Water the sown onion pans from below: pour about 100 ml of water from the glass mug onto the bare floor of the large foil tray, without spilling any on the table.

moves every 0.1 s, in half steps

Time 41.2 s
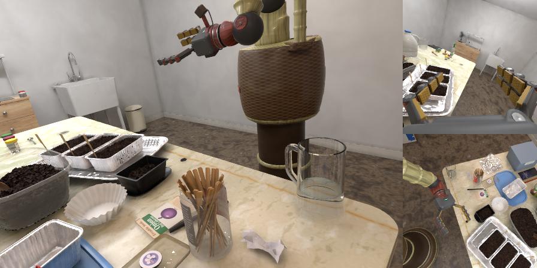C520 R474503465416510554546460579132e550404478

R503496502
R504496500498498499500
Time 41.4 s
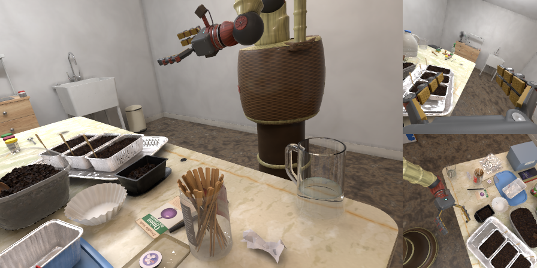C520 R474503465416510554546460579132e550404478

R505498499498494496500
R509500494498488492500
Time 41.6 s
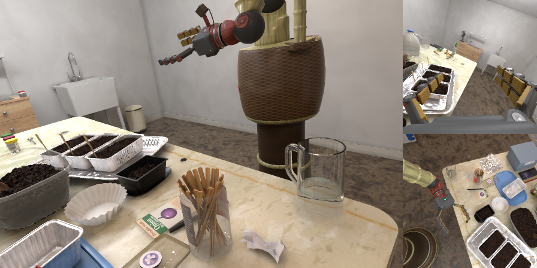C520 R474503465415512551543460581132e551403478

R515502488497482486500
R518502483496476484500
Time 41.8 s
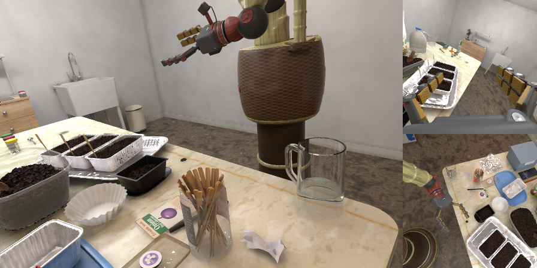C520 R475504463412517544534459584132e553400480

R520504479495472481500
R520504479494470480500
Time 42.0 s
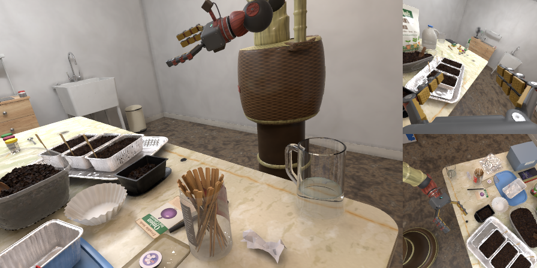C520 R477505460409524534522458588132e555396484

R519504476492470479500
R519506476493470477500
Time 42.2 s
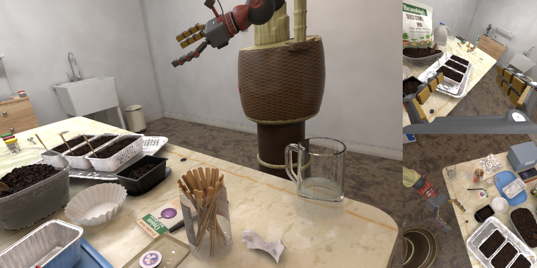C520 R479505458408533523508459591132e558391488

R521506478495470478500
R521504478495470478500
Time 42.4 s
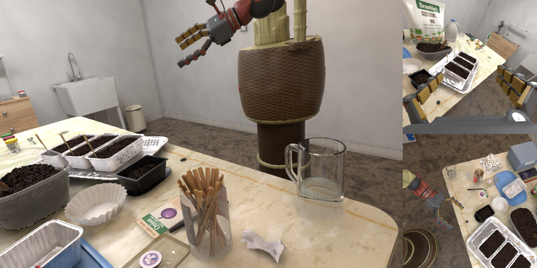C520 R481507455409540512495461592132e559386493

R521504478495470478500
R521504478494470480500
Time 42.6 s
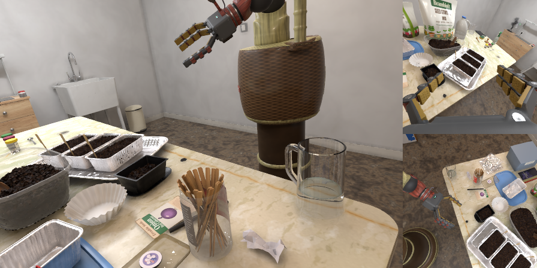C520 R484507452412548501481463591132e560382498

R521504480494470480500
R521504480495470478500
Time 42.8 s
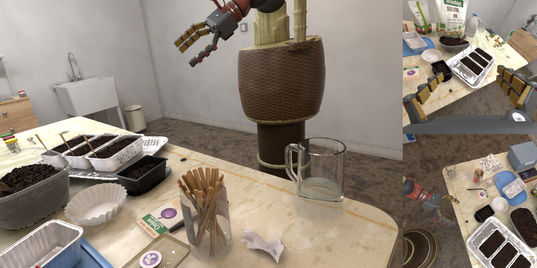C520 R486508450416554490468467589132e561379503

R522504479495470478500
R521504478495470478500
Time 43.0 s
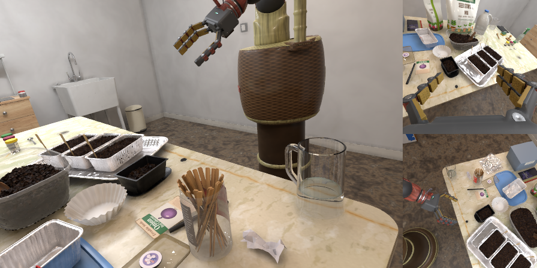C520 R487509448421559483459471586132e561376508

R522504479495470478500
R521502478492470479500
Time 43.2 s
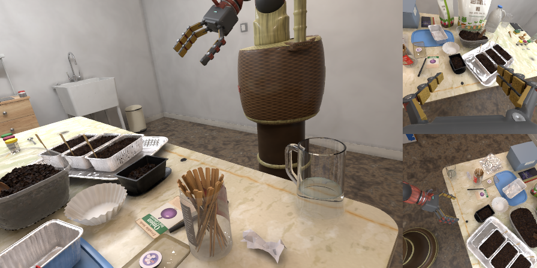C520 R490510445429565473447476582132e560374512

R522504479492470479500
R522504479495470478500
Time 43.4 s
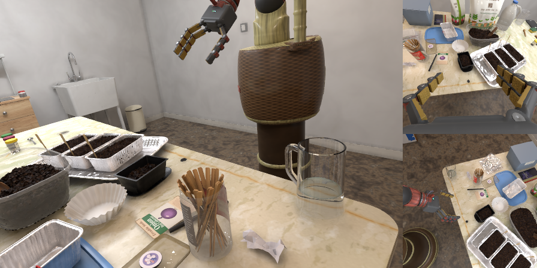C520 R493511442440570462435484574132e560373517

R524502477495470478500
R522502479494474482500
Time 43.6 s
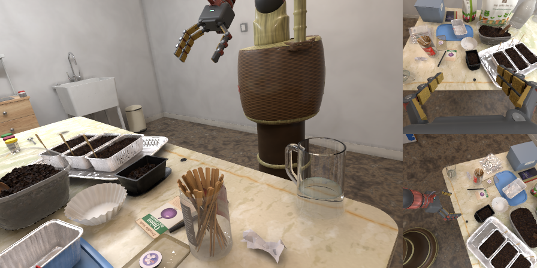C520 R495512439450574455426491567132e559373521

R522504483496480488500
R521502480495482490500
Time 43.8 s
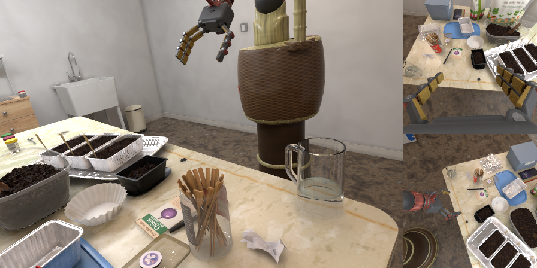C520 R497513437456575450421495561132e559375524

R521502480494482491500
R517504487496486495500
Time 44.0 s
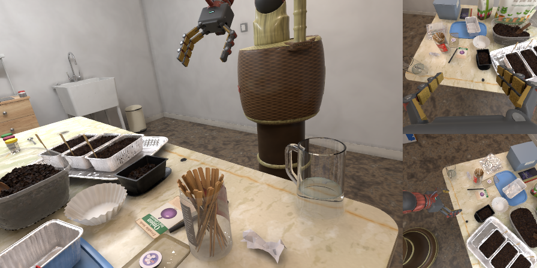C520 R499514435462575446417498556132e561379528

R518504490498490499500
R517502487497492501500
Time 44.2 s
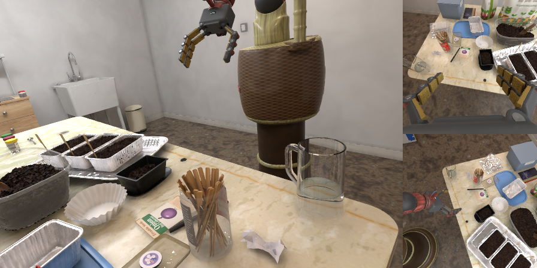C520 R501514434463575445416498554132e564386533

R517504484496494500500
R517504484496494500500
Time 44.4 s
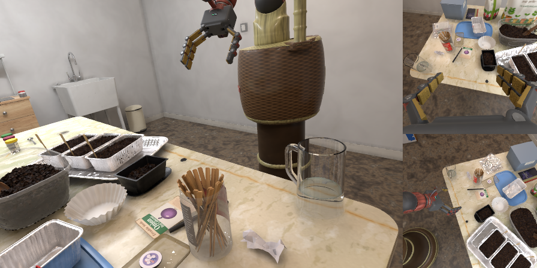C520 R502516432465574443415499552132e567392537

R517504487497492501500
R517502487497492501500e510538511
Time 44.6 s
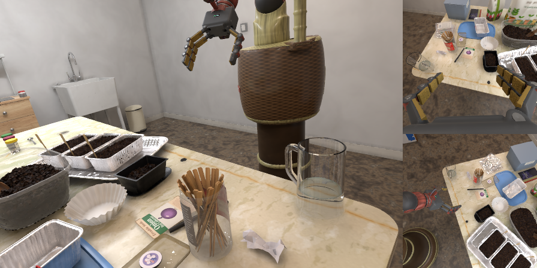C520 R504516430466574442413499549132e569398540

R517502487497494501500e499516497
R518504485498494499500e495508490
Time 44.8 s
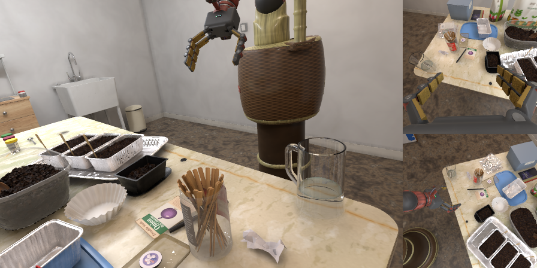C520 R505517429468573440412500548132e569400540

R517506487498492499500e495508490
R517502487497492501500e495506490
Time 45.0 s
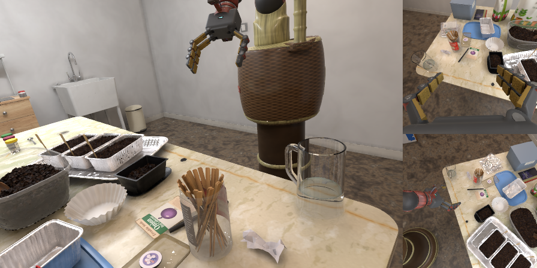C520 R507518427469573440411500546132e569401540

R517502487496494502500e495506490
R516502489496494502500e494506487
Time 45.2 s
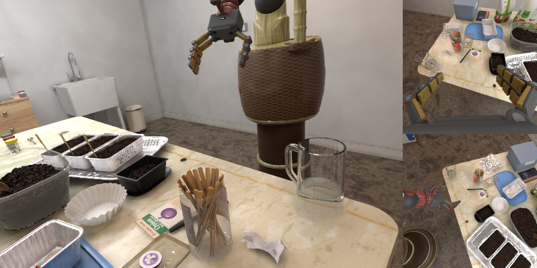C520 R509519425470572438410500543132e569401539

R516506489497494501500e494506487
R516506486497494501500e492506486
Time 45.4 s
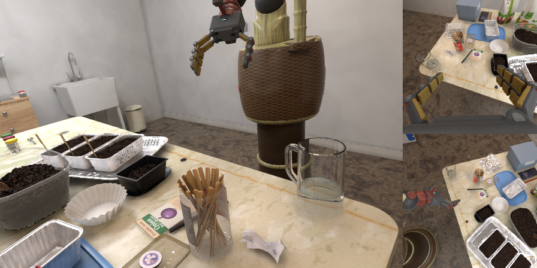C520 R510519424471572437409500542132e569401538

R517506487497494501500e493506484
R516502489496494502500e494504487
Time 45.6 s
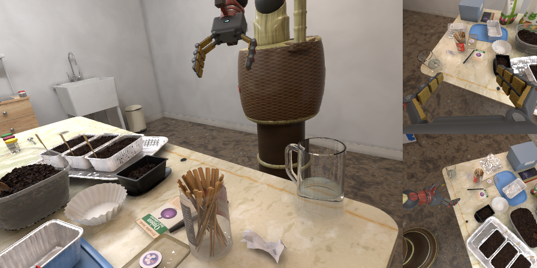C520 R512520422473571435408501539132e568402537

R516504489496494502500
R516504489497494501500
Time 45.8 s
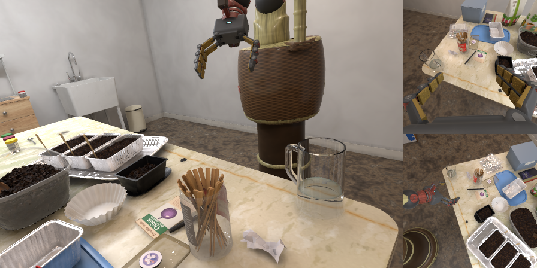C520 R513521421474570434407500537132e568403536

R518504485497494501500e494504482
R535514465495486504500e489510468
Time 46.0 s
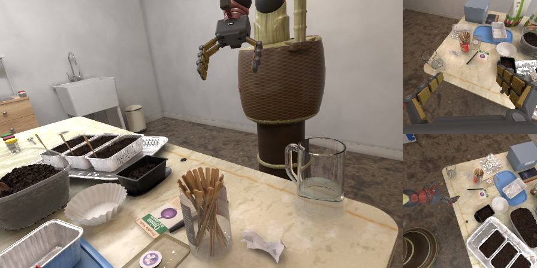C520 R515522418475569432406500534132e568403535

R559528442491476506500e489520449
R573536430490472505500e486528438
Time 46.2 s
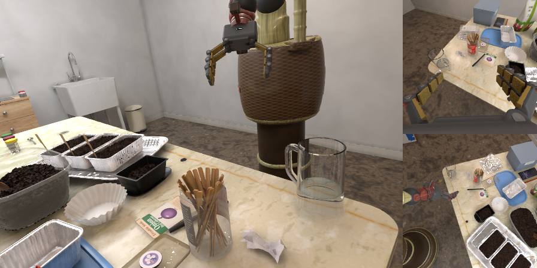C520 R522526411481567428403499525132e567405530

R576534425487470506500e485528428
R577534428487470506500
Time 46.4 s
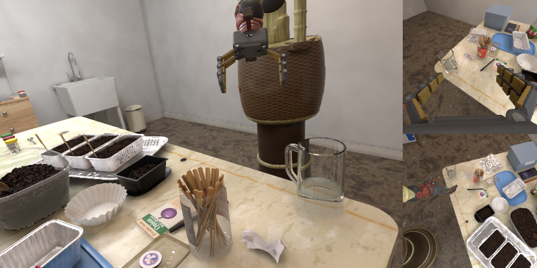C520 R530531403487563424401497514132e565408523

R576534429487470506500
R572538429486468503500
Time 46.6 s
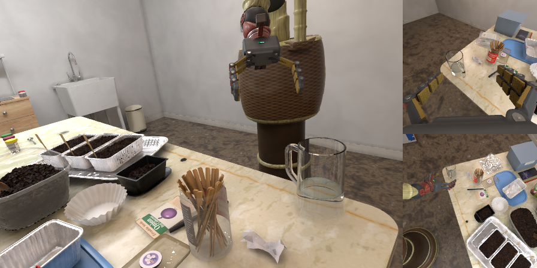C520 R538535395494560420400495504132e565412517

R565542432488466500500
R550542441491466495500
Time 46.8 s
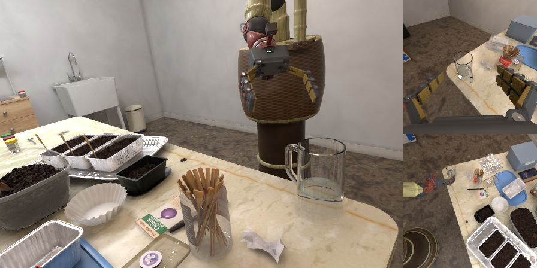C520 R544540387505557418400496491132e563418509

R531538453495468492500
R518528471497476493500
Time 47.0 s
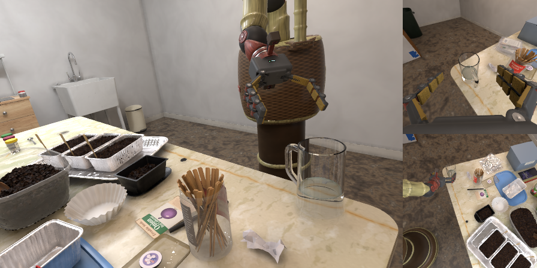C520 R547544382515556418402498480132e559422501

R511516486499484495500
R507506497
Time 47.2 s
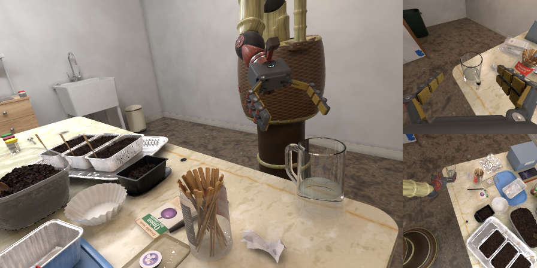C520 R547546381520555419403500476132e557424498

hold
hold
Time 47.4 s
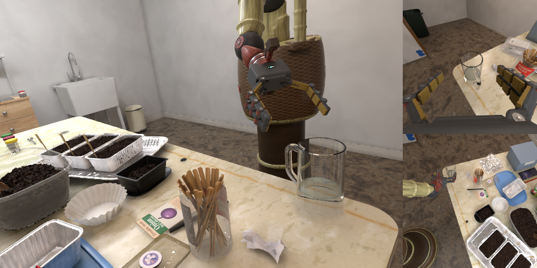C520 R547546381520555419403500476132e557425497

Re490496475
Re490496475
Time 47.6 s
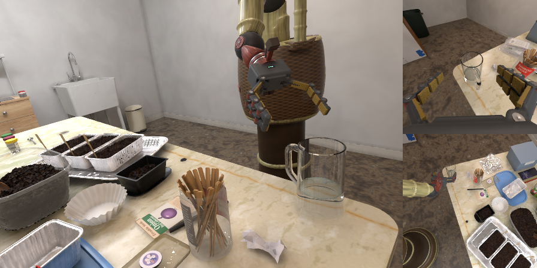C520 R548546381520555419403500476132e556424497

hold
hold
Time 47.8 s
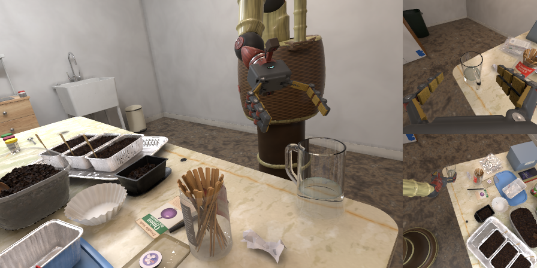C520 R547546381520555419403500476132e556424496

R503494502
hold
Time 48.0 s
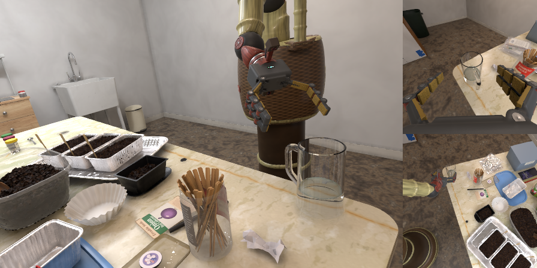C520 R547546381520555419403500476132e556423496

R503494502
R504492505
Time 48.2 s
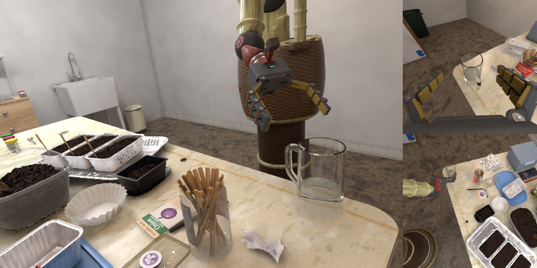C520 R548546381520555419403500476132e556423496

hold
hold
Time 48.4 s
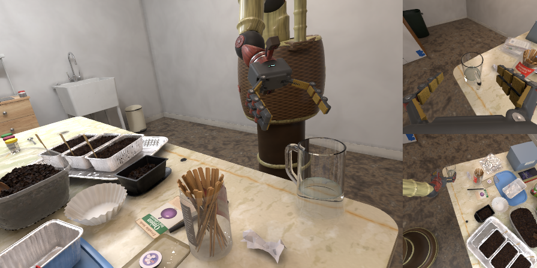C520 R548545381520555419403500476132e556423496

hold
R503496499
R502502497
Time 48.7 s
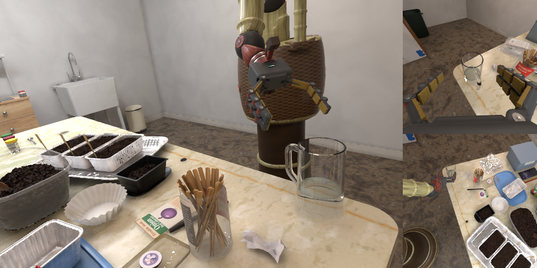C520 R548545381520555419403500476132e556423496

R502512492
R499528486498498499500
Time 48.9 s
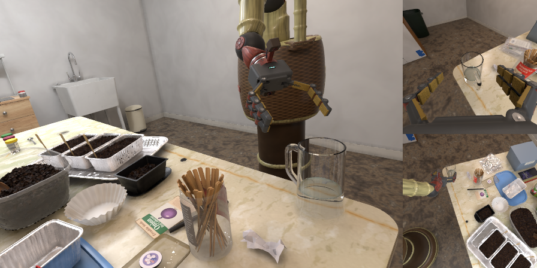C520 R548547380520555419403500476132e556424495

R498540476
R501554463
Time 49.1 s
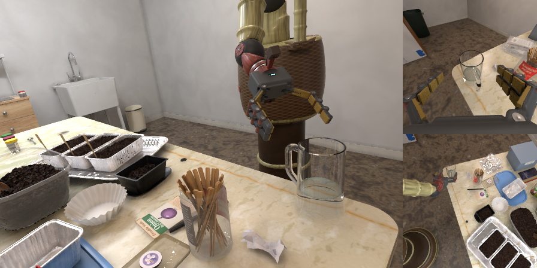C520 R547552377522554419403501475132e555429492

R506558452499500502500
R510552445
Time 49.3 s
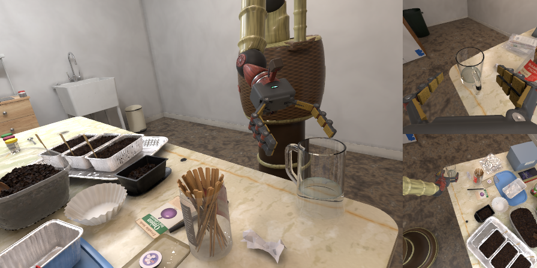C520 R548559371522554419403501474132e554436487

R513542447
R514530454
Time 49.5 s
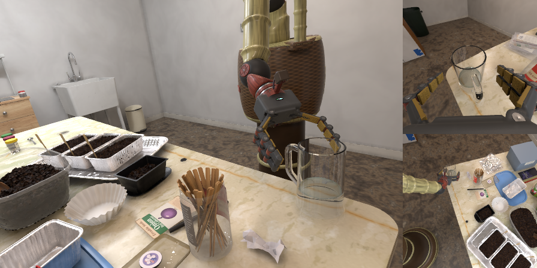C520 R549563367522554419403500474132e554442483

R511520467
R508510475
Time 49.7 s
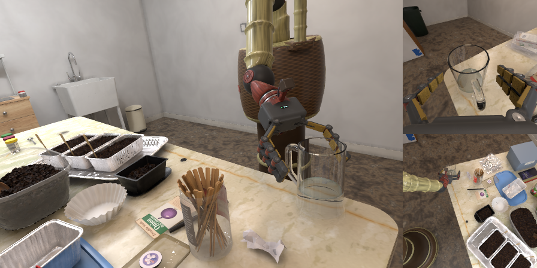C520 R550567361522554419403500474132e555446480

R508508484
hold
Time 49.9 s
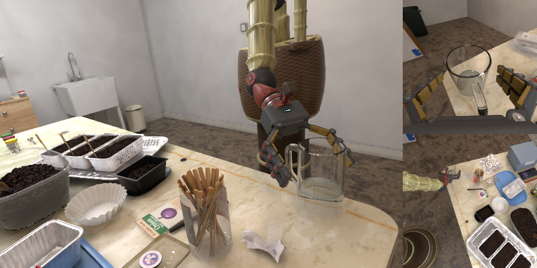C520 R551568359522554419403500474132e555448479

R503498499
hold
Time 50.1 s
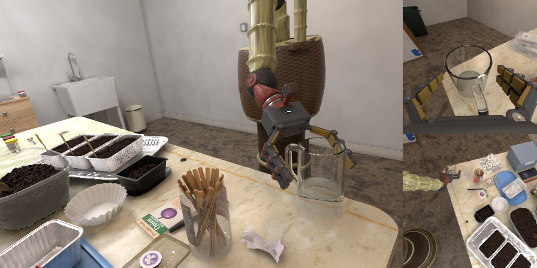C520 R551568358521554419403500475132e555449478

R501496503500500500460
R501496503500500500460
R501496503500500500460
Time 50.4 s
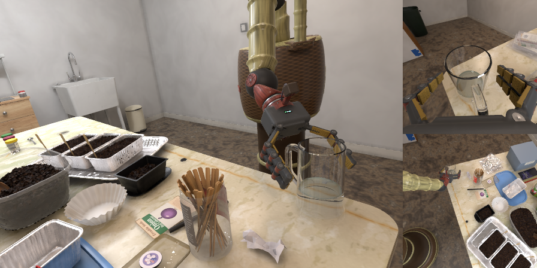C520 R551569358521554419403500475132e555449478

hold
R503496502500500500460
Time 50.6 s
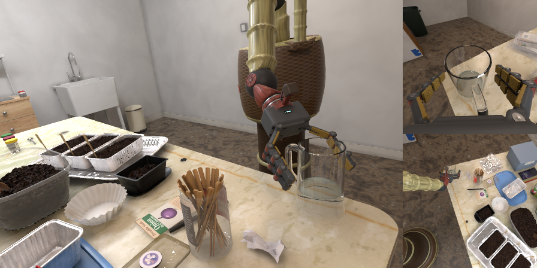C520 R551569358521554419403500475125e555449478

R503496502500500500460
R502496504500500500460
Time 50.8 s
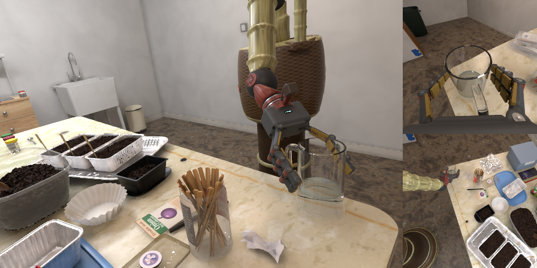C520 R551569358521554419403500475104e555448478

R501496503500500500460
R502496501499500502460
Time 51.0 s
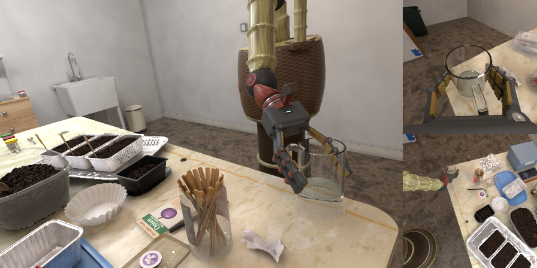C520 R551569359522554419403500475086e555448478

R502496501499500502460
R501496503500500500490
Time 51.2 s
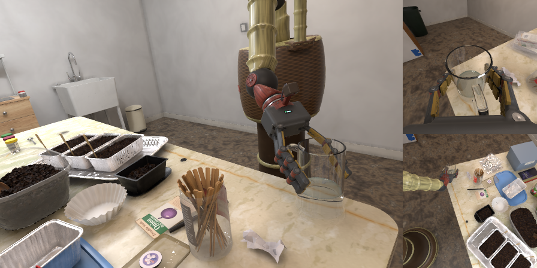C520 R551569358521554419403500475084e555449478

R501496503500500500490
R502496501500500500490
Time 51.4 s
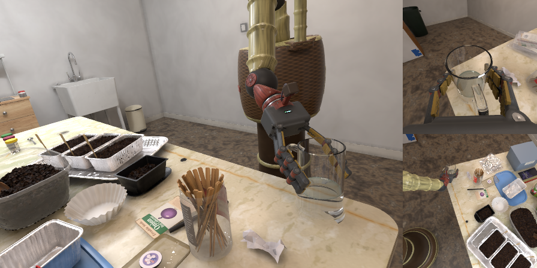C520 R551568359522554419403500475083e555448478

hold
hold
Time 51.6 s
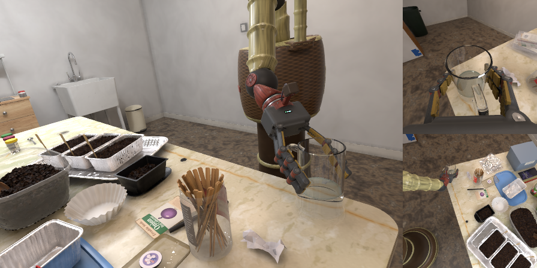C520 R551569359521554419403500475083e555449478

hold
hold
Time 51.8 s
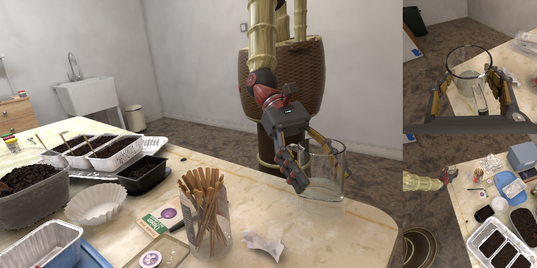C520 R551569358521554419403500475083e555449478

hold
R501484503
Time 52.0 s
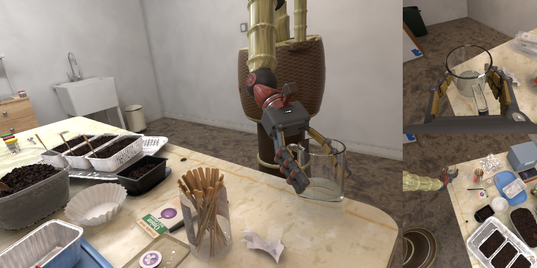C520 R551569359521554419403500475083e555449478

R501470503
R498444503499502502500
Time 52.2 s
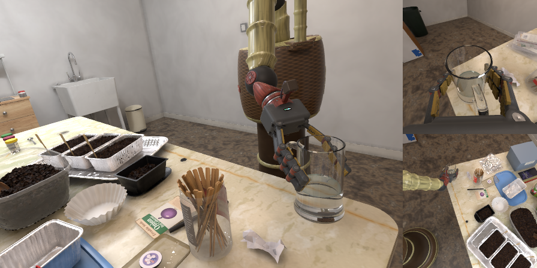C520 R551567359522555419403501475083e555447479

R492422509499504502500
R476408523498506499500
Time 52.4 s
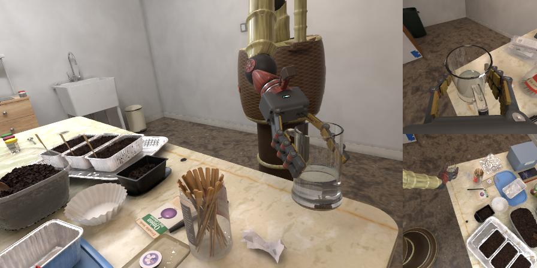C520 R549558360519554418403500477083e556441481

R456408534498510499500
R434432546500516500500
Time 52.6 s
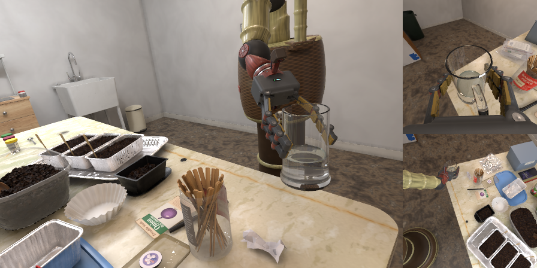C520 R545551363517554418402500480083e555433486

R421460557500522500500
R414484564500524500500
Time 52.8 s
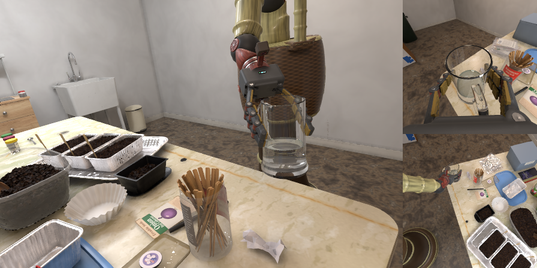C520 R534547371508555417400500490083e554429491

R412490563499524502500
R411490565499526502500
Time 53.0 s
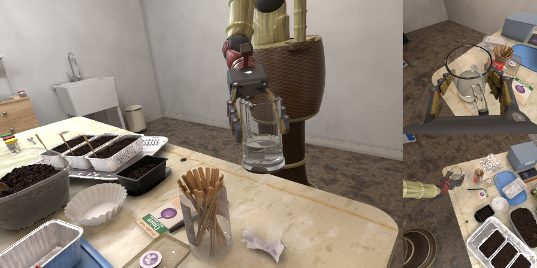C520 R524547377501554416400500499083e552427496

R411492565500526500500
R411492565500524500500
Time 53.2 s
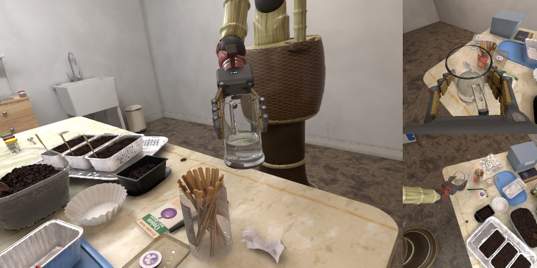C520 R515547384493554416400500509083e551427500

R411492565500524500500
R410492567500526500500
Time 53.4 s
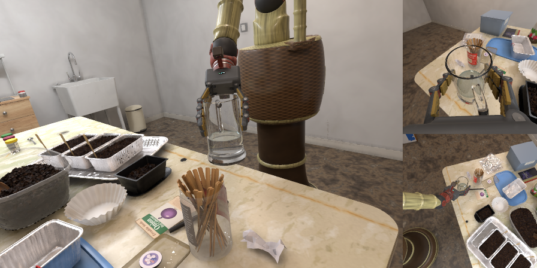C520 R505547391486554417401500517083e549426504

R410492567498528499500
R414492564494528494500
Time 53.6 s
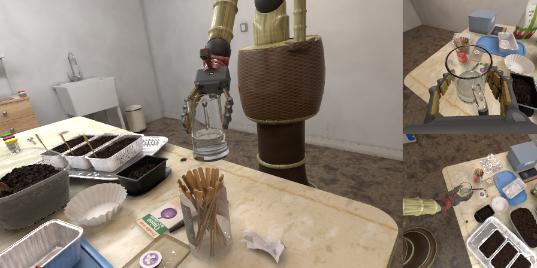C520 R495547398478554419404502527083e547426508

R421492560489528491500
R431492552487528487500
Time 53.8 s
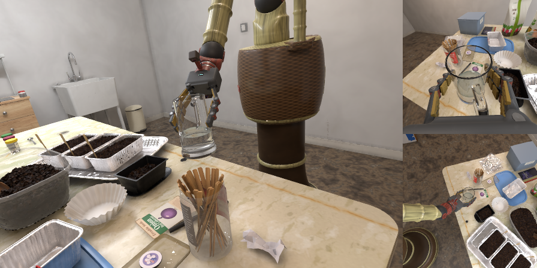C520 R487547404472551419407507536083e545426510

R441494543484528483500
R445492539483528482500
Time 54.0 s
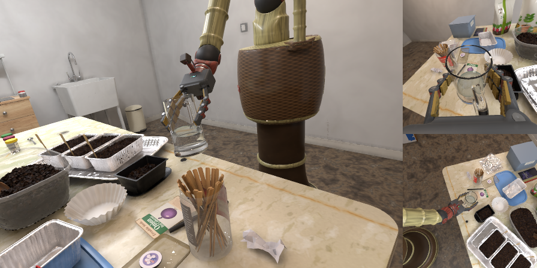C520 R481547409467549419412516545083e543427512

R447494540483528482500
R449494541483526482500
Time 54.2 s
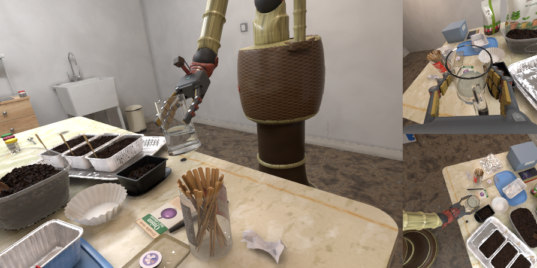C520 R475547413462546420418525552083e541428513

R449494541481526481500
R449494541481526481500
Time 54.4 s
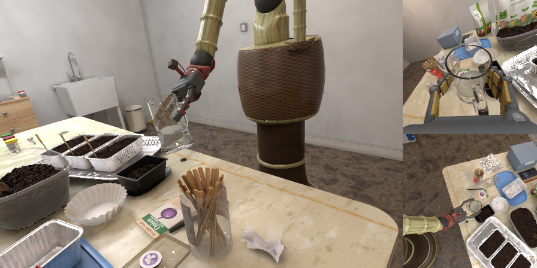C520 R469547417458543420426534558083e539430515

R447494540483526482500
R448492539483526482500
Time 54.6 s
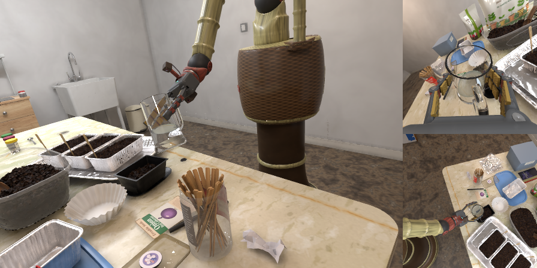C520 R464547420454541421432541561083e537431516

R450494540484528481500
R451496542482528480500
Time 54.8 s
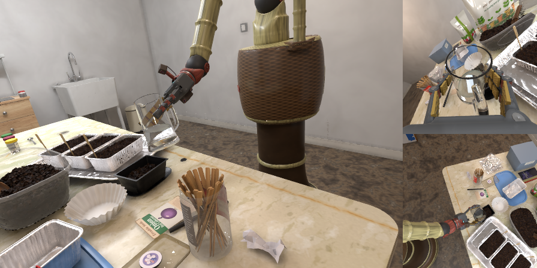C520 R457548425448540425445551566083e536431516

R449494541481526481500
R450494540483526482500
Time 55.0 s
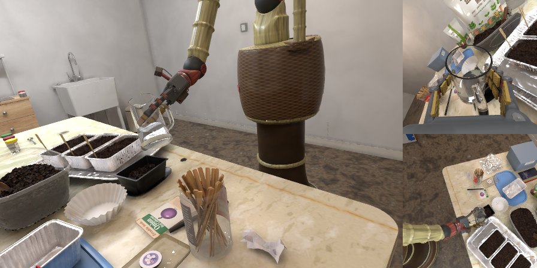C520 R451548429443538427455559566083e534432517

R453494539483524482500
R459496536484522483500
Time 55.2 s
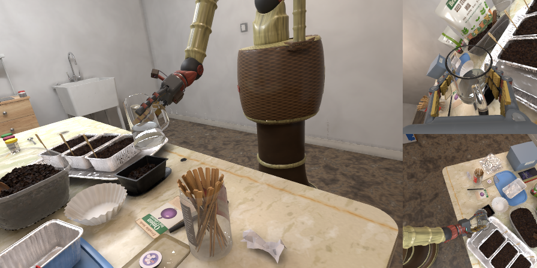C520 R446548433439538430465566566083e532433518

R467494531487518487500
R478492521491514492500
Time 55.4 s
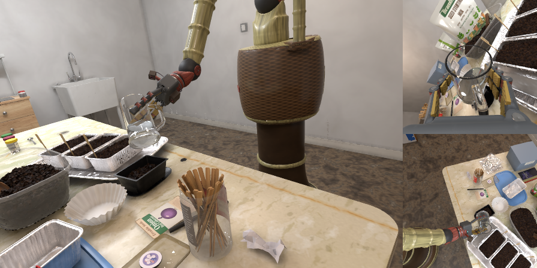C520 R442548436437538432472570565083e531433519

R487492513494508494500
hold
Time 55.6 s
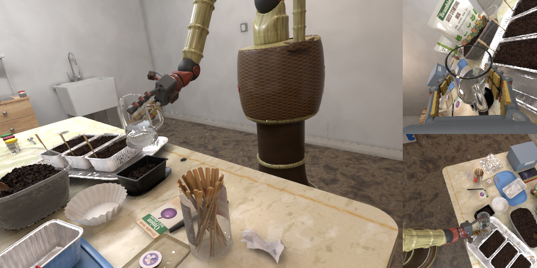C520 R441548437436538433475571565083e530433519

R501492503
R502494504498502499500
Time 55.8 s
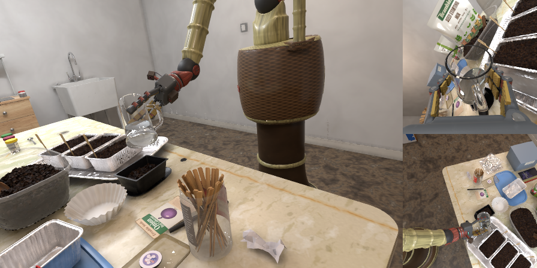C520 R441548437436538434475571565083e530433519

hold
hold
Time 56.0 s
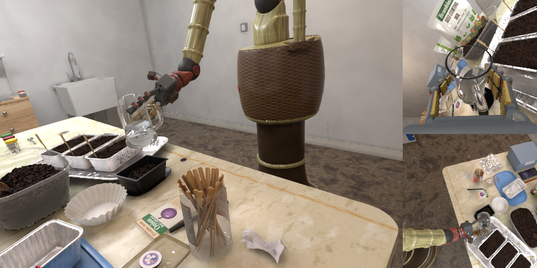C520 R441548437435538434475572565083e530433519

R503500499486504496500e485516486
R499506497475510492500e474526477
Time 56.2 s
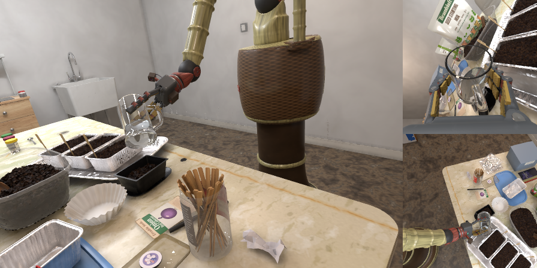C520 R441549437434535433478576561083e530434518

R499512497473512491500
R499510497472512492500
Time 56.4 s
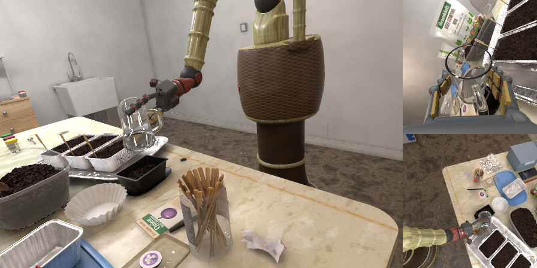C520 R440551436432531433484582554083e528437516

R502510501474510493500
R501510503475510494500
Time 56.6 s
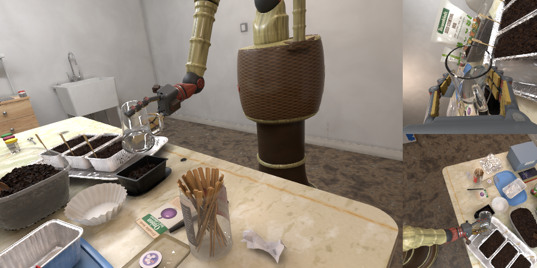C520 R440553436430526433487588547083e527441515

R499506502478510494500
R502508501482508496500
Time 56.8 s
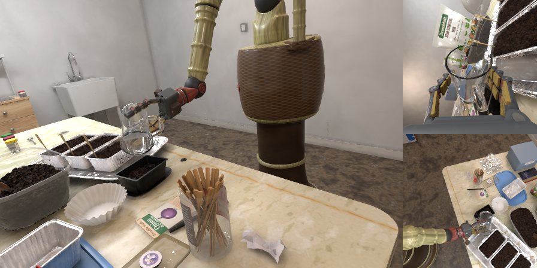C520 R440554436429523434490590542083e527445513

R502502501485504498500
R502502504488500497500
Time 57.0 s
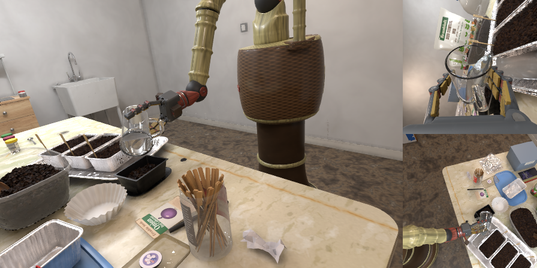C520 R440555436428519434492593536083e526448513

R500498504489500495500
R501498505490500496500
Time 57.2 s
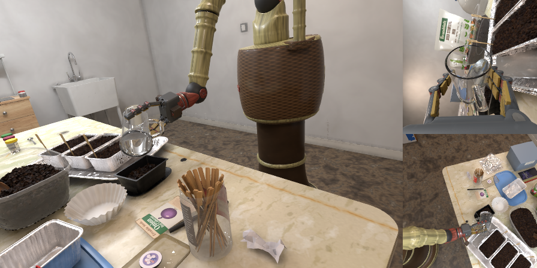C520 R440556436428519433493594533083e526449513

R502496504489500498500
R502500504489500498500
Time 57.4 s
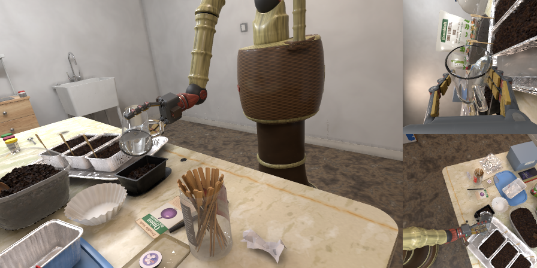C520 R439557436428516432494595529083e525450513

R502498504489500498500
R502494504489500498500
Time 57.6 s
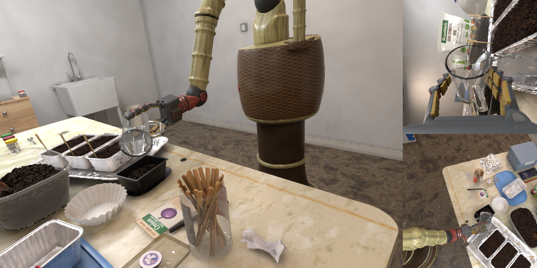C520 R439557436428514432495596526083e525452513

R502494504489500498500
R502494504488500497500
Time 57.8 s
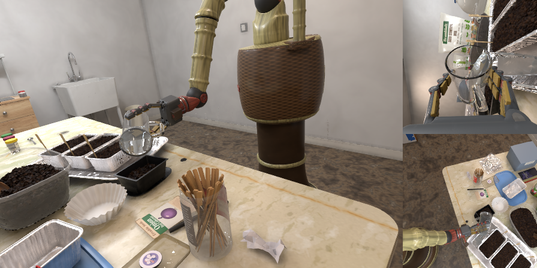C520 R439557437428513432495597524083e525453513

R500494504488500497500
R501494505489500498500
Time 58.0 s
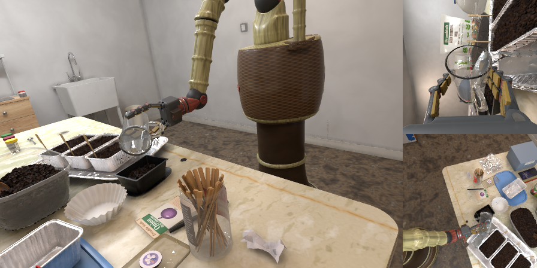C520 R439557437428511431496598519083e524454513

Re478506486
Re482502484
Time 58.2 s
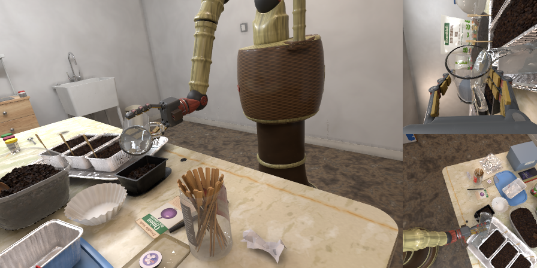C520 R439557437428510431496598517083e523455513

hold
hold
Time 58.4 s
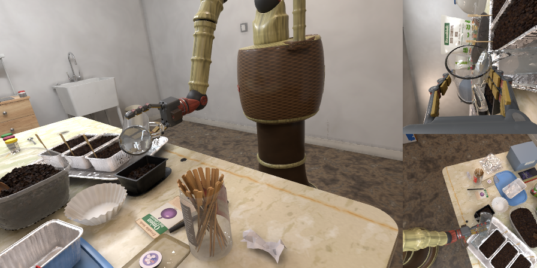C520 R439557437428510431496598518083e522454512

hold
R502492501497500501500
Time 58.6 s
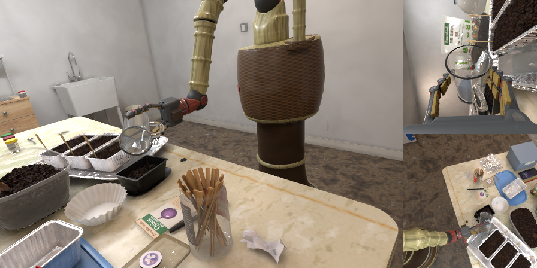C520 R439557437428510431496598518083e523454512

hold
hold
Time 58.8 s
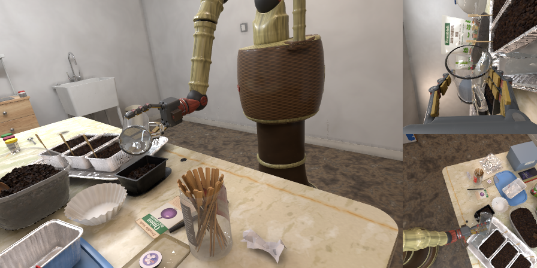C520 R439557437428509431496598517083e522455512

hold
hold
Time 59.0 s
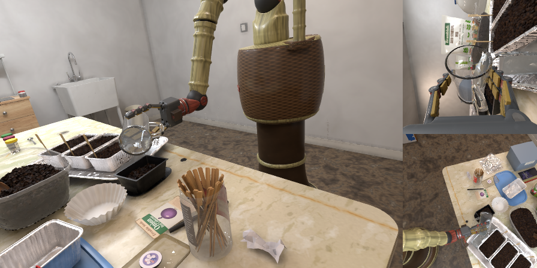C520 R439557437428509431496598517083e522455512

hold
hold
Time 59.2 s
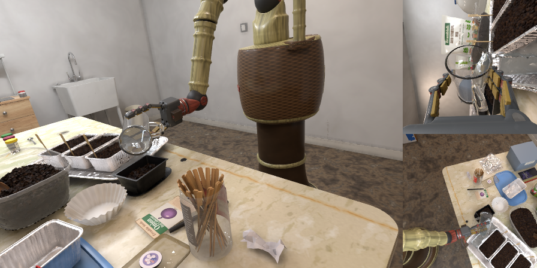C520 R439557437428509431496598517083e523455512

hold
hold
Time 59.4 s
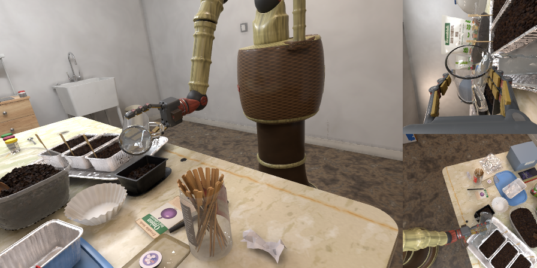C520 R439557437428509431496598517083e522455512

R502494501504500500500
R503492499511500502500
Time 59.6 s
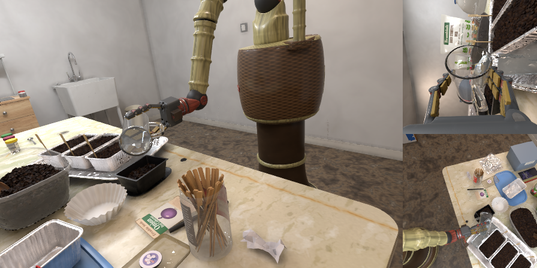C520 R439557437428510431496598519083e523454512

R504486498518500504500
R504480498525500506500
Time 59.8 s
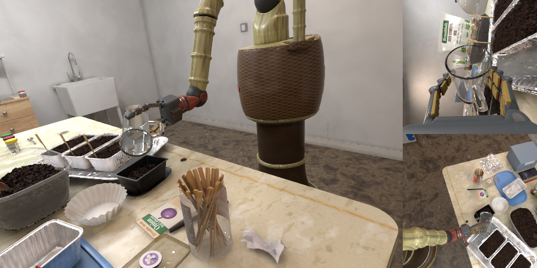C520 R439557436428516432493595529083e523451512

R504480498526500504500
R502480497520500503500
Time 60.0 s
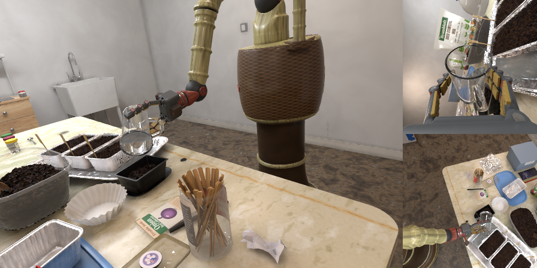C520 R440555436428521434492592539083e525446512

R501486498511500502500
R502492501
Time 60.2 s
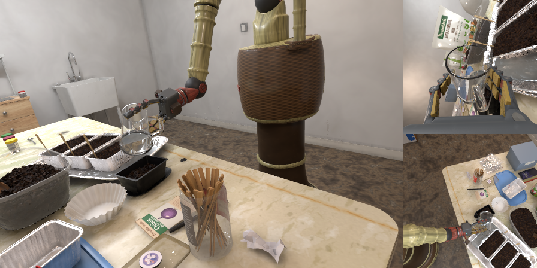C520 R440555436428523435492590542083e525444511

hold
hold
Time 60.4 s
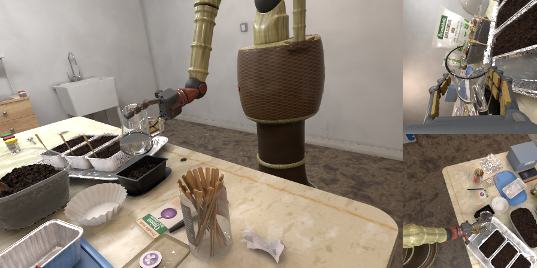C520 R440555436428523435492591542083e525444511

hold
hold
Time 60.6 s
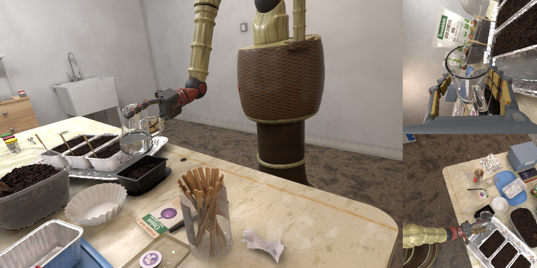C520 R440555436428523435491591542083e525444511

R501492503
hold
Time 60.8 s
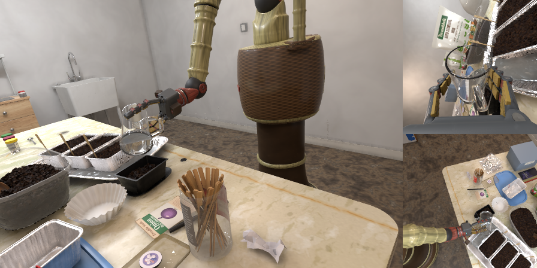C520 R439554436428523435491591542083e525444511

hold
hold
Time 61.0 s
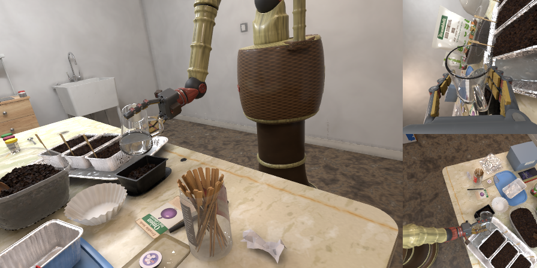C520 R439555436428523435491591542083e525444511

R502492501
hold
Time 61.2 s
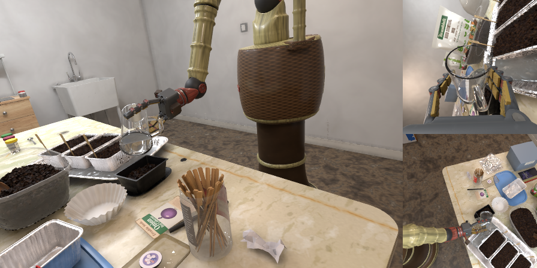C520 R439554436428523435491591542083e525444511

hold
hold
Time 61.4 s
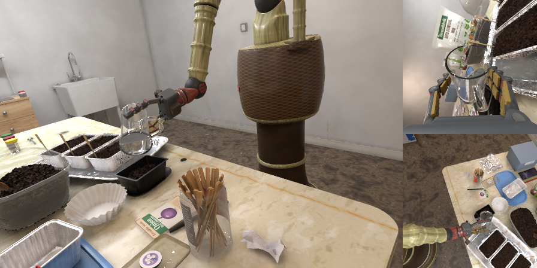C520 R439554436428523435491591542083e525444511

hold
hold
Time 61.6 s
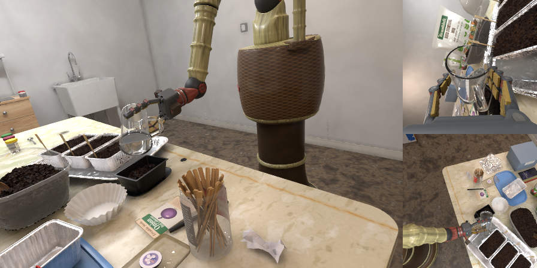C520 R439554436428523435491591542083e525444511

hold
hold
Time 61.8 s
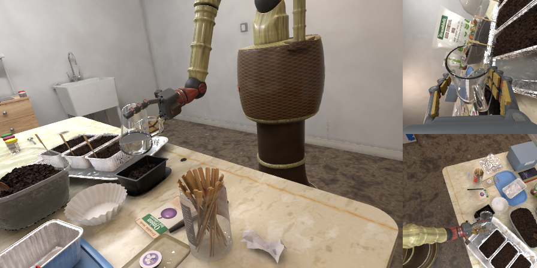C520 R439554436428523435491591542083e525444511

R503490502502498501500
R505488503508496502500
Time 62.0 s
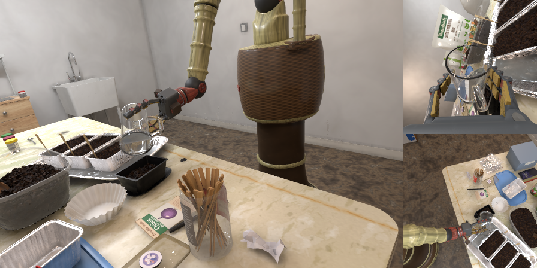C520 R440554436428524435490590543083e525444512

R507482504513492506500
R509480505519490507500
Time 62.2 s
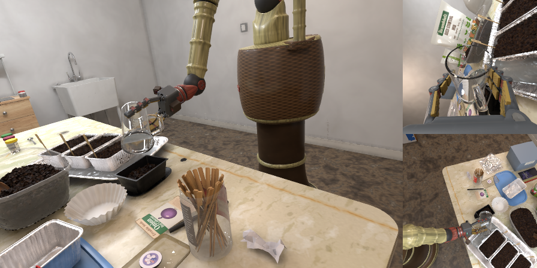C520 R440553436430526434487586549083e525441512

R511476505524486507500
R515472502527484509500
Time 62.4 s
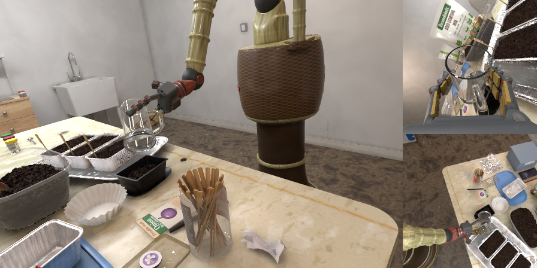C520 R441551436433531433481580556083e526437514

R521474496526484511500
R528478489525482513500
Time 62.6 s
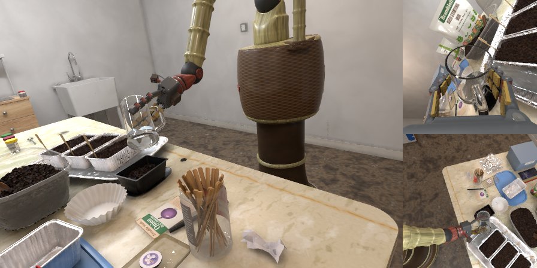C520 R443549436435534433476575562083e527433515

R537486478521478515500
R547488470517476518500
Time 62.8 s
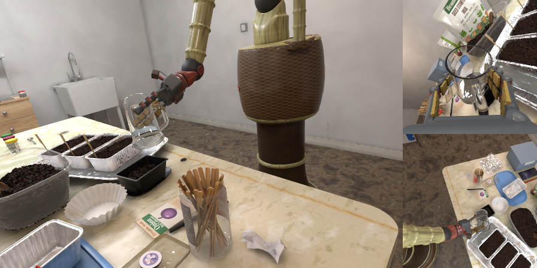C520 R446548433438537431466567566083e529430515

R554492465516474517500
R553490462516474517500
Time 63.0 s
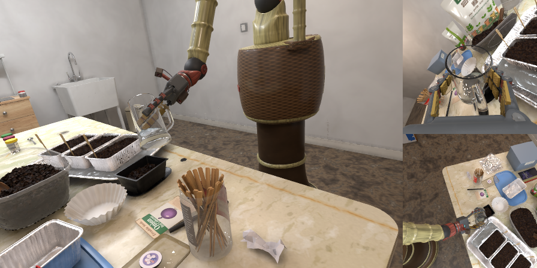C520 R453548428444538427453559566083e530429514

R553492462515474518500
R554494465515474518500
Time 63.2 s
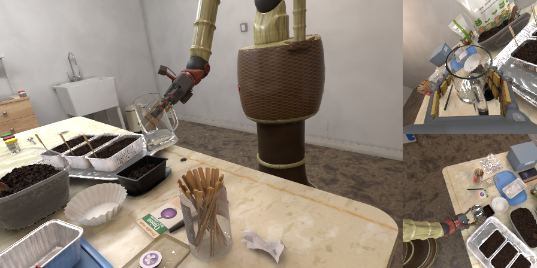C520 R459548424448539424443551565083e532429513

R556492466516474517500
R554490465516474517500
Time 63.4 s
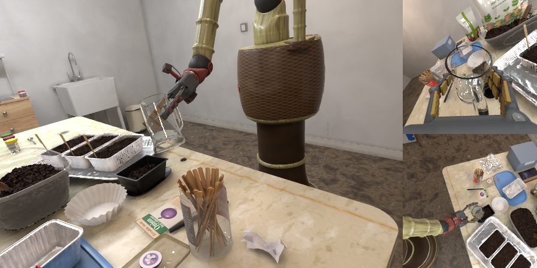C520 R465547420453541422434542562083e533428512

R555490463516474519500
R554492465516474519500
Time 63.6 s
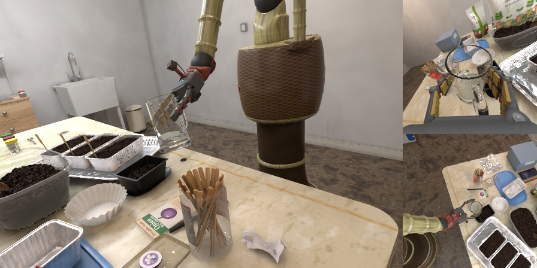C520 R470547416457542420425533557083e535427511

R554492465516474517500
R552492464516474517500
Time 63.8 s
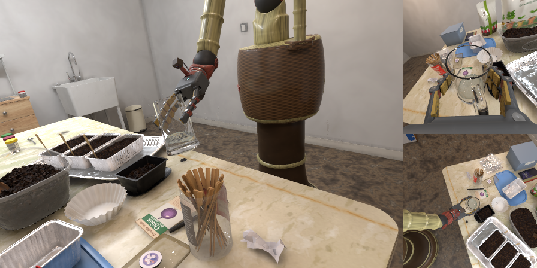C520 R475547413461544419420527553083e537426510

R552490464515474518500
R554490465516474519500
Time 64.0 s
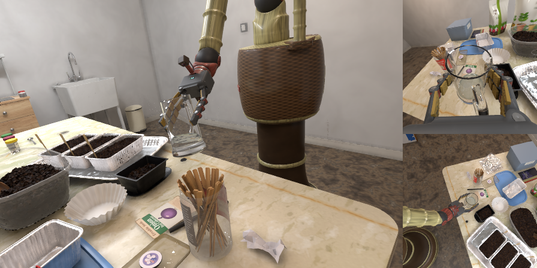C520 R482547408467547418412516545083e539425508

R557490464517474518500
R561492462516474517500
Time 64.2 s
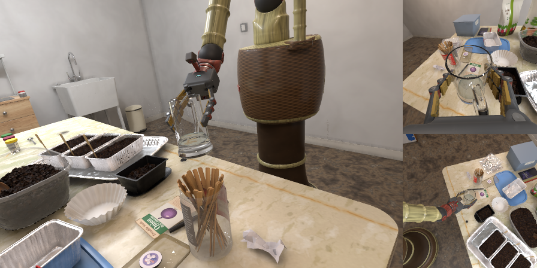C520 R488547404472551419407507536083e541423507

R571492452511472513500
R580494446506472509500
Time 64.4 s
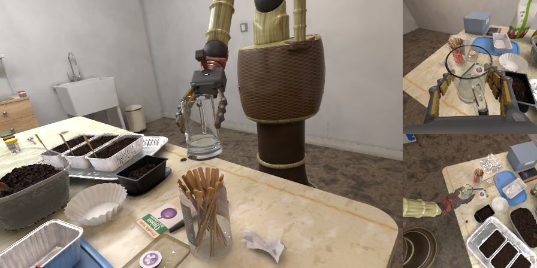C520 R495547398478553418404501527083e543423505

R585494442502474504500
R588492441500476500500
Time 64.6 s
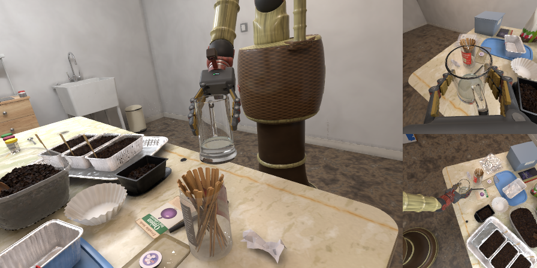C520 R505547391485553417402500517083e545423502

R590492440500476500500
R590492440500476500500
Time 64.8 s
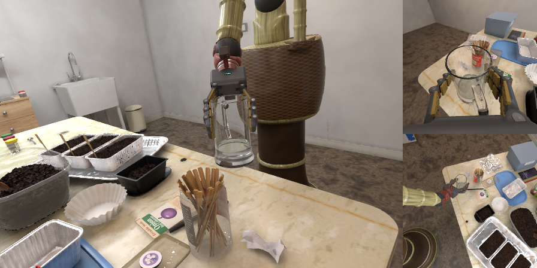C520 R514547384493553416400500509083e547424498

R589492442500476500500
R588492441498476499500
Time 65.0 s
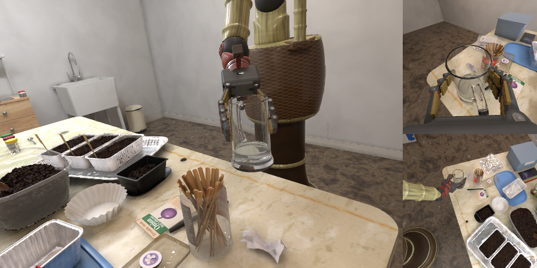C520 R521547379498554416400500502083e549424494

R588492441498476499500
R589496442500476500500
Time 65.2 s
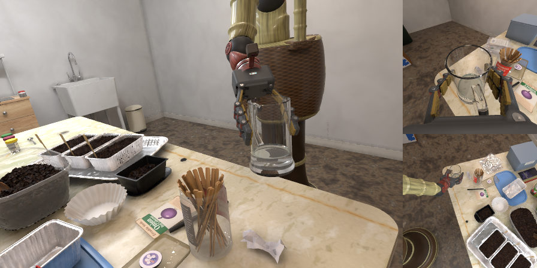C520 R533547371508553416400500491083e551426490

R587504443499476502500
R581522449500478500500
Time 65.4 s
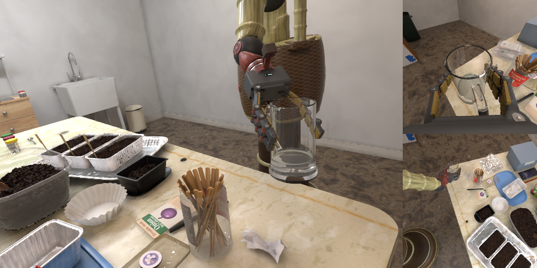C520 R542549364515553417402499482083e553428486

R563550461498484499500
R544570473498490499500
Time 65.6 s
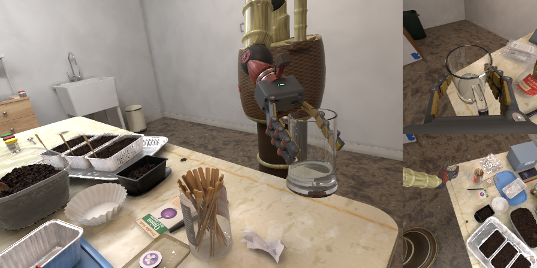C520 R548556360520553418403500476083e555434481

R525572490500494500500
R512554496
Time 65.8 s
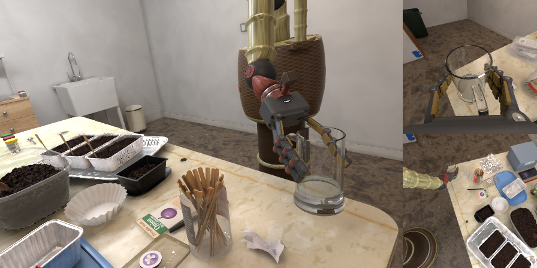C520 R550564358522553418403499474083e555441477

R503534502500500500500
R501520505
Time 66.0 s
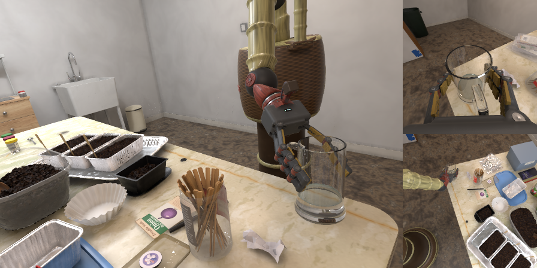C520 R551568358522553418403500474083e555446476

R500506504500500500500
hold
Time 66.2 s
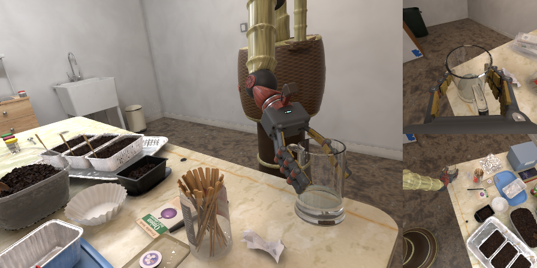C520 R551568358522553418403500474083e554447476

hold
R501498503502500501526
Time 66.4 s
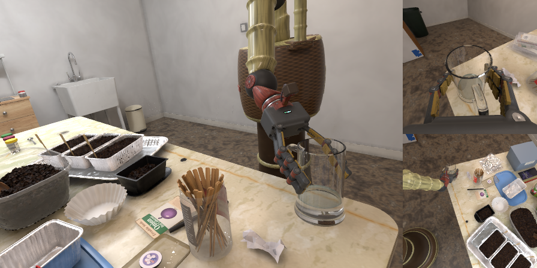C520 R551568358522553418403500474083e554447476

hold
R502498504
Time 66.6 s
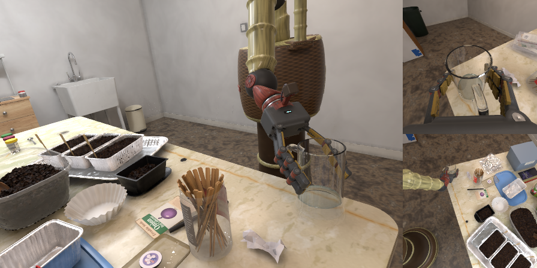C520 R551569358522554419403500474084e554446476

hold
hold
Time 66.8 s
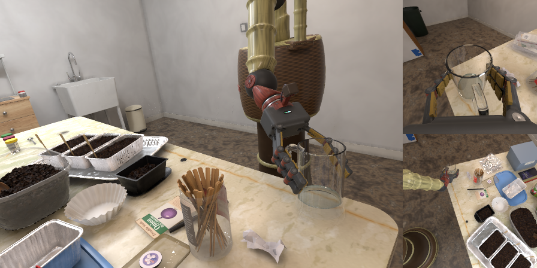C520 R551569358522554419403500474096e554447476

hold
hold
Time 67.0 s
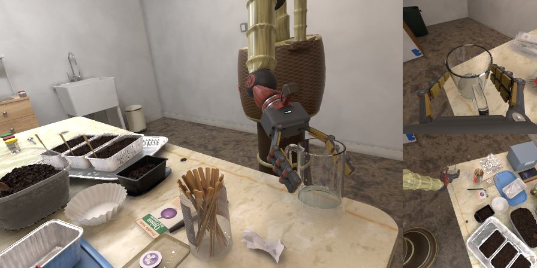C520 R551569358522554419403500474109e554447476

hold
R502496504500500500523
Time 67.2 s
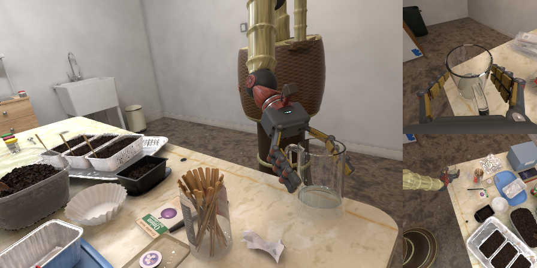C520 R551569358522554419403500474109e554447476

R500490512
R496482521
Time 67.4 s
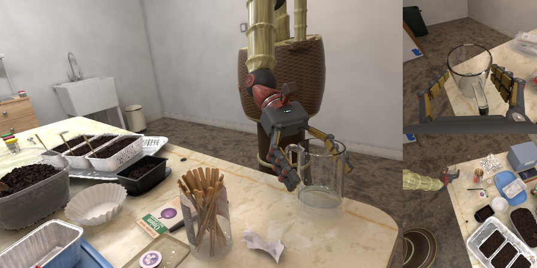C520 R550568359522554419403500474109e554446476

R493472535
R490464550
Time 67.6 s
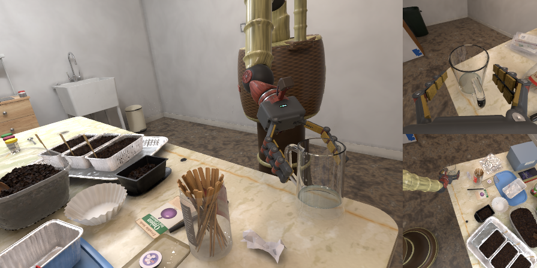C520 R549565364522554419403500474121e554443478

R485454566
R483450574500500500500
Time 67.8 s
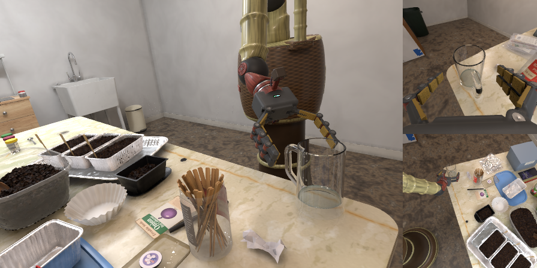C520 R547560371521554418403500475132e553437483

R485454571
R489460557503500499500
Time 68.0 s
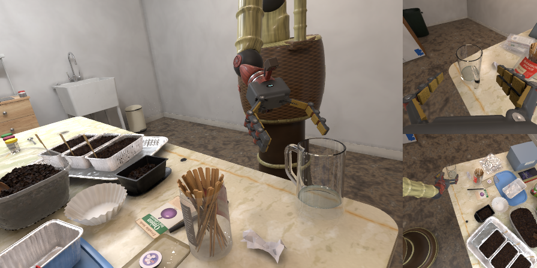C520 R545555379521554418403500475132e552431488

R492472540
R496482526
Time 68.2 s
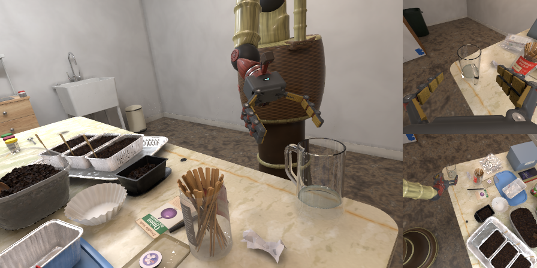C520 R545553382521555419403500475132e552427490

R499492513
hold
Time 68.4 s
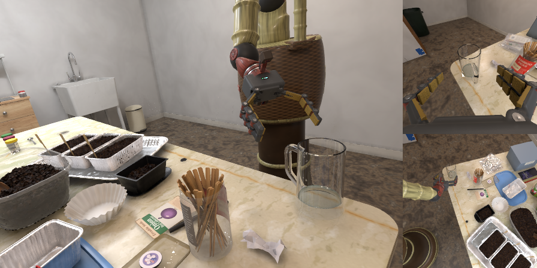C520 R544553383521555419403500475132e552426491

hold
hold
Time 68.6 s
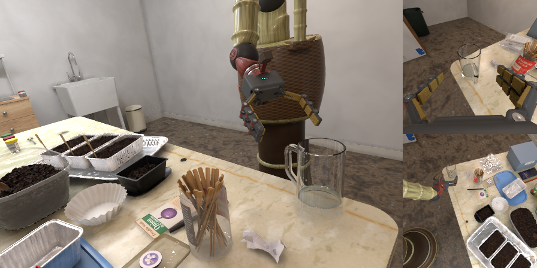C520 R544553383521555419403500475132e552426491

hold
hold
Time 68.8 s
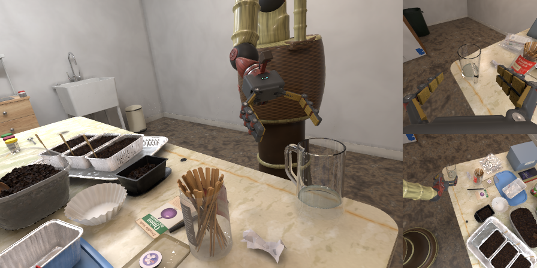C520 R544553383521555419403500475132e552426491

hold
hold
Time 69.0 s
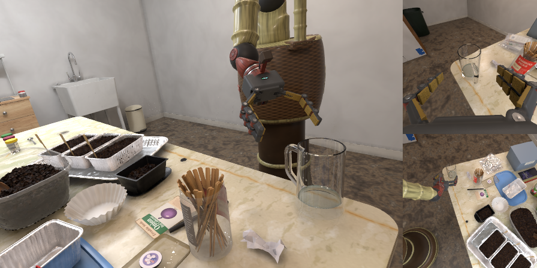C520 R544553383521555419403500475132e552426491

hold
hold
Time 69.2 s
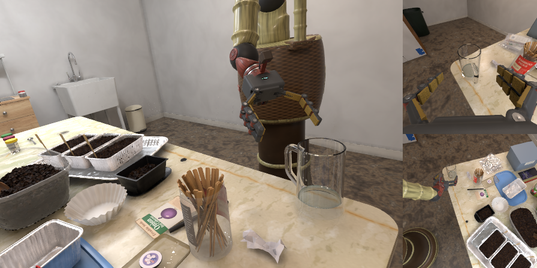C520 R544553383521555419403500475132e552426491

hold
hold
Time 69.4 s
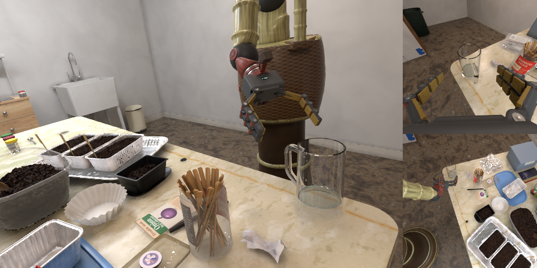C520 R544553383521555419403500475132e552426491

hold
hold
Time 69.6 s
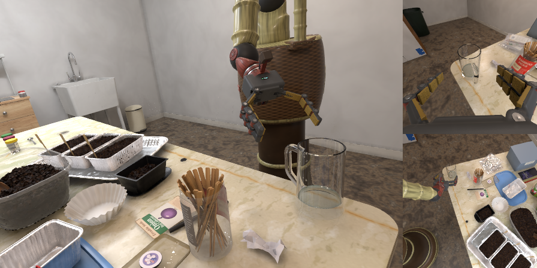C520 R544553383521555419403500475132e552426491

hold
hold
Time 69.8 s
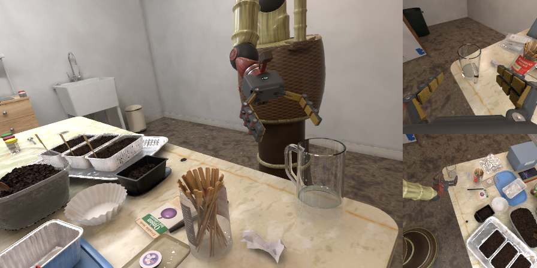C520 R544553383521555419403500475132e552426491

done
